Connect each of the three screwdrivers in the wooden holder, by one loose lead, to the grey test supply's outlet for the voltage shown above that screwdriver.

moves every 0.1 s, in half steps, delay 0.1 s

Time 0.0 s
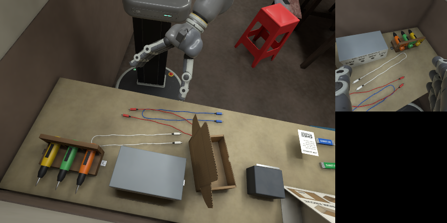C563 R506619341450569448419485557152t500408676i530590678m500590678r470590678e507496433

hold
Ri500503499r500503499
Ri500513494r500513494
Ri500520490r500520490
Ri500528482r500528482
Ri500522485r500522485
Ri500515489r500515489
Ri500508494r500508494
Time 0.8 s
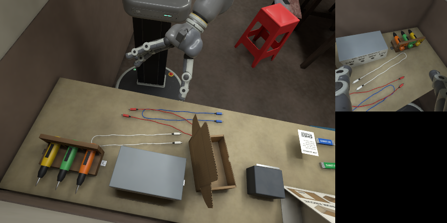C563 R506619341450569448419485557152t500407676i530620661m500590678r470620661e507496433

hold
Rt500501500m500499500
R507514496t500509500m500491500
R517538488501502497500t500512500m500488500
R525554479508510491500t500511500m500489500
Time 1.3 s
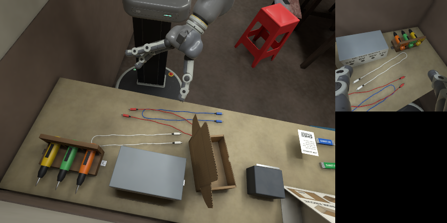C563 R508622341450570449420486558144t500415677i530624658m500582679r470624658e509497429

R528556476518522484500t500509499m500490499
R524554478524530476500t500508499m500489499
R521554479523532472500t500507500m500489500
R517552482522530470500t500507500m500488500
R515552483521530468500t500507500m500487500
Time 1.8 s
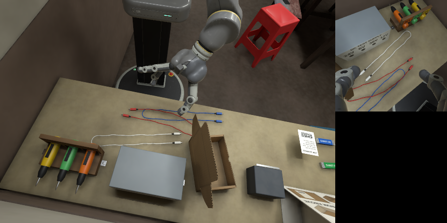C563 R514637336456586473433488573119t500425676i530624658m500567678r470624658e513504415

R514554483519532467500t500507500m500488500e465532436
R512556486518532465500t500508500m500488500e443536432
R508552487515528468500t500508500m500488499e425536436
R505544490512524471500t500509500m500495500e415536443
R506540492510522472500t500510499m500495499e409538451
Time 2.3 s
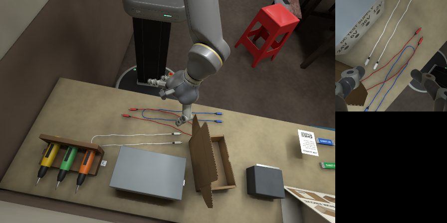C563 R519653332481598500455491589088t500436676i530624658m500548677r470624658e498516394

R508546491509526468500t500510499m500497499e401546454
R507554489507530464500t500510500e394556456
R505558490507530462500t500510500e389562462
R505558490506530460500t500502500m500493499r500501499e390568470
R510558491504530459500t500501500m500499500e386576479
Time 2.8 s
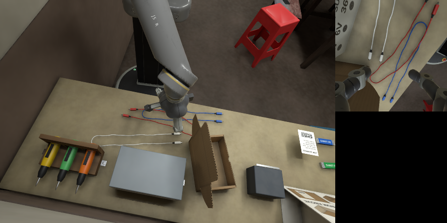C563 R522668329514599509479494598072t500449676i530624658m500545676r470624658e471531382

R513560489499530458500t500503500m500496500e379588488
R515558489497530459500t500511499i500498502m500488498r500498501e377600495
R521554487495530459500t500502499i500501499m500502500r500502498e384610503
R531556484495528464500t500501499m500505501r500504497e401618506
R538558482494524468500r500505496e428620504
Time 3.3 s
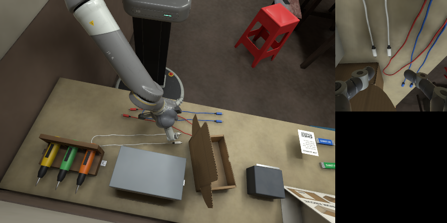C563 R528684325549587499506498600065t500453675i530623659m500541676r470621660e441559380

R542550480493516479500i500502498e463596497
R538538482m500502500r500501499e496568487
R526522490i500503497e508534487
Re506510494
R501500502
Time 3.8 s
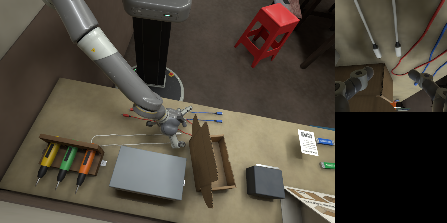C563 R536692321557582493513500599070t500452675i530622659m500546677r470624657e438575378

hold
R502500499
R511500501
R522500503
R528500504
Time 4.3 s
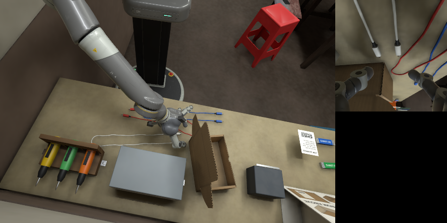C563 R538692322557582493513500599070t500452675i530622659m500546677r470624657e440574377

R530500503
R530500503
R530498503
R530498501
R528500504
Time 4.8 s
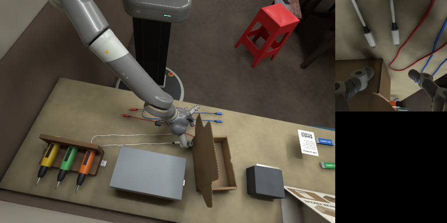C563 R547692322557582493513500599070t500452675i530622659m500546677r470624657e446573373

R526500502
R524500503
R515500501
hold
hold
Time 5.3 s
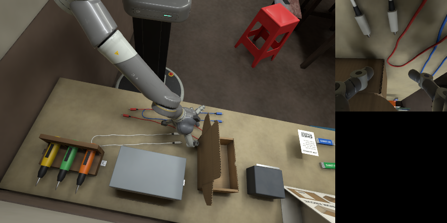C563 R552692323557582492513500599070t500452675i530622659m500546677r470624657e450572372

R478496503t500502496i500502498m500498496
R453490504501498504500t500507490m500489483
R440486502502496512500t500511485m500488484
R442486502504494518500t500511486i500503497m500489488
R444488501505494522500t500509491m500490496
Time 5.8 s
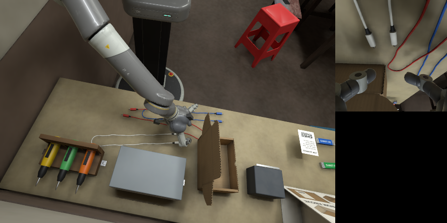C563 R540690324551586495510500599047t500462662i530621660m500533661r470624657e446566375

R442488502505494523500m500490499
R442490502503492524500m500488500
R441494500503492524500t500502500m500495500
R442500502504492526500t500505502m500495500
R442504502503492524500t500507501m500497500
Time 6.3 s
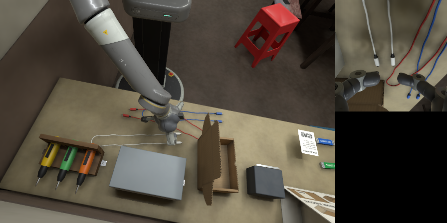C563 R525688324533594500505498600030t500468657i530621660m500521660r470624657e450557376

R441508500501494523500
R444512501502494520500t500505500
R453520503502496512500t500504500
R463526501t500504500
R479518500t500500499m500499499
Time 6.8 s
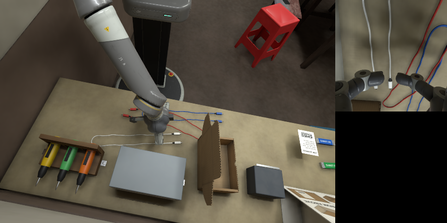C563 R510692325518598503500497600019t500476658i530621660m500519660r470624657e453553376

R494506500t500501498i500502498m500496498r500498502
Rt500502500i500504496m500500499r500500499
Rt500502499i500503497m500498499r500499501
R502500499t500503499i500501499m500496499r500496503
R523510501t500501500i500503497m500501501r500501499
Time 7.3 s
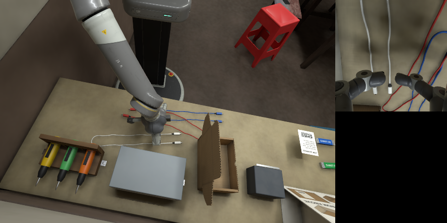C563 R508693325517598503500497600014t500478657i530620661m500516659r470623658e452555376

R547520502i500503497
R558526503i500503497r500503497
R555526501
R540528502i500507494
R526528502
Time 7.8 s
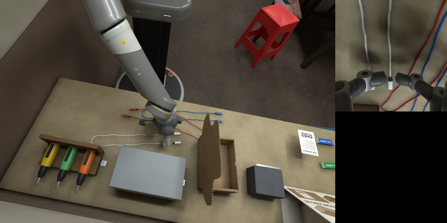C563 R521699325517598503500497600016t500479658i530617663m500518660r470624657e461558371

R513524502498498501500i500507494
R504518501
R500510500500500500500
hold
hold
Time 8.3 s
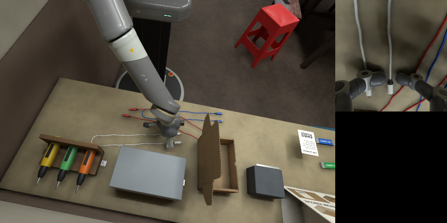C563 R523704325517599503499497600015t500479657i530625657m500518660r470624657e464562368

Rt500504501m500496500
Rt500505501m500495500
hold
Rt500504500m500495500
Rt500503500m500495500
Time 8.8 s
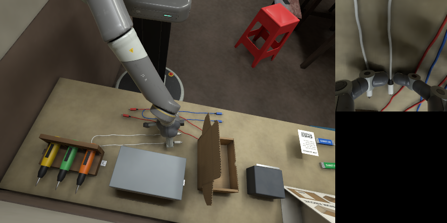C563 R523704325517599503499497600006t500483658i530625656m500513660r470624657e464562368

Rt500503500m500495500
Rt500504500m500495500
Rt500504500m500495500
Rt500504500m500495500
Rt500504500m500494500
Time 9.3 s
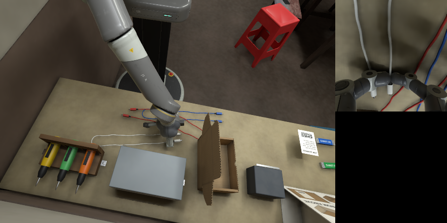C563 R523704325517599503499497600000t500487658i530625656m500508661r470624657e464562368

Rt500501499m500497498
Rt500503498i500497502m500494496r500498502
Rt500506496i500493506m500491494r500494505
R501504502i500492507m500490495r500493506
Rt500506497r500492506
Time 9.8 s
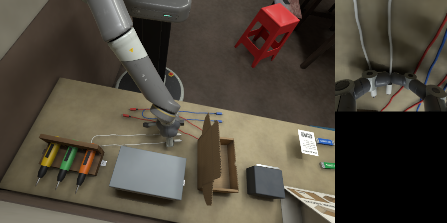C563 R523704325517599503499497600000t500487658i530624657m500508661r470621659e464562368

Rr500492506
Ri500490508r500492506
Ri500490508r500492505
Rr500492505
R500502500r500492505
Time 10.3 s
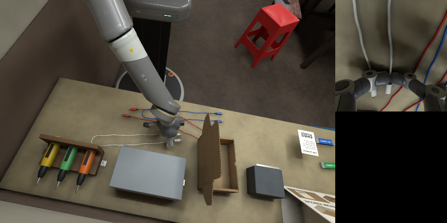C563 R523704325517599504499496600000t500487658i530621661m500507661r470610668e464562368

R500492500r500492505
R500480500i500492506r500492504
R500466500i500492506r500491504
R500456500t500504498i500492505m500493496r500493503
R499456498t500503498i500495503m500495497r500500501
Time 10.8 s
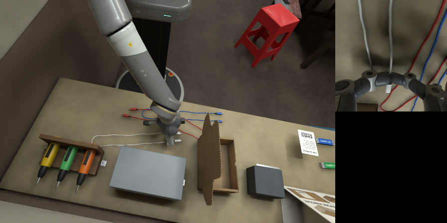C563 R523697325517599503499498600000t500487658i530610669m500507661r470596675e463557370

R500462500i500500499r500505498
R500478500i500501499r500508496
R500492500i500499500r500507496
hold
Rr500504498
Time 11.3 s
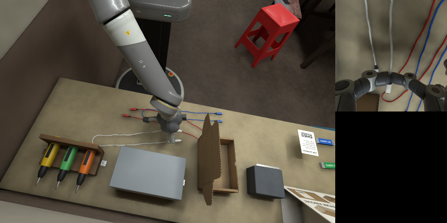C563 R523692325517599503499497600000t500486658i530607670m500507661r470604671e463553372

R498496501t500504498m500494496
R490478501t500505497i500497502m500492495r500497502
R478456503497504499500i500493504r500493504
R454450506489516497500t500506497i500492504r500493504
R430454510482528495500i500493503r500494503
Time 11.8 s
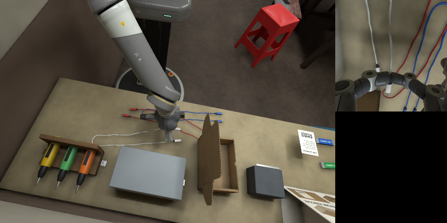C563 R518684326518598498505501600000t500487658i530601673m500507661r470601673e459545378

R418466513479538492500i500495502r500495502
R416478514477544493500m500490494r500496502
R423486514479542492500t500507496i500498501m500488493r500497501
R431490514481540492500t500508495m500487492
R426492513481540492500t500509495m500486491e579454511
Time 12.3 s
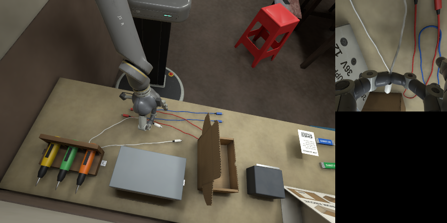C563 R498678329519594473539518590000t500487658i530596675m500507661r470596676e460528389

R419492509478542490500t500510494m500484490
R411494510478546490500
R405496511484548488500r500499500
R405502511496548489500
R409506510508548487500i500499501
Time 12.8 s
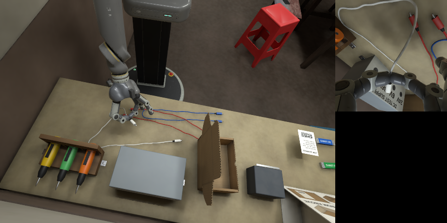C563 R472677332511586451578523558000t500487658i530595676m500507661r470594676e469522391

R412508507516546484500
R414510506520546485500
R414512506520546485500
R416516508520546485500
R416520506520546485500
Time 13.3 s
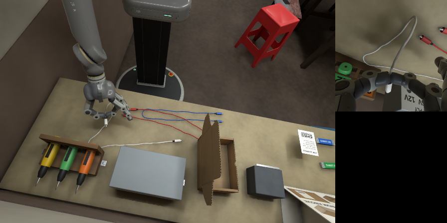C563 R447680334504593464598503520000t500487658i530594677m500507661r470594676e446526400

R416524501521546487500
R422532493518538490500e426556517
R431542482514526491500e430568510
R446542475509514495500t500509494m500486491e448566500
R472536471t500506496i500499500m500490494r500500501
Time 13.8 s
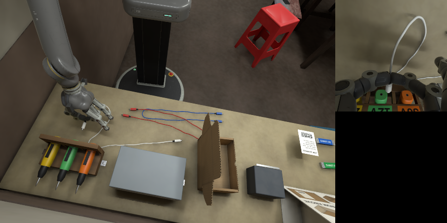C563 R428690331504597477599493489000t500487658i530594677m500507661r470594676e426542404

R490522480t500506497m500491495
R499508492
Rt500506497i500501500m500492495
hold
hold
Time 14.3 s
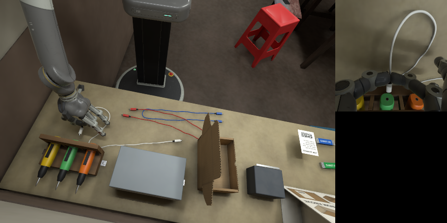C563 R426693329504597477599493489000t500487659i530594677m500507661r470594677e425545402

hold
R500500500
hold
hold
hold
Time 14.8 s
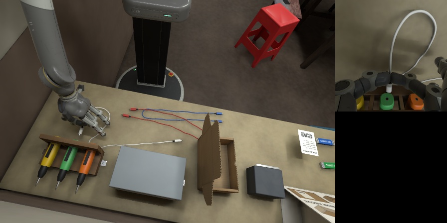C563 R426693329504597477599493489000t500487659i530594677m500507661r470594677e426545402

R500500494498504501500
R500498485496506499500
R501498483496508499500
R500500485498508501500
R500500485498504501500
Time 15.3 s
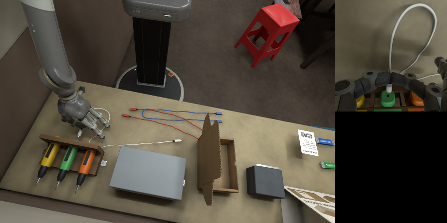C563 R426693326503597475598493484000t500487659i530594677m500507661r470594677e427545401

R498498488
R497498490
R499500492
R499500492
R498498492
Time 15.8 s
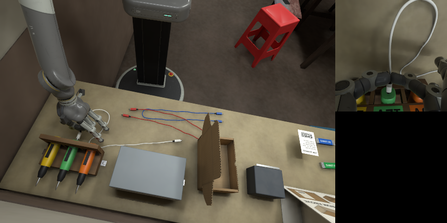C563 R426693323503597474598493483000t500487659i530594677m500507661r470594677e427547399

R497498490
R498498488m500491494
R500498485t500507496m500489494
R496496482t500508495m500488492
R496496480t500509495m500486492
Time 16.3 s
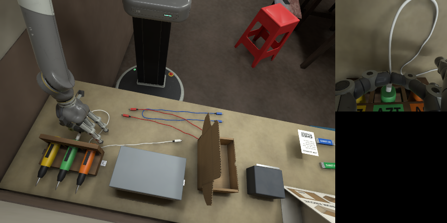C563 R425693321503597475598493483000t500487659i530594677m500507661r470594677e427548399

R497496476498498501500t500510494m500485490
R498496473m500483489r500500499
R497498476
hold
R498496475498500501500r500501500
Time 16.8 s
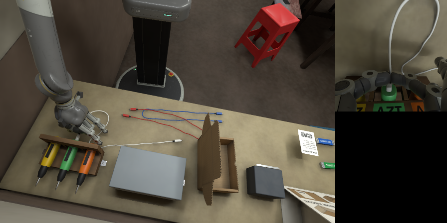C563 R425693320503597475598493484000t500487658i530594677m500507661r470594676e426549398

R499496484
R501494491
R502496499
R504498505
R502498499t500511493
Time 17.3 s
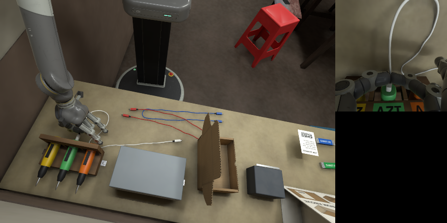C563 R425693320503597474598493484000t500487659i530594677m500507661r470595676e427548399

R500498494
hold
R500498494
hold
hold
Rt500509494i500503498m500486491r500503499
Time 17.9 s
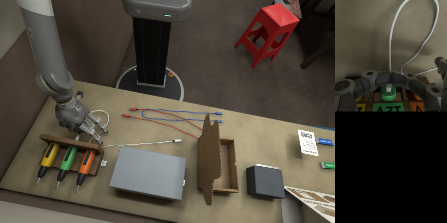C563 R425693320503597474599493484000t500487659i530594677m500507661r470595676e427548399

Rt500502496i500515492m500496495r500514492
Rt500495499i500517491m500507499r500521488
Rt500493499i500521487m500511499r500521487
Rt500492501i500516489m500513501r500518487
Rt500495501i500512491m500508501r500511491
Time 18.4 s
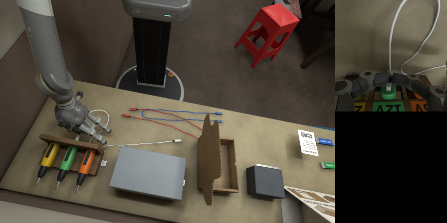C563 R425692319503597474599493484011t500481658i530616664m500516660r470618663e427548398

Rt500498500i500508493
hold
Ri500503497m500499500
Ri500504496
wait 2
R504480518i500505496
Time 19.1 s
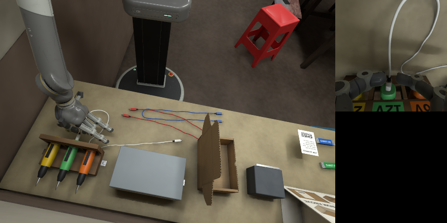C563 R425693320503597474599493484016t500479658i530621660m500518660r470624657e427548398

R507458536500496500500
R511444555500482500500i500503497
R520446569502468499500
R531458570503458501500
R547470563503450501500
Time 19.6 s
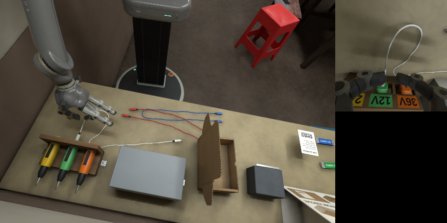C563 R429681333506597475600494501016t500479658i530625657m500518660r470624657e425537410

R568484543504446501500
R585492523504446501500
R593498508503446501500
R597500501503446501500
R593502496503446501500
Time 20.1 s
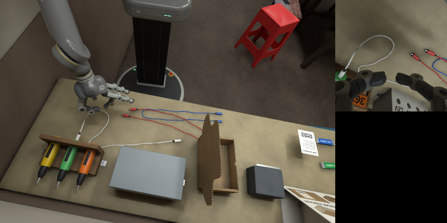C563 R450677341515597483587496550016t500479658i530625657m500518660r470624657e424534416

R594504493503446501500
R594504491503448501500e505530463
R593504489501448502500e508534458
R592506485500448500500e514532451
R593506481500448500500e522532445
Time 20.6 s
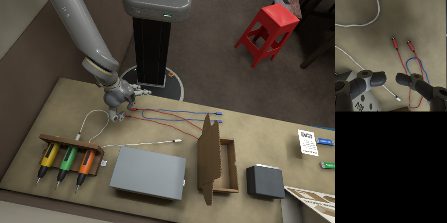C563 R476678339519598493550496586016t500479658i530625657m500518660r470624657e426541406

R591508477501448502500e526536443
R590510473499446503500e531544440
R580514460499448503500e533550439
R568520445499450503500e536562436
R549536436499460503500
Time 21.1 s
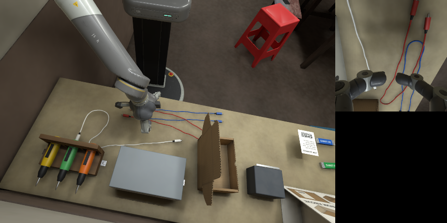C563 R500681331518598503502497600016t500479658i530625657m500518660r470624657e434552389

R534548437498474501500
R527548458498486501500
R522542483
R513524494
hold
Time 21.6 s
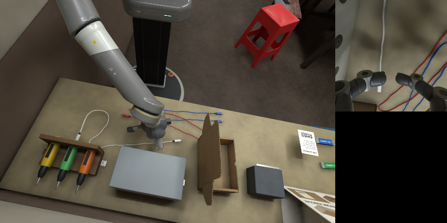C563 R509693320516599506483497598016t500479658i530625657m500518660r470624657e443569376

R498500501
hold
R504502499
R523510495
R545520490499500498500
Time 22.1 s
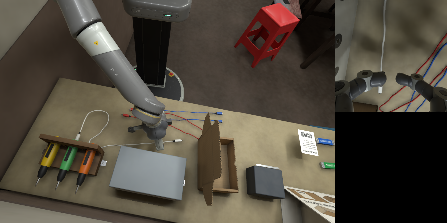C563 R510694319516599505484497599016t500479658i530625657m500518660r470624657e443569376

R555526489
R555526489
R543528490
R529528493500502500500e519528488
R514524498
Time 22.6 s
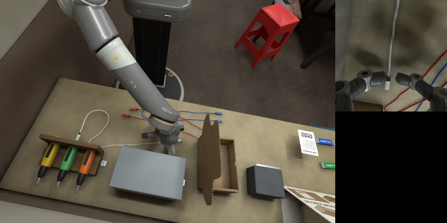C563 R524702316517598506484497599016t500479658i530625657m500518660r470624657e454577369

R502520499
hold
hold
Rt500503501m500496500
Rt500504501m500495500
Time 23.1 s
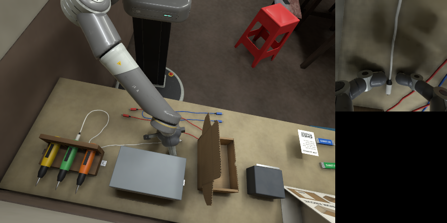C563 R524704316517598505484497599015t500480657i530625656m500518660r470624657e455579369

Rt500504501
Rt500504500m500495500
Rt500503500m500495500
Rt500503500m500495500
Rt500503500m500495500
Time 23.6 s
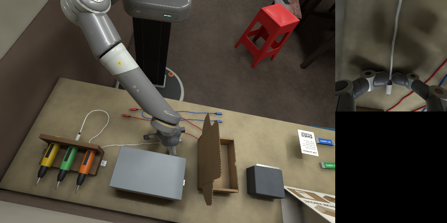C563 R524704316517598505484497599002t500485657i530625656m500510660r470624657e455579369

Rt500504500m500495500
Rm500495500
Rt500504500m500495500
Rt500500499m500498499
Rt500503498i500497503m500495497r500498502
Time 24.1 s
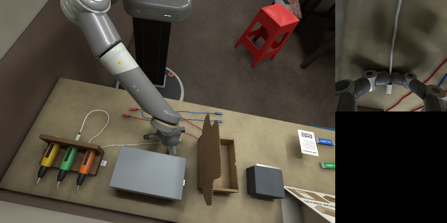C563 R524704316517598505484498599000t500487658i530625656m500508661r470624657e455578369

Rt500505497i500493506m500492495r500493506
R500504500i500493506m500491495
Ri500493506r500492506
Ri500492506r500492506
Rr500492506
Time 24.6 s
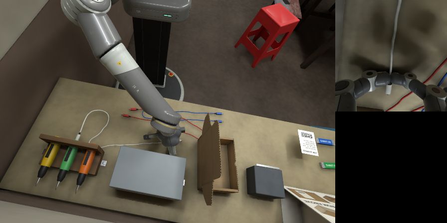C563 R524704316517598506484497599000t500487658i530622659m500507660r470615665e455579368

Ri500492506r500492505
Ri500492506r500492505
R500502500r500492505
R500492500r500492505
R499480498i500492506r500492505
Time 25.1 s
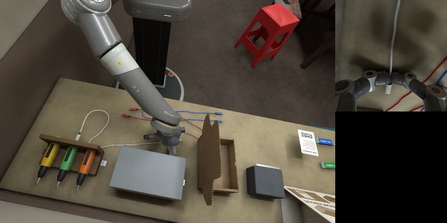C563 R524703317517598506484496599000t500487658i530618662m500507661r470605672e455578369

R499466498i500492506r500495503
R500456500t500504498i500492505m500493496
R500454500t500503499i500492505m500495498r500501499
R500462500i500492505r500504497
R500478500i500496503
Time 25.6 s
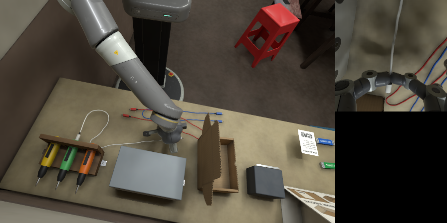C563 R524693316517598505484498599000t500487658i530606670m500508661r470601674e453570371

Ri500499501m500495497r500505497
Ri500502499
Rr500503498
R500496500m500494496
R500474500t500505497i500497501m500492495r500497501
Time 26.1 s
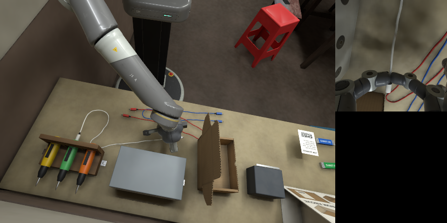C563 R524692316517598505484497599000t500487658i530606671m500508661r470606670e453570371

R500448500497504499500i500494503r500493504
R497428503493520498500i500493504r500492504
R495418504488536495500i500493504r500493504e481418538
R495418504487544494500m500491495r500495502
R491424505489548491500t500506497i500496502m500489494r500497502
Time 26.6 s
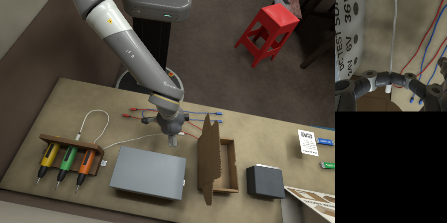C563 R523673317520598493508506600000t500487658i530598675m500507661r470597675e450551379

R482430508489550491500t500507496m500488493r500498501
R468434512488550489500t500508495m500487491
R452448515490548488500t500509495i500499500m500485491
R438466517490548488500t500510494i500499500m500484489r500499500
R428484519493550490500
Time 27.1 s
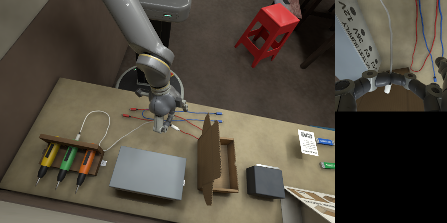C563 R514658319521594474550512586000t500487658i530595676m500507661r470595676e451530392

R426496519497550490500
R428508519503550491500m500484490
R428518517510550491500
R435532514514550491500t500509495i500501500m500486491r500501500
R444546514515550493500m500485490
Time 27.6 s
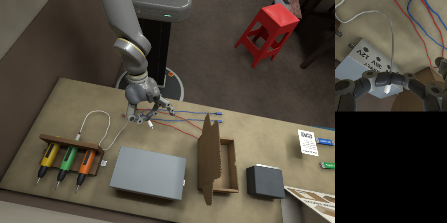C563 R493661324514593467588503547000t500487658i530595676m500507661r470595676e456518402

R463558508515548493500i500501499m500486491r500502499
R478568503513548494500i500501499
R487574498513550496500m500485490
R494574494512550498500t500510494m500484490
R495574483510540499500i500499501r500499501
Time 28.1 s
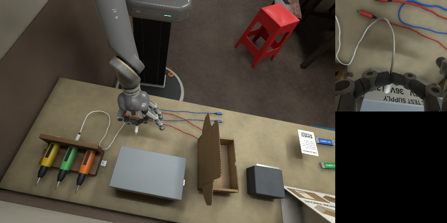C563 R486678325507596474600494506000t500487658i530596675m500507661r470596675e464524391

R493572473508526499500
R491558471506512500500r500498501
R494538475
R500518485
R501504496498500501500t500509495m500486491
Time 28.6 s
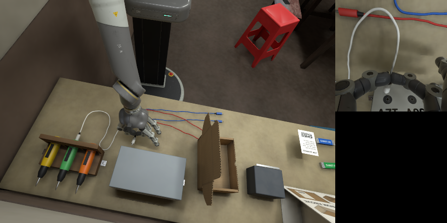C563 R484693319504598479599493488000t500487658i530595676m500507661r470594676e469538378

Rt500506496i500502499m500489493r500503499
Rt500504498i500503498m500493496r500504498
Ri500504498r500504498
Rt500505497i500501499m500492495r500501499
R500500500i500499501r500499501
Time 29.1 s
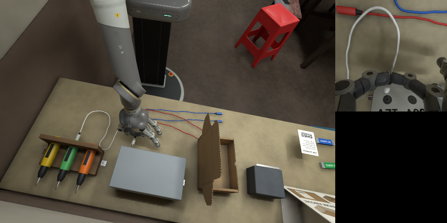C563 R485693318504598478599494488000t500487658i530598674m500507661r470598674e470538378

R500500494500496500500i500497501r500498501
R498500488500490500500r500497501
R497500484500488500500i500498501e463514503
R497498484499488498500m500491495
R497498484t500507496m500489493
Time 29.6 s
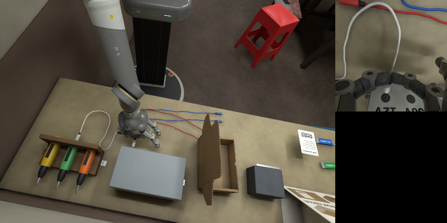C563 R484693315506598479600493496000t500487658i530595676m500507661r470595676e463541378

R498500488m500488493
R501500489i500499500m500489493r500500501
R499500492t500505497m500492495r500499501
R498498492498500501500r500499501
R498498492
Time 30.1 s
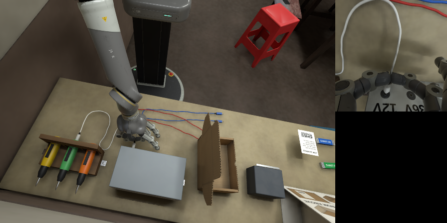C563 R484693313506597478600493497000t500487658i530594676m500507661r470594676e461543378

R499498492
R498498488m500491495
R497498484500500500500t500506496m500489493r500501500
R496498482t500507496m500488493
R494498481t500508495m500486491
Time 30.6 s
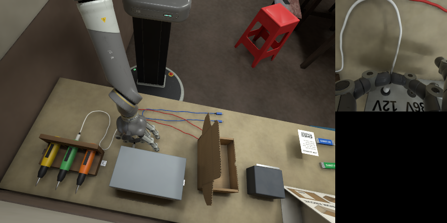C563 R484693311506597478600493497000t500487658i530594676m500507661r470595676e460544378

R495496477t500509495m500485491
R494496475t500510494m500484490
R497496476
R497496476
R497496478
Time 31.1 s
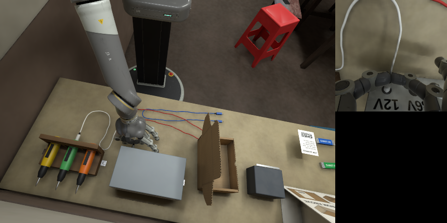C563 R483693310506598479600493497000t500487658i530594676m500507661r470595677e459545377

R500496485
R500496494
R501496502
R502498506
R502498499
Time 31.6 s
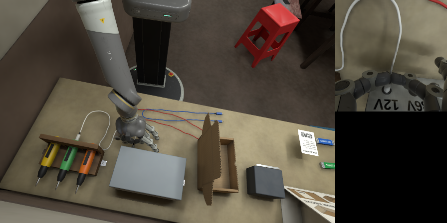C563 R483693310506597478600493497000t500487659i530594676m500507661r470595677e460543378

R500500494
hold
hold
Ri500501500
Rt500506496i500508496m500490493r500507496
Rt500498498i500520489m500502497r500517491
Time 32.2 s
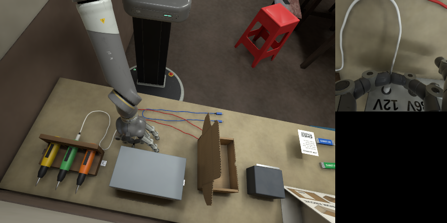C563 R483693310506597478600493497000t500487658i530595676m500507661r470595677e460544378

Rt500493500i500523486m500510499r500526483
Rt500492501i500520487m500512500
Rt500493500i500513490m500511501r500512490
Rt500496500i500508493m500505501r500509492
Rt500499499r500507493
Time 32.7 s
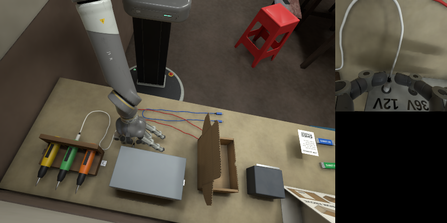C563 R483693310506597478600493497016t500480658i530621660m500519660r470618663e460544378

hold
Rr500503497
Rm500499500r500503497
Rr500503497
Rr500503497
R501496502r500503497
R501478516502496499500
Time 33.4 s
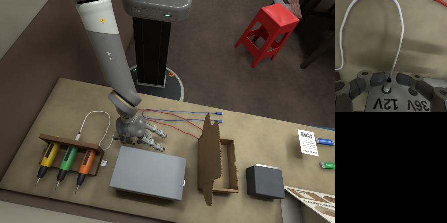C563 R483692310506597478600493497016t500479657i530625657m500518660r470617664e460544378

R504462532503488501500
R506460540503472503500
R506466538506458506500
R504474539507452510500
R505480541506450513500
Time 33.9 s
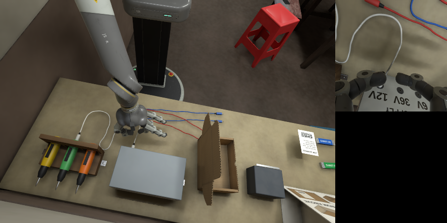C563 R484683320506598484597498526016t500479657i530625657m500518660r470616665e454536385

R508486544503450516500r500506495
R506492546500452521500
R507496548500454525500
R506496546498456528500r500505496
R506500544507458527500r500505496
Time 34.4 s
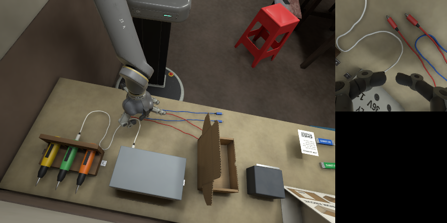C563 R486681332493598484573516566016t500479657i530625656m500518660r470619662e465528387

R506502540517462528500r500505496e532502488
R506504538524464528500r500504496e523514480
R506506538526462528500r500503497e526518477
R508508537526462528500e531520473
R508508537526462528500
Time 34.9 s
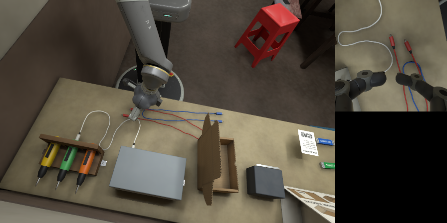C563 R487682344472596496538515591016t500479657i530625656m500518660r470624657e473530383

R506512540525460526500
R506516540522460524500
R505522542520462523500
R503532541517464520500
R499542530510478512500e523540474
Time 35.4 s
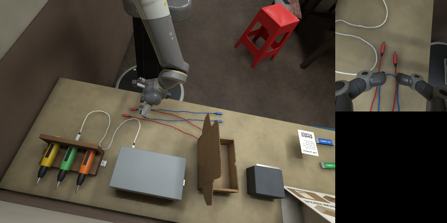C563 R488686354453588500503501600016t500479657i530625656m500518660r470625657e482535377

R495544518
R496528508
hold
hold
hold
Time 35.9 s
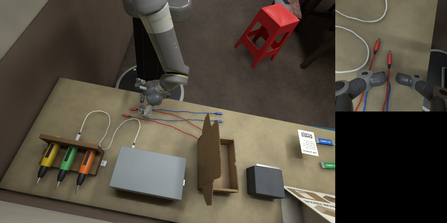C563 R487693357450587500497498600016t500479657i530625656m500518660r470625657e486542372

R496508499501500489500
R493514498502500480500
R489516497502500474500
R489518499501500470500
R489518499502502472500
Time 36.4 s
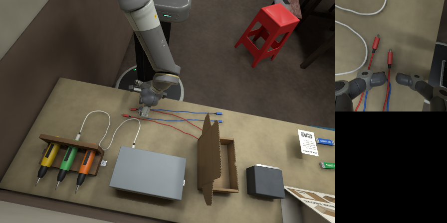C563 R486696357464593501497497600016t500479657i530625656m500518660r470625657e477542374

R489518497502502474500e421510517
R492522496502500479500e433516513
R494524500499500484500e452522507
R498524501499500490500e475516502
R498520501e492518494
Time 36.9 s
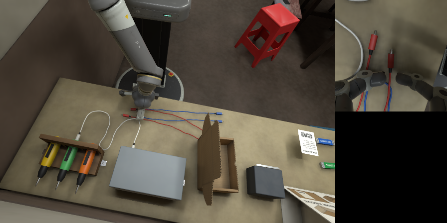C563 R484702356482598502497497600016t500479657i530625656m500518660r470625657e459546377

R500512500
hold
Rt500500501
hold
Rt500503501m500496500
Rt500504501
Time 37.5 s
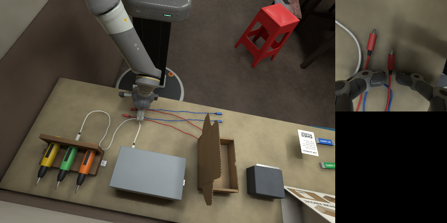C563 R484704356483599502497497600015t500480657i530625656m500518660r470625657e458548376

Rm500495500
Rt500504501m500495501
hold
Rt500503500m500495500
Rt500503500m500495500
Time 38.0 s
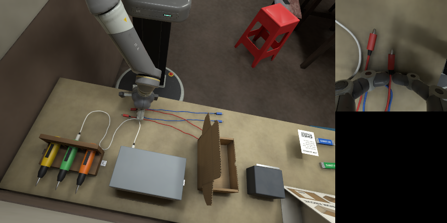C563 R484704356483599502497497600002t500485657i530625656m500511660r470625657e458548376

Rt500503500m500495500
Rt500503500m500495500
Rt500504500m500495500
Rt500499500m500498500
Rt500501499i500499501m500496498r500499501
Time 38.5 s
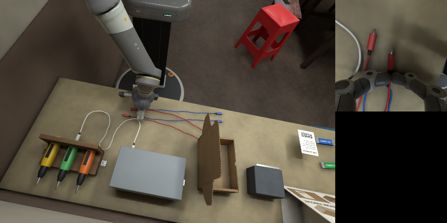C563 R484704356483599502497497600000t500486658i530625657m500508660r470624657e458547376

Rt500503498i500496504m500494496r500494505
Ri500494505m500494497r500493506
Ri500493506r500492506
Ri500492506r500492506
Ri500492506r500492506
Ri500492506r500493505
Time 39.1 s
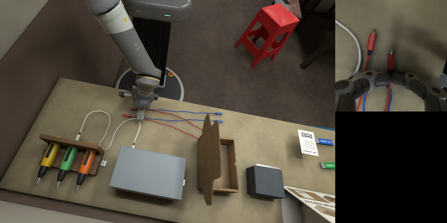C563 R484704356483599502497497600000t500486657i530615664m500508660r470614666e458548376

R498492501i500493505
R498478501
R500464500i500497502r500498501
R500458500i500496502m500495497r500496502
R500458500t500502499i500498501m500496498r500497502
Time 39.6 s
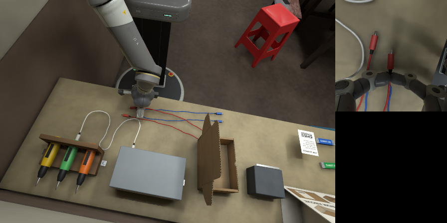C563 R484697356483599502497497600000t500486658i530608670m500508660r470608669e458541380

R501462502r500499501
R500476500
hold
hold
hold
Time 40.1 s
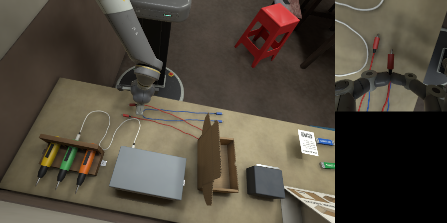C563 R484692356483599502497497600000t500486658i530606670m500508661r470607670e458537383

hold
R505474496500498500500t500503499m500494497e496484514
R512450492496496501500r500499500e504464526
R520444485481488506500e534446527
R529452480467478508500i500501499r500501499e556444524
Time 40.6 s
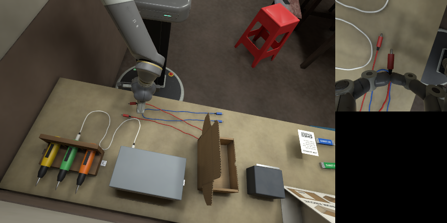C563 R486685355482598499494500600000t500486658i530606670m500507661r470606671e458533385

R536464480463474510500t500504498i500503498r500504498e547462515
R534472481463474510500r500504498e514490504
R533476477462472512500i500503498r500503498e506506492
R538476475458470513500i500503498r500502498e516518478
R544478473457470516500i500503498r500503498e526530464
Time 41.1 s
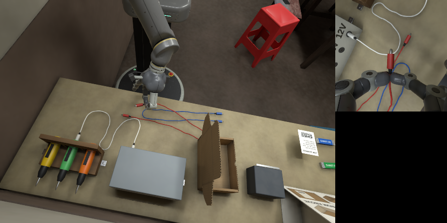C563 R496675347478587456465535587000t500486658i530610668m500507661r470610668e468527387

R543482470455470516500i500503498
R544490467455470518500i500501499m500493496r500501499
R548494466459470522500t500505497i500500501r500499501
R549502463476470524500i500498502m500492495r500497502
R547508462507470527500t500506497i500497502m500491495r500497502
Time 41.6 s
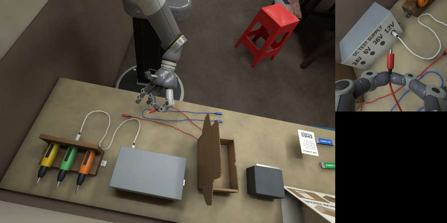C563 R508672339482564425439552559000t500486658i530612667m500507661r470612667e478538376

R542514461528472529500i500498501m500490494r500496503
R542518466536472526500t500507496i500497501r500496502
R540522466537470524500i500496502r500496502
R538526467536470522500
R538532467535470518500t500505497m500492495e538496501
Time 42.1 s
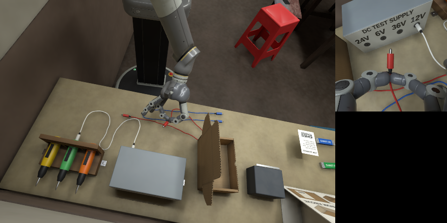C563 R520678328484579441412516545000t500487658i530606670m500507660r470605671e489535377

R536534468532468515500t500506497m500491495r500501500e555498501
R531532467528468514500m500490494e549506497
R526538462527472512500t500507496r500500501
R519548454526478510500i500499501m500489493r500498501
R515548455519484507500i500498502m500488493
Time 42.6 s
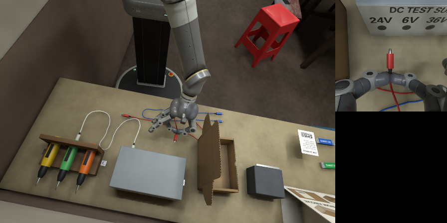C563 R529689318486591460403494522000t500487658i530605671m500507660r470606671e501540374

R506540465509492501500i500497502e510540480
R499524477t500508495i500497502r500497501
R497508490t500506497i500498501m500491495r500498501
R497502499t500503498i500502499m500494497r500501499
Ri500505497r500505497
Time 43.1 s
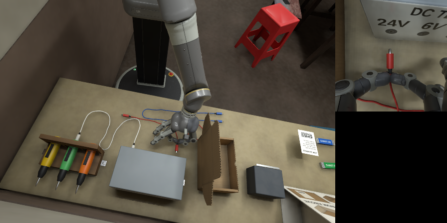C563 R529696312486592463402493518000t500487658i530603673m500507660r470602672e502546371

Rt500504497i500503498r500503498
Rt500505497i500499500m500493496r500499501
Ri500495503m500492495r500494503
Ri500493504r500493504
R501498496503500501500i500493504r500493504
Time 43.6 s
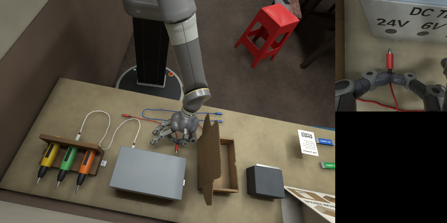C563 R529696312486592463402493518000t500486658i530602673m500507661r470601673e502546371

R500492487510504499500r500495503
R500488479518506496500i500496501r500496502
R497488476520506496500r500497501
R497490478515506495500i500498501
R498494482510504497500t500506497
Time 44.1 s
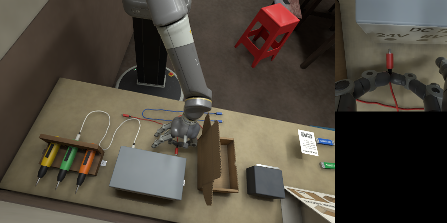C563 R529693308487596475403492522000t500486658i530595676m500507661r470595676e496549369

R497498484t500505497
R498500488
R498500492i500499500
R498498492
R499498490
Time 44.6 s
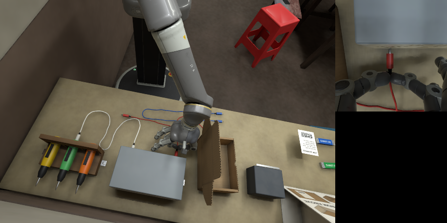C563 R529693305487597478403492523000t500487658i530594676m500507661r470595676e492552368

R499498490
R498496488t500504498i500504498m500494497r500503499
R498496486i500508496r500508497
R496498482i500511495r500510495
R496498480t500505497m500493496r500508496
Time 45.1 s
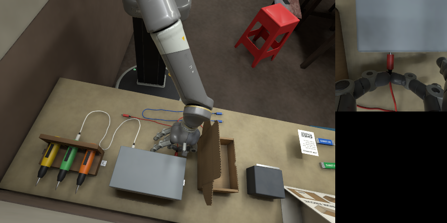C563 R529693303488597478403493522000t500487658i530601673m500507661r470601673e492553367

R493496477i500506497m500492495r500505497
R492496475498500501500t500506497m500491495
R493498477m500490495
R493498479t500506496m500489494
R494498481t500507496i500499500r500499500
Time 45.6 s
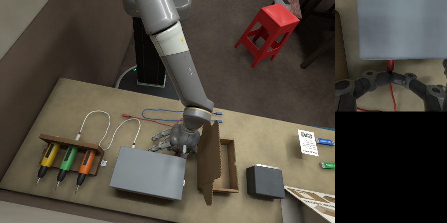C563 R529693301488597478403493522000t500487658i530607670m500508661r470606671e491554367

R494498489i500498501m500488493r500498501
R497496499t500508496i500497502m500487493r500497501
R497498505t500508495i500497502m500486492r500497502
R500498506t500509495i500496502m500486491r500496502
R500498500i500496502m500485491r500496502
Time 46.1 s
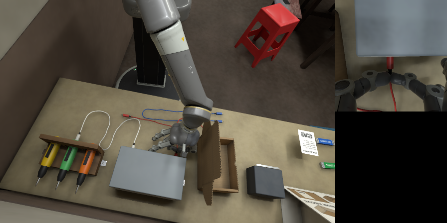C563 R528693302487597478403493522000t500487658i530604672m500507661r470603672e491553367

R500500494t500508495i500495502m500487492r500495503
Rt500506496i500494503m500490494r500495503
R499498496t500507496m500488493r500495502
Rt500508495m500487492
Rt500509495i500498501m500485491
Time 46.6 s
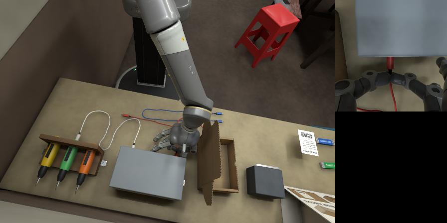C563 R528693302487597478403493522000t500487658i530596676m500507661r470595676e492553367

Rt500508495i500501500m500487492r500501500
Rt500503497i500511494m500495495r500511495
Rt500496499i500519489m500506498r500518490
Rt500493499i500527482m500511499r500522487
Rt500492501i500518487m500512500r500519487
Rt500494500i500512490m500508501r500514489
Rm500503501
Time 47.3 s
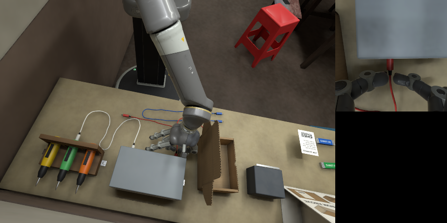C563 R528692302487597478403493522013t500481658i530621660m500517659r470620661e491553367

Rt500499500
hold
Rr500503497
hold
Rr500503497
hold
R499492504
R497472518
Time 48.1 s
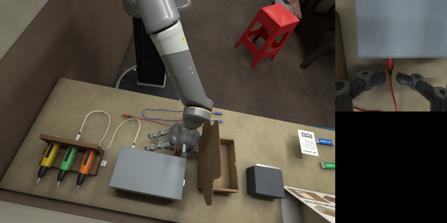C563 R528692302487597478403493522016t500479658i530620661m500519660r470622659e491553367

R490452528493506498500
R476440529480518496500
R466442524472528496500
R463452516472530496500e558426551
R463462508473528496500e556446543
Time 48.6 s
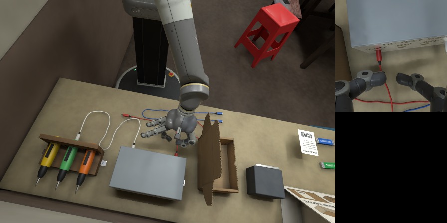C563 R522679308486592464407500537016t500479658i530620661m500519660r470622659e495536376

R461468504475528495500
R459472503475528493500e513474521
R459474503475528493500e485484511
R455474504473530494500e461492504
R449474506470532493500e454498500
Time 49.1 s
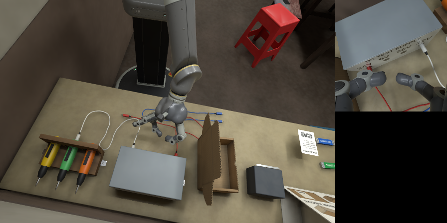C563 R510669309478581446423519560016t500479658i530620661m500519660r470622659e499525384

R443476512468536491500e464498499
R438480522465538490500
R437490533474542490500
R437502545492546488500
R440516555507548489500
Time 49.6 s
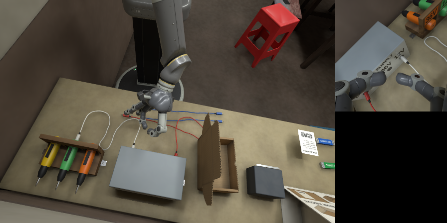C563 R493665316464571440452542577016t500479658i530620661m500519660r470622659e493524385

R451526558520548491500
R466536559529546491500e494508494
R478542557530544490500
R482548556533544492500
R485550553534544495500
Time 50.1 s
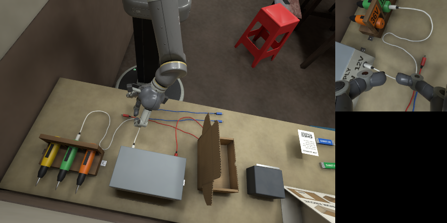C563 R483675333452584476493523597016t500479658i530620661m500519660r470622659e491527382

R489554550535540497500
R490560547537532497500e458570455
R490562541530520497500e458570459
R488556527516510499500e482554470
R494540514e499530484
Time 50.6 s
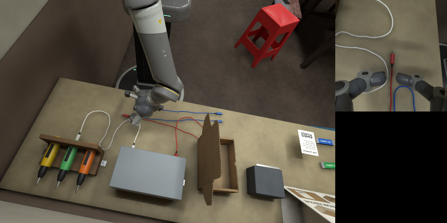C563 R479691345451587512518497598016t500479658i530620661m500519660r470622659e484543372

R500518506500500500500e500514494
hold
hold
R500500500
R494504500498500494500t500498500m500502500
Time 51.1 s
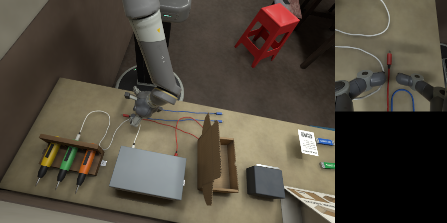C563 R479693346451587512518497598016t500479658i530620661m500519660r470622659e484545371

R482508502498500486500
R470512505495500478500
R464518507495500472500
R464518505495498470500
R464516505493498471500
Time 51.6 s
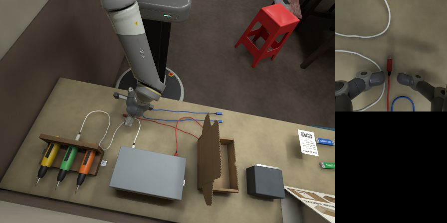C563 R472697347470595508517497598020t500477658i530620661m500521660r470622659e467543376

R470518505494500475500
R478522505496500482500
R488526502499500490500
R496526501
R498518501499500498500
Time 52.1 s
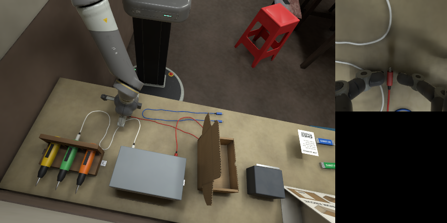C563 R467703347483598506517497599020t500477658i530620661m500521660r470622659e455546379

R501508502
Rr500502498
hold
Rr500503497
Rt500505501m500495500
hold
Rm500495500
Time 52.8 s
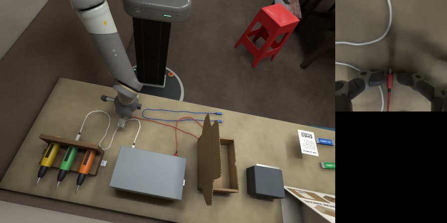C563 R467704347484599505516497599017t500479657i530620661m500519660r470622659e454547379

Rt500504500m500495500
Rm500495500
Rt500503500m500495500
Rt500499500i500504496m500498499
R498504501t500502499i500502498m500495498r500500499
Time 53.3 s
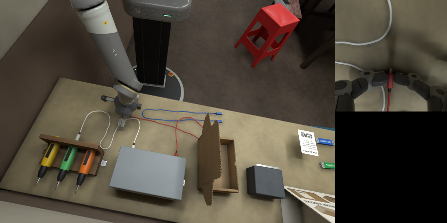C563 R467704347484599505516497599007t500482658i530620661m500513661r470622660e454547379

Rt500503498i500497502m500494497r500496503
Rt500503499i500495504r500493505
Ri500495504r500493506
Ri500498501r500493506
hold
R494500500i500499500r500493505
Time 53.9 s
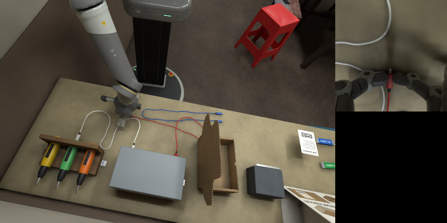C563 R467704348485599507516496599006t500482657i530610669m500512660r470619662e453547379

R481494506
R466492511
R457496516r500493505
R459502517r500493505e479494513
R468508512e483502507
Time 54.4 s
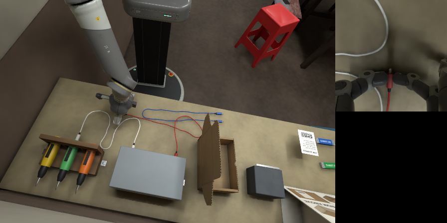C563 R460703350484599506517497599006t500482658i530605672m500512660r470613666e449545382

R477510507e492504502
R487508504r500495504e502502499
Re507500496
hold
R497506499r500496503
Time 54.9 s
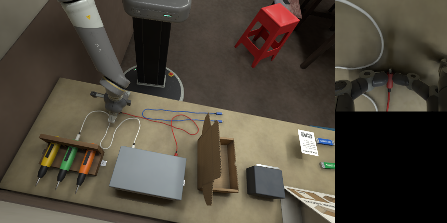C563 R457704352485599508517495598006t500482658i530605672m500512660r470615665e446546383

Rt500502500i500504498m500497499r500498501
Rt500501500i500501500m500499500r500499500
Rt500499500m500501500r500501500
Rt500497500m500503500r500502499
Rt500495499m500504499r500501499
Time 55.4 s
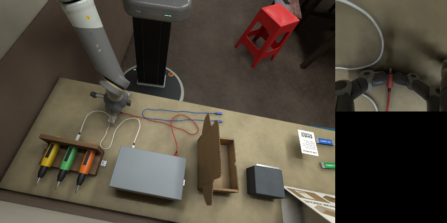C563 R457704352485599508517495598008t500482658i530605672m500513661r470616665e446546383

Rt500493500i500504497m500507499r500501500
Rt500493501i500512491m500506500r500503497
Ri500518486r500504497
R500502500t500496501i500519485r500506495
Ri500511491r500507494
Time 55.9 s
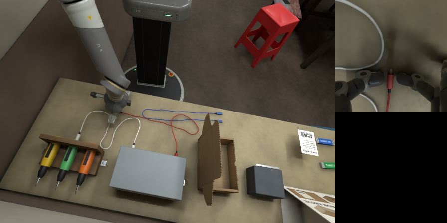C563 R456704352484599507517496599021t500476657i530614666m500520660r470619662e447546383

Ri500506495r500506494
Rt500498502i500505495r500502498
Rt500498502i500505496
Rt500501502i500505496
Rt500501500i500504497m500497499r500501499
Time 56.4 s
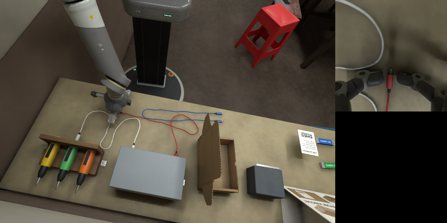C563 R456704352484599505516497599022t500475657i530621661m500520660r470623659e448546383

R506500498t500503499i500499500m500495498r500498501
R516498497t500505498i500493506m500492496r500494505
R527496493500502500500i500490508r500491507
R533498492498504501500t500504499i500492506m500495498r500491507
R532502494498504501500t500503500i500494505m500497500r500492506
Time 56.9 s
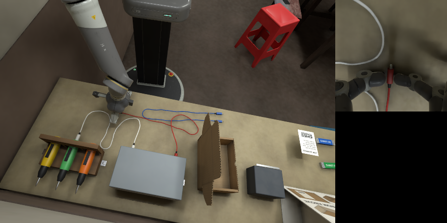C563 R460703351484599506517497598010t500479656i530615666m500513657r470616664e451545381

R525508494t500499502i500509493m500506504r500507495
R517510495i500513489r500508493
R510508497r500508493
R504502499t500499501r500507494
Rr500506494
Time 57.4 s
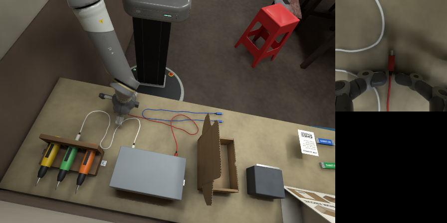C563 R465704350484599506518497598014t500480657i530623658m500517660r470623659e453546380

Rr500502498
R500500500500500500500r500499500
Rt500498502
Rr500499501
hold
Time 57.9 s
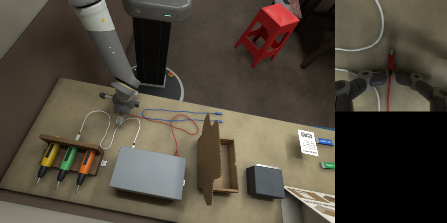C563 R465704350484599506518497598015t500480657i530625657m500518660r470624656e453546380

hold
R499504498
R499504498501500502500
Rt500498502
hold
Rt500497502
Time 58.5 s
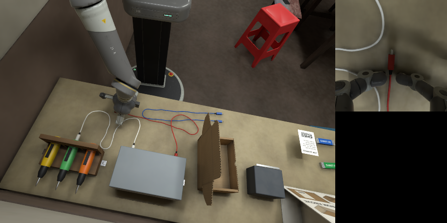C563 R465704350484598506518498598015t500480657i530625657m500519660r470625657e454546379

hold
Rt500502501m500496500
Rt500504501m500495500
hold
Rt500504500m500495500
Rm500495500
Rt500503500m500495500
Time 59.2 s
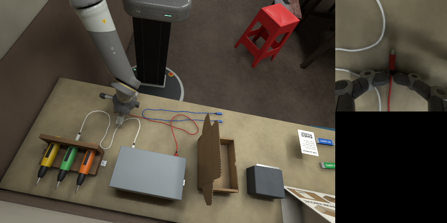C563 R465704350484598505518498598006t500484657i530625657m500514660r470625657e454546379

Rt500503500m500495500
Rt500503501m500495501
Rt500503501
Rt500504500m500495500
Rt500505500m500499499
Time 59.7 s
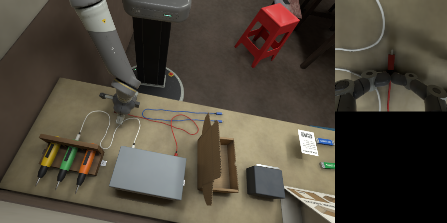C563 R465704350484598505518498598000t500486658i530625657m500508661r470625657e454546379

Rt500501499i500499501m500496498r500499501
Rt500503498i500495504m500493496r500495504
Ri500493506r500493506
Ri500493506r500492506
Ri500493506r500493505
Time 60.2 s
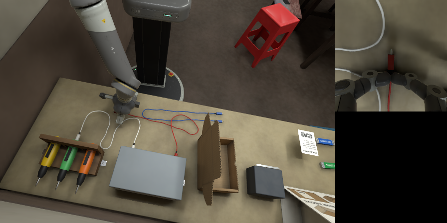C563 R465704350484598506519498598000t500487658i530621660m500508660r470622659e454546379

Ri500492506r500492506
hold
hold
R500494500i500496502
R500480500
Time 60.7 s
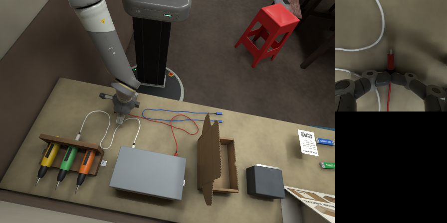C563 R465704350484598507518496598000t500487658i530611667m500508661r470618662e453546380

R498466501i500497502r500493505
R498456501i500497502r500493504
R500456500t500502499m500495498r500493504
R499462498
R500478500r500498502
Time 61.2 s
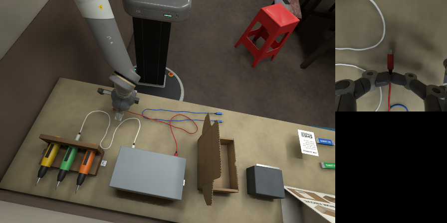C563 R465694350483598505518498598000t500487658i530607670m500508661r470608669e454537385

Rm500495497
Ri500501500
hold
R498496501t500503498m500494496
R493476498
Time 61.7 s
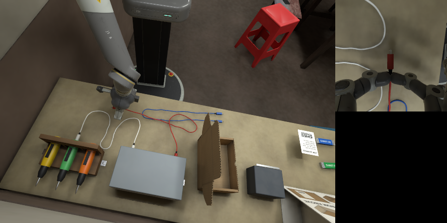C563 R465692350483598506518497598000t500487658i530608670m500508661r470606670e453536386

R484456497497494503500i500500499
R468454498490480507500i500501499
R457464497483468512500i500500499
R455480496482466516500i500499500
R457490497485466517500i500500499r500501499
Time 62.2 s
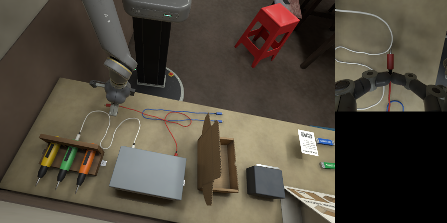C563 R457682349477597493501507600000t500487658i530607670m500508661r470606670e457525393

R457494497486466517500i500502499r500503498e489494512
R455496496485464519500i500504498r500504497e454508519
R450498495486462523500i500505498r500505497e447518517
R447500492487460525500i500504498r500504497
R444502490490460526500i500503498r500503498
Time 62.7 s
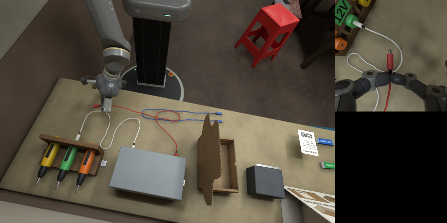C563 R444681347465589471465516592000t500487658i530612667m500508661r470611667e448527396

R443504491497458524500r500502499
R441508492507456521500r500502499
R438508490515456514500
R440510490519456508500
R438510490521456506500
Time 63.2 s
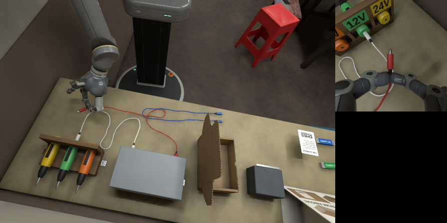C563 R430683345464584460431504572000t500487658i530613666m500508661r470614666e443530398

R438514490518454503500
R439518488515452500500
R441524485514454498500
R448534475511462496500
R459538465507474496500
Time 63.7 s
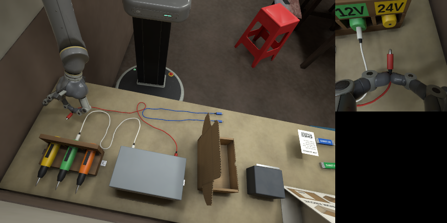C563 R412688340481590462405493532000t500487658i530614666m500508661r470614666e433536402

R473536467503488497500
R487526473502496499500
R498514486500500500500
hold
Rr500499500
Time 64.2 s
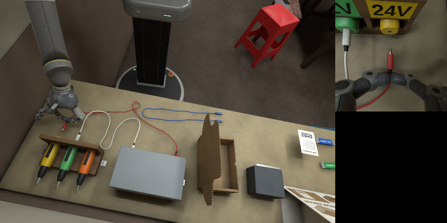C563 R407696334486592463403494523000t500487658i530614666m500508661r470614666e431543398

R500498500i500497502r500497502
Ri500495503r500496503
Ri500495503r500495503
R498496494508500499500i500496503r500496503
R499490484518500496500i500497502r500497502
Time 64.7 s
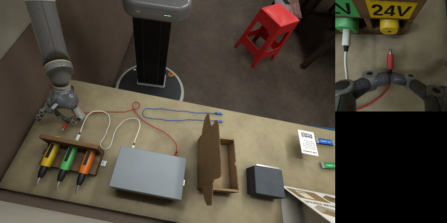C563 R407696334486592464403494523000t500487658i530609668m500508661r470609669e433542396

R500486473524500497500i500498501
R500484473526500496500i500500499r500500499
R498486475520500498500i500502499r500502499
R498492480i500504498r500503498
R498498486i500504498r500504498
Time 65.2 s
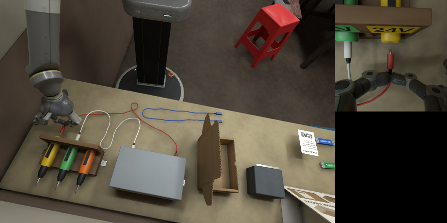C563 R406693328489598481403493522000t500487658i530609669m500508661r470609669e450543383

R497500490
R499502492i500499500r500500499
R499500492i500498501r500498501
R498498492i500497502m500493496r500496502
R496496489t500504498i500495503r500495503
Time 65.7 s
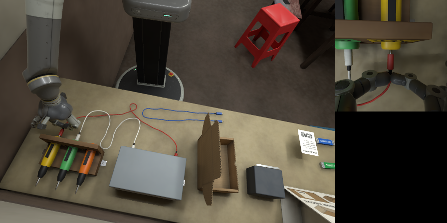C563 R406693325489598482403493522000t500487658i530610668m500508661r470610668e451544382

R498498486i500494504m500492496r500494504
R499498484t500505497i500494503m500491495r500494503
R496496480m500490495
R495496477t500506496m500490494r500498501
R496496474m500489494r500501500
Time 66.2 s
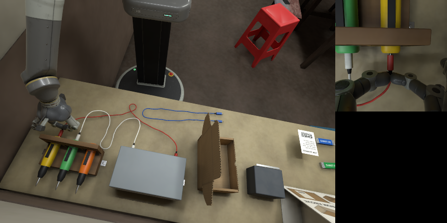C563 R405692324489598482403493522000t500487658i530602672m500508660r470602672e451546381

R498496475t500507496i500501500m500488493
R497494476
R497496476t500508495i500499501m500487492r500498501
R498496482
R499494492t500509495i500497502m500485491r500496502
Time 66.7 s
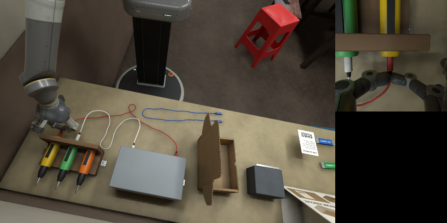C563 R405693323489598483403493522000t500487658i530603673m500508660r470603672e452547380

R502494499i500496502r500496502
R502496506498500501500t500510494i500496502m500484490r500496502
Rr500496502
R501498496i500496501r500496502
R499498492i500497501
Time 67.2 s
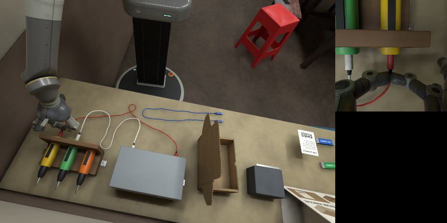C563 R406692324489598481403493522000t500487658i530598675m500508660r470598675e451545381

hold
R498498494498500501500
Ri500499501
hold
Rm500484490r500499500
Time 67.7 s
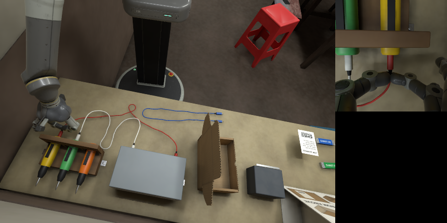C563 R406692323489598481403493522000t500487658i530595676m500508660r470595676e451545381

Rt500507495i500504498m500488492r500504498
Rt500500497i500516491m500498496r500516491
Rt500494500i500523486m500508499r500522487
Rt500492501i500517489m500511500r500520487
Rt500492501i500516489m500512501r500515489
Rt500496500i500511491m500507501r500510492
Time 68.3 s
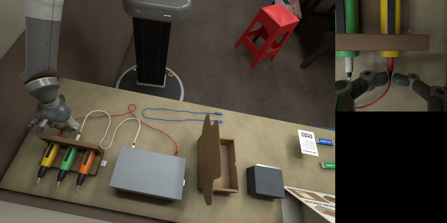C563 R405692322488597481403493522012t500481658i530617663m500517660r470618662e451545381

Rm500502500r500507495
hold
Ri500501499
hold
hold
R510482518
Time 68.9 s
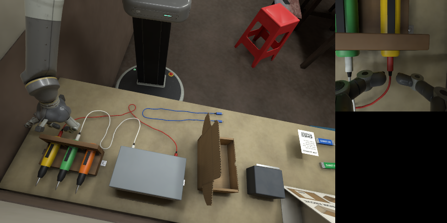C563 R405692323488597481403493522016t500479658i530625657m500519660r470625657e451545381

R522464535498496501500
R540456548494488502500
R560460556490480503500
R574468560487468504500
R580474561484460503500
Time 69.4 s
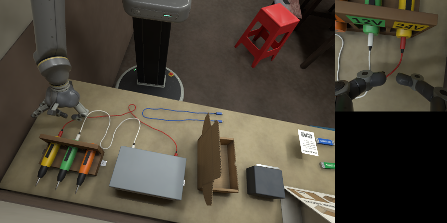C563 R416683334489596474401491511016t500479658i530625657m500519660r470625657e451532391

R581480558484458503500
R584484553484456503500
R589488549484454503500
R589490549485456500500
R590492547485456499500
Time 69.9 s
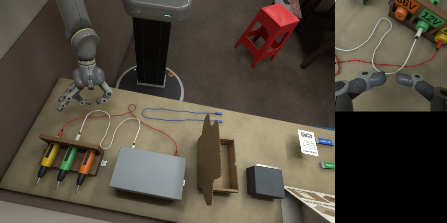C563 R442677351500590456407484468016t500479658i530625657m500519660r470625657e434523416

R592494544487454498500
R593496542491454499500
R592498538495456497500
R593500535496456495500
R595500535496454493500
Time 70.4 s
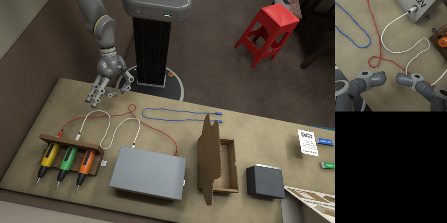C563 R466676361518587453426481436016t500479658i530625657m500519660r470625657e429525422

R594500531496454493500
R595500527496456495500
R598504523498456494500
R599504521500454494500
R599504521500456494500
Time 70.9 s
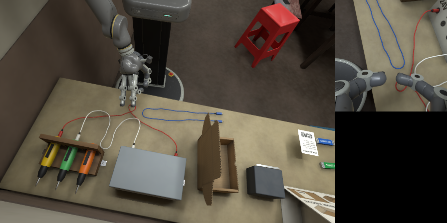C563 R493676369540584463459480411016t500479658i530625657m500519660r470625657e426529419

R598506519498458492500
R600506517499466492500
R598508513502476493500
R602508512505488494500
R604510509507496496500e588508413
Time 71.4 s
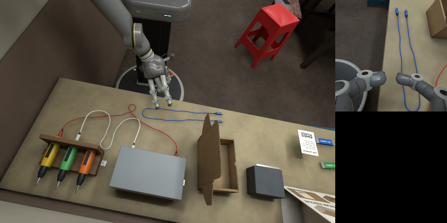C563 R524678374555581479487483402016t500479658i530625657m500519660r470625657e436537398

R603510507508498499500e602504417
R602512503511500501500e605504427
R601512501511500501500
R602512499511500503500
R601514495510500505500
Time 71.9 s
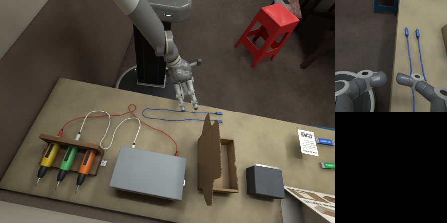C563 R552681375555583487488493401016t500479658i530625657m500519660r470625657e465539379

R600518491508500506500
R597522482508500504500
R589524470508500504500
R564530450506500505500
R534534437504500505500
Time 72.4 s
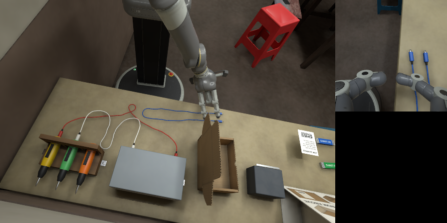C563 R576687370551586494488500401016t500479658i530625657m500519660r470625657e489542372

R504530440
R485520454
R484510476
hold
hold
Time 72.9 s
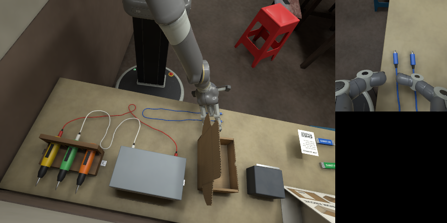C563 R576693358550587495488501401016t500479658i530625657m500519660r470625657e492548369

hold
R503506497501500510500
R508514493502500520500
R512516490500500525500
R511516488500500527500
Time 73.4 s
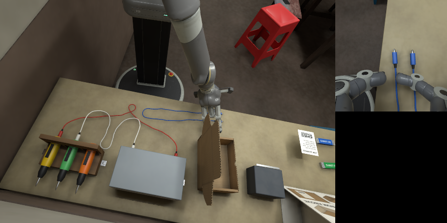C563 R577696357542591496488501401016t500479658i530625657m500519660r470625657e502545371

R509514489500500527500
R510514491498500528500
R510518491497500524500
R508520493499500517500
R503522495499500511500
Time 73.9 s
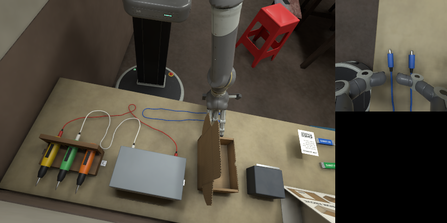C563 R579701355519598496488498401016t500479658i530625657m500519660r470625657e536543383

R499520498
R499514503
hold
hold
R500502500t500500501
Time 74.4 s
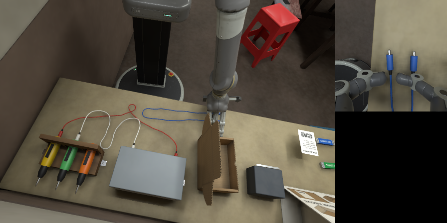C563 R579704354517598496488498401016t500479657i530625657m500519660r470625657e539545384

Rt500504501m500495500
hold
hold
Rt500503500m500495500
Rt500503500m500495500
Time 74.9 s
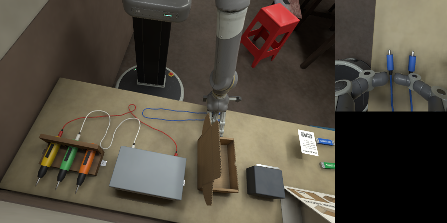C563 R579704354517598496488498401008t500483657i530625657m500514660r470625657e539545384

Rt500503500m500495500
Rt500503500m500495500
Rt500504500m500495500
Rm500495500
Rt500504500m500495500
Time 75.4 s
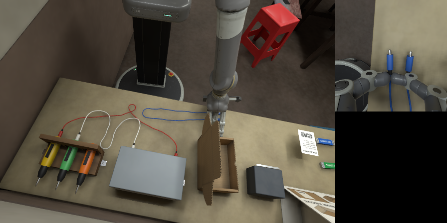C563 R579704354517598495488497401000t500487658i530625657m500509660r470625657e539545384

R500502500t500499500m500499499
Rt500502499i500499502m500496498r500498501
Rt500503498i500495504m500494496r500496504
Ri500493506r500493506
Ri500493506r500492506
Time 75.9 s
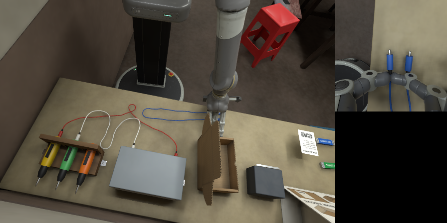C563 R579704354517598495488497401000t500487658i530622660m500508660r470622659e539545384

Ri500498502r500492506
Rr500492506
Ri500501499r500492506
hold
R501500502r500492506
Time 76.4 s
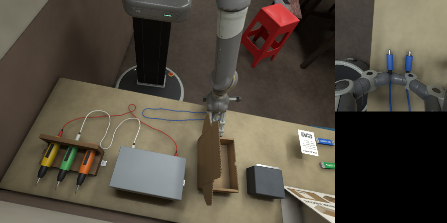C563 R579704354517598494488496401000t500487658i530615665m500508660r470619662e540545384

R501488502i500498502
R499474503i500497502r500492506
R499464503r500494504
R500460500i500497502m500494497r500494503
R502474499i500496502m500495498r500495503
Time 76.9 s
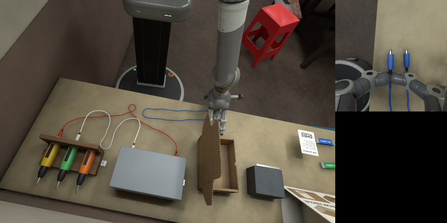C563 R579698354517598495488497401000t500487658i530612667m500508660r470610668e538541386

R500490500
Ri500497502
Ri500498501r500501500
R496500501m500494497
R474500504500502500500t500504498i500495503m500493496r500497502
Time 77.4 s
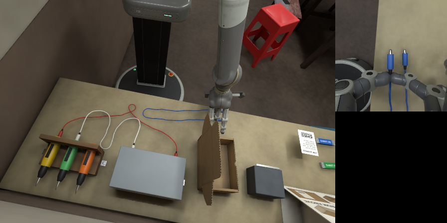C563 R579696354517598495488497401000t500487658i530607670m500508661r470607670e537538387

R448500508497504497500t500505498i500493504m500492496
R434500510488512489500i500492505r500496502
R430500512477522482500t500505497i500493504m500492495r500496502
R435502512474528479500t500506497i500495502m500490494r500496502
R438500511474530479500t500505497m500491495r500495502
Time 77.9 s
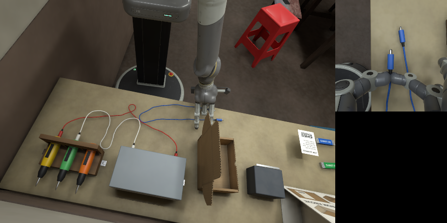C563 R564696356525595482476488404000t500487658i530599675m500508661r470602673e525535383

R440500511476530478500t500506497i500498501m500490494
R440500509476532476500m500489494r500496502e419544457
R437502507475534474500t500504498i500502499m500493496r500501500
R437500507475534474500i500508496m500494496r500507496
R435500506475534474500i500512493r500511494
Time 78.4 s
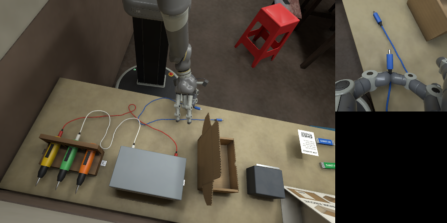C563 R546695358533579449441475423000t500487658i530599675m500508661r470599674e498548369

R431498501475536474500i500512493r500511493
R424492493477542474500i500509494r500509494
R425486476486546475500i500506496r500506496
R431478455502548480500i500504497r500504497
R439476440517546486500e467428529
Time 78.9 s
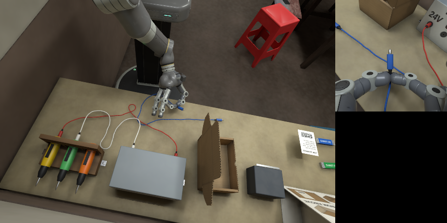C563 R526691352523565428412483456000t500487658i530612667m500508661r470612666e472562366

R444478436527546492500i500502499r500502499e493398538
R446482437532546494500i500501500m500493496r500501500
R446486437532546496500i500499501r500499501
R446490435532546496500t500505497i500497502m500491495r500497502
R445496433531548499500i500496503r500496503
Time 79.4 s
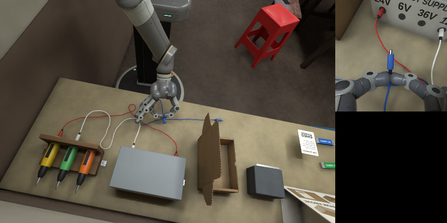C563 R510687335499583444400496497000t500487658i530613666m500508661r470613666e473539376

R451508432529542499500t500506496i500496503m500490494r500496503
R462522432525530500500i500495503m500489494r500495503
R469530436520520502500t500507496i500497502m500489493
R482530451i500497502m500488493r500496502e535528478
R492524469t500508495i500496502m500487492r500496502e509526482
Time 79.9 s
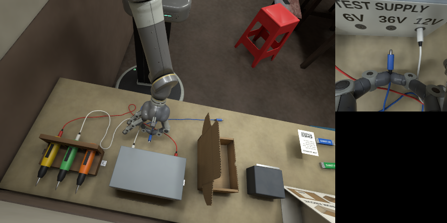C563 R500693318487592463402495521000t500487658i530608670m500507661r470606670e487538374

R492512488r500496502e501516491
R497502497t500509495i500496502m500486492r500495503e499504498
Rt500507496i500494503m500489494r500493504e500502500
Rt500505497i500493504m500492495r500493504
R498500501503500501500i500493503r500494503
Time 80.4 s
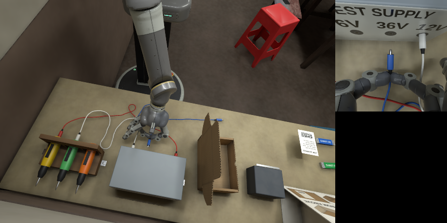C563 R499695317486592463402494521000t500487658i530600674m500507661r470599675e487540373

R497498499509500501500i500495502m500492495
R499494492512500498500
R498492486514502498500t500506497m500491495e504498501
R498494486514502498500t500505497m500492495r500499500e479504498
R500494485518500496500
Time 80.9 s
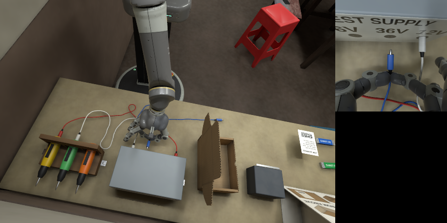C563 R499694315487595473403493522000t500487658i530595676m500507661r470595676e489540374

R499492484523500495500
R497492484522500495500t500506497m500491495
R497496484511498496500t500507496m500489494
R498500488t500506497i500499501m500491495
R497500490t500505497m500492495
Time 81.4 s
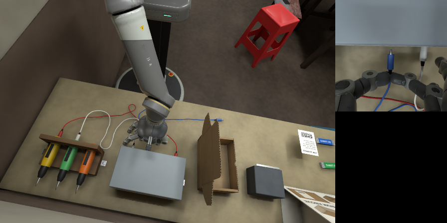C563 R498693311490598486402493520000t500487659i530595676m500507661r470594676e475545372

R499500492
R499500492
R499498492
R497498490
R496498487t500506496i500501499m500490494
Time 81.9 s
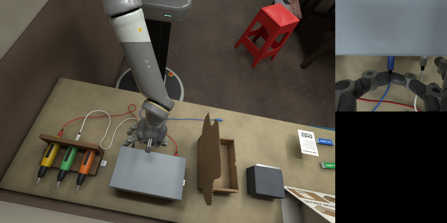C563 R498693309490598486402493520000t500487659i530594677m500508661r470594676e474547372

R495496485t500507496m500488493
R494496481t500508495m500487492
R493496479t500509494m500486491
R494496475t500510494m500484490
R495498477m500483489
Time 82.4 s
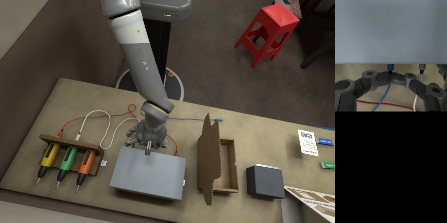C563 R498692307490599487402493520000t500487658i530595676m500508661r470594676e473549371

R495496477
R495496477
R496496480
R497496490496502499500
R499496498494502500500
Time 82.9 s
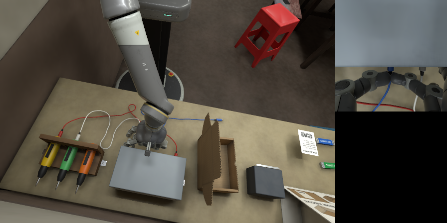C563 R498693307490599486402493520000t500487659i530595676m500508661r470594676e473549371

R499496504494500500500
R499498504494500502500
R500498500494500502500
R501498496
Ri500499500m500485490
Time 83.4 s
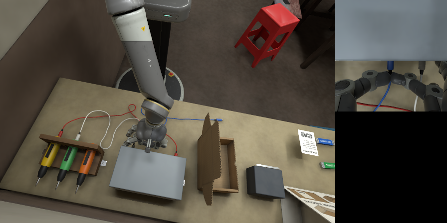C563 R498692307489598481402493520000t500487659i530595676m500507661r470594676e476546372

Rt500511493m500483489
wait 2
Rt500509494i500504499m500486490r500503499
Rt500502497i500515493m500496495r500513493
Rt500495499i500524487m500507498r500524485
R499498496t500492500m500511499
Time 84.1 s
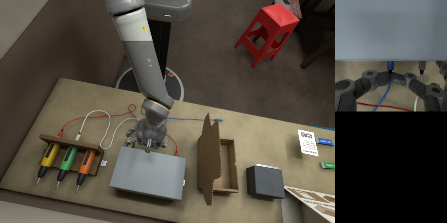C563 R498692307489598481402493520000t500487658i530602673m500508660r470601673e476546372

Rt500491500i500515489m500512500r500515490
Rt500494500m500507501r500508494
Rt500498500r500505496
Ri500505496r500505496
Ri500505496
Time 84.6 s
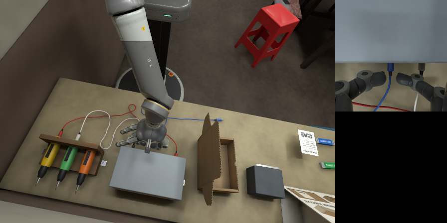C563 R498692307489598481402493520017t500479658i530619662m500519660r470621660e476546372

Ri500505496m500499500
Ri500503497
hold
hold
R505480517
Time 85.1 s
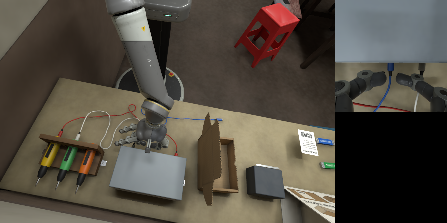C563 R498692307489598481402493520016t500479658i530624658m500518660r470625657e476546372

R510462539500504500500
R521452558497512499500
R531454572495520497500
R539462582496528495500
R545470589495536491500
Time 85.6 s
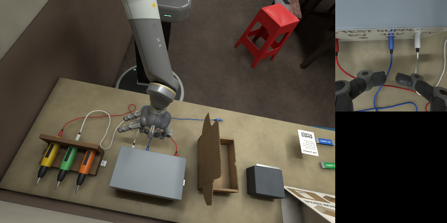C563 R502683318489597479404495529016t500479658i530625657m500518660r470625657e482533379

R549478587494538487500e579446544
R552484584496536487500e583456543
R547492567498530486500e570470536
R536496547496522489500e555482529
R531498538497518490500e552486525
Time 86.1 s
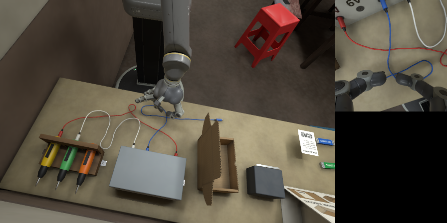C563 R515677341494597477419508558016t500479658i530625657m500518660r470625657e503519391

R532498536497516490500e564488530
R534500535498516488500e562492529
R534502533501516489500e509494510
R534502533502518487500e462496493
R532500530502516487500e450498487
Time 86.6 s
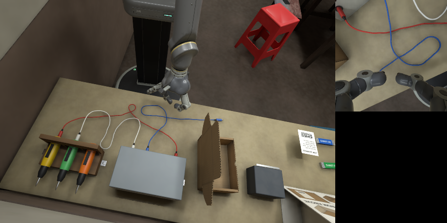C563 R526677351500597476432518571016t500479658i530625657m500518660r470625657e512516397

R545502530504518486500e469502489
R563504534510524484500e500504494
R570508534515526483500e503508491
R562508524514522485500e483516478
R549508516513518489500e464522467
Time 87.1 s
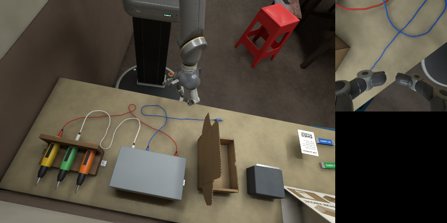C563 R541678360509598482452520585016t500479658i530625657m500518660r470625657e508517393

R547508515514518491500e464526465
R555510514514520491500e475530466
R572516515518526490500e488540462
R589522509520534490500
R596530499520536491500
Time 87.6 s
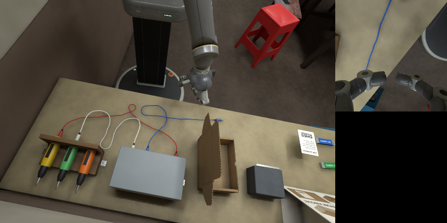C563 R558681364515599494474510596016t500479658i530625657m500518660r470625657e505527383

R587534483517534495500
R549540455512526498500
R510542438508516499500
R485532440504508499500
R477520455
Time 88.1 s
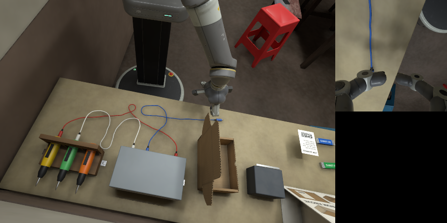C563 R572691355517599503498497600016t500479658i530625657m500518660r470625657e504545372

R484508478
hold
hold
R504502499
R520518490
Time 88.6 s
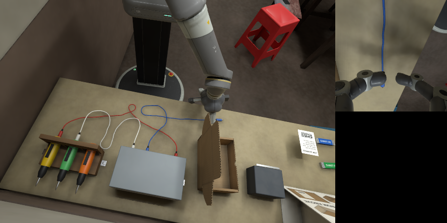C563 R569693350517598503499497600016t500479658i530625657m500518660r470625657e502546371

R536534480
R538540480
R529538485
R514530491
R503522497
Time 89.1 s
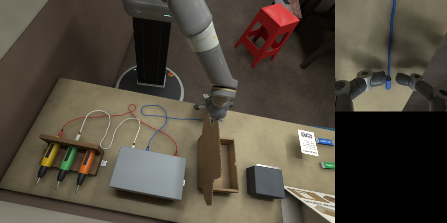C563 R577701346517599503499497600016t500479658i530625657m500518660r470625657e508556367

R502512499
R501504502
hold
hold
Rt500504501m500495501
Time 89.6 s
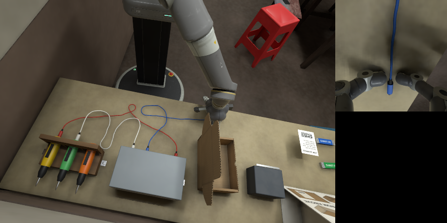C563 R578704346517598502499498600015t500480657i530625657m500518660r470625657e509558367

Rm500495500
hold
Rt500503500m500495500
Rt500503500m500495500
hold
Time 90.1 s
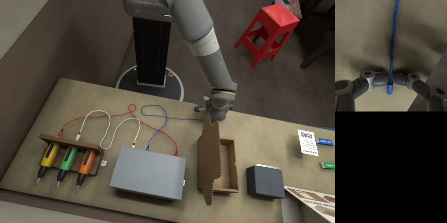C563 R578704346517598502499498600003t500484657i530625657m500511660r470625657e509558367

Rt500503500m500495500
Rt500503501m500495501
Rt500503501
Rt500504500m500495500
Rt500501499m500497498r500499501
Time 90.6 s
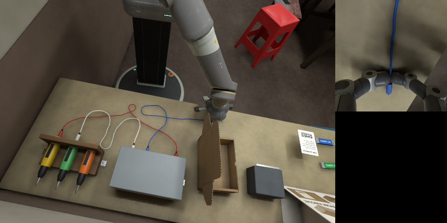C563 R578704346517598502499498600000t500487658i530625657m500508661r470625657e509558367

Rt500503498i500496503m500494496r500496504
Rt500505497i500493506m500491495r500493506
Ri500493506r500493506
Rt500504498i500492506m500492496r500492506
Ri500492506r500492506
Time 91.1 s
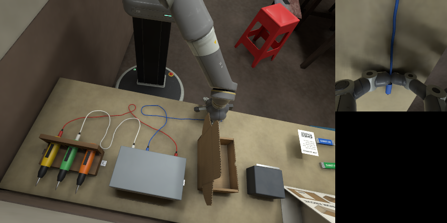C563 R578704346517598502499498600000t500487658i530617663m500508660r470618663e509558367

Ri500492506r500492506
Rt500505498i500492505m500491496r500492505
Ri500492505m500491495r500492505
R500496500i500492505r500492505
R500480500i500492505r500492505
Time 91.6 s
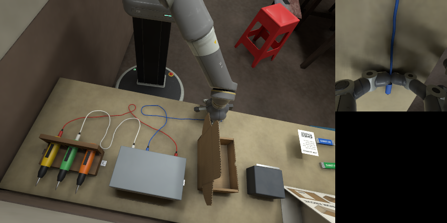C563 R578704346517598502499498600000t500487658i530605671m500508660r470606671e509558367

R500462500t500504498i500492504m500492496r500493504
R498450501t500503498i500495502m500494497r500497501
R498458501t500502499i500499500m500495498r500501499
Ri500505497r500504498
R502496499i500506497r500505497
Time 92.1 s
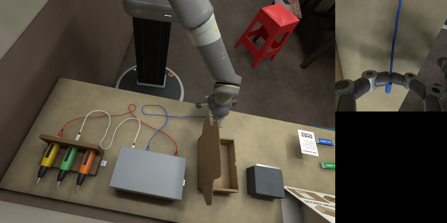C563 R577695346517598502499498600000t500486658i530599674m500508661r470601673e506551369

Ri500506497m500495497r500504497
Ri500505498r500503498
Ri500503498r500503498
R492498507t500504498i500501499m500493496r500501499
R476494524t500505497i500497502m500492495r500496502
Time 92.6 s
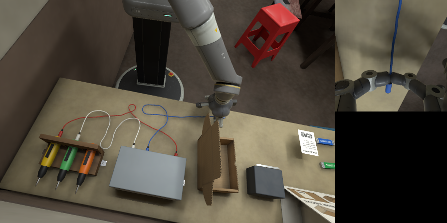C563 R578695346517598503499498600000t500486658i530606671m500507661r470606670e506551369

R456490539499504498500i500493504r500493504
R433486547494512495500i500492504r500493504
R415482544492522494500i500495503r500493504
R407476532491530492500t500506497i500496502m500491495
R402476516491536492500t500507496i500496502m500489493r500496502
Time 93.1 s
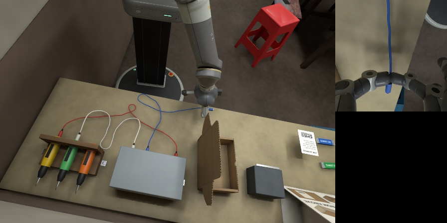C563 R558690357522597494515503599000t500486658i530599675m500507661r470597675e507533379

R401474498491540492500i500497501m500487492
R403474487491542492500t500508495i500498501m500486491
R402476481491542492500t500509495i500499500m500485491
R401480479489540493500t500507496i500501499m500488493r500501499e493480517
R400482477489540493500i500503498r500503498e482486508
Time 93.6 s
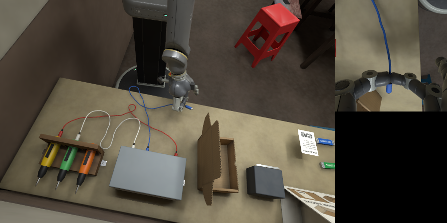C563 R533684354524595478549508587000t500487658i530595676m500507661r470595676e512522389

R400486477492540494500t500508495i500504498m500487492r500504498e471492501
R402488477496540495500t500509495m500486492e458492499
R400490477501540496500m500485491
R400494477503540495500t500510494i500499500m500485490r500499500
R400496477503542497500i500498501m500484490r500498501
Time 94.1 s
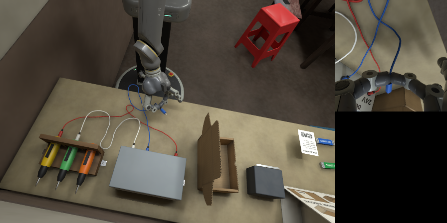C563 R506680347518592466578507562000t500487658i530599674m500507661r470599674e500520390

R400500477507542496500i500497501r500497502
R404502476511540494500i500498501
R409504477511536496500i500498501r500497501
R414506479511534496500t500508495i500498501m500488492r500497501
R420508479509534495500t500507496i500498501m500489494
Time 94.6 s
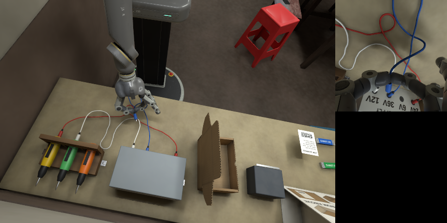C563 R477681340509595469597499525000t500487658i530595676m500507661r470595676e473521390

R418510480509534495500t500505497m500492495
R415514477509534495500
R409520470509534495500
R414528467509530495500
R427534460508520498500e416564508
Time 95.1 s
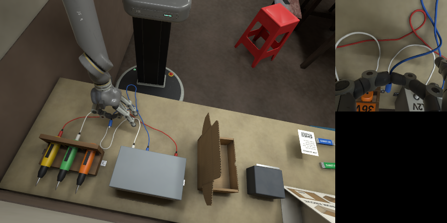C563 R453686333505597476600494493000t500486659i530594676m500507661r470594676e444532395

R449534459504510499500e441560498
R470532465t500506497m500491495e471546488
R486522477500500500500t500507496m500489494r500501500e491528486
R497510490t500506497m500491495r500500501e501510491
Rt500505497r500499500e505500496
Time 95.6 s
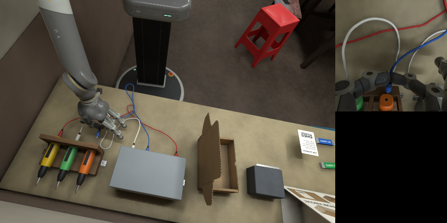C563 R445693325504597478599493489000t500486659i530594676m500507661r470595676e435543394

Rr500499500
hold
hold
hold
R500498494498502501500
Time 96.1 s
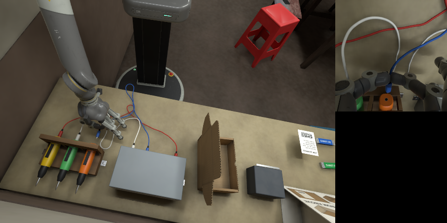C563 R445693325504597478599493489000t500486659i530594676m500507661r470594677e436543394

R498498486494504502500
R497498484494504502500
R498498486496504499500
R498498486
R498500488498502501500
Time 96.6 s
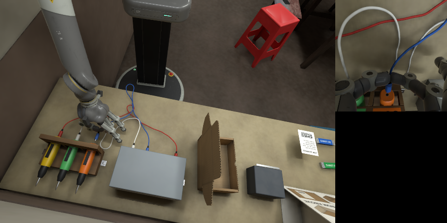C563 R445693322503597474599493486000t500486659i530594676m500507661r470594676e437542392

R499500490
R499500490
R498500492
R498500492
R499498492
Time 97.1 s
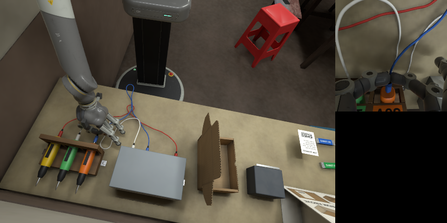C563 R444693319503596474599493485000t500486659i530594676m500507661r470594676e438543391

R499496490t500506497r500501500
R498496486t500507496m500489494
R496498482t500508495m500488492
R496498480t500509495m500486492
R495496478t500510494m500485490
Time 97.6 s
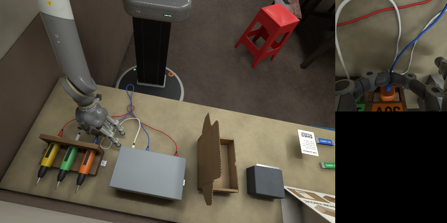C563 R444693318503597474599493485000t500487658i530594676m500507661r470595676e437545391

R494496475m500484490
R497498476
R497496476
hold
R500494485
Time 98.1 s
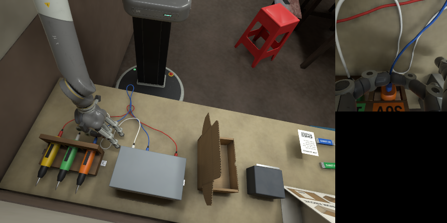C563 R443693316503597474599493485000t500487658i530594676m500507661r470595676e436546391

R502494493
R503496501
R502496506
R501498502
R501500496
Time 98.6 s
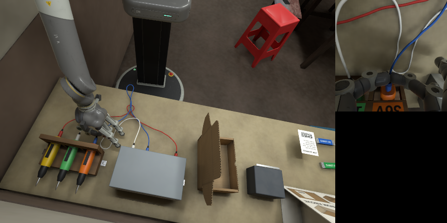C563 R444692317503596473599493485000t500487659i530594676m500507661r470595676e437544391

Rt500508495m500488493r500499500
R501498496t500509495m500487492
Rt500510494m500485491
Rm500484489
Ri500501500m500484490r500501500
Rt500506495i500508496m500490493r500509496
Rt500499498i500520489m500502497r500517491
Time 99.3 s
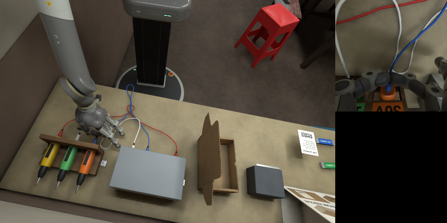C563 R444693317503596474599493485000t500486659i530595676m500507661r470595676e437545391

Rt500493499i500522487m500511499r500521487
Rt500493500i500521486m500512500r500519487
Rt500492500i500514489m500511501r500515488
Rt500497500m500505501r500510492
Rm500501500r500506495
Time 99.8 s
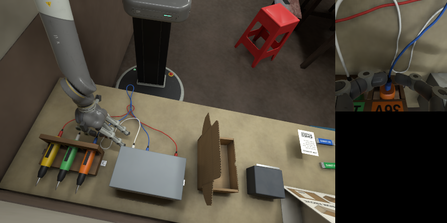C563 R444692316503596473599493485016t500479658i530622659m500518660r470620660e437545391

Rr500503498
hold
hold
R502478506t500496500m500504500
R504452511t500487500m500513500
R509432520496500501500t500482505m500521508
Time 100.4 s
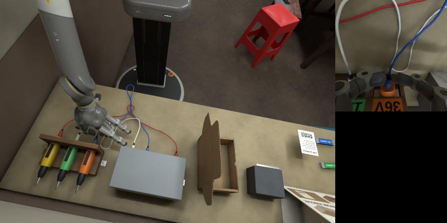C563 R444687318503596473599493485023t500476658i530624657m500522660r470625657e437540394

R517426528490500501500t500482509m500518509
R527428540488500502500
R539432549490498501500
R547438554490498501500
R548442558488500502500t500499501
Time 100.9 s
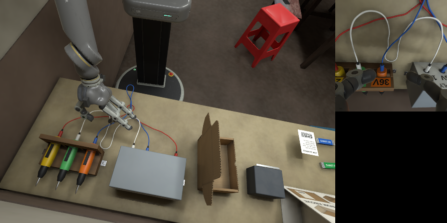C563 R451669327501593464599493486058t500458666i530624657m500540669r470625657e447523403

R550450560490500503500
R549458560492500502500
R537472556
R526484548
R514494529500500500500
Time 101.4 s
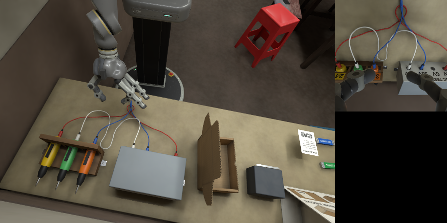C563 R464657344500590457599494486059t500458667i530624657m500540669r470625657e474505413

hold
hold
hold
hold
hold
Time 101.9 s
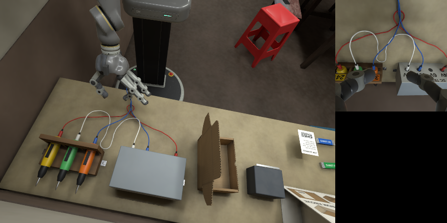C563 R464657346500590457599494486059t500458667i530624657m500540669r470625657e475504413

hold
hold
hold
hold
hold
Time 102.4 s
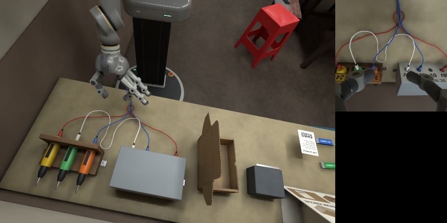C563 R464657346500590457599494486059t500458667i530624657m500540669r470625657e475504413

hold
hold
hold
hold
hold
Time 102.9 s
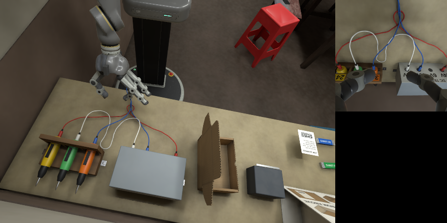C563 R464657346500590457599494486059t500458667i530624657m500540669r470625657e475504413

done
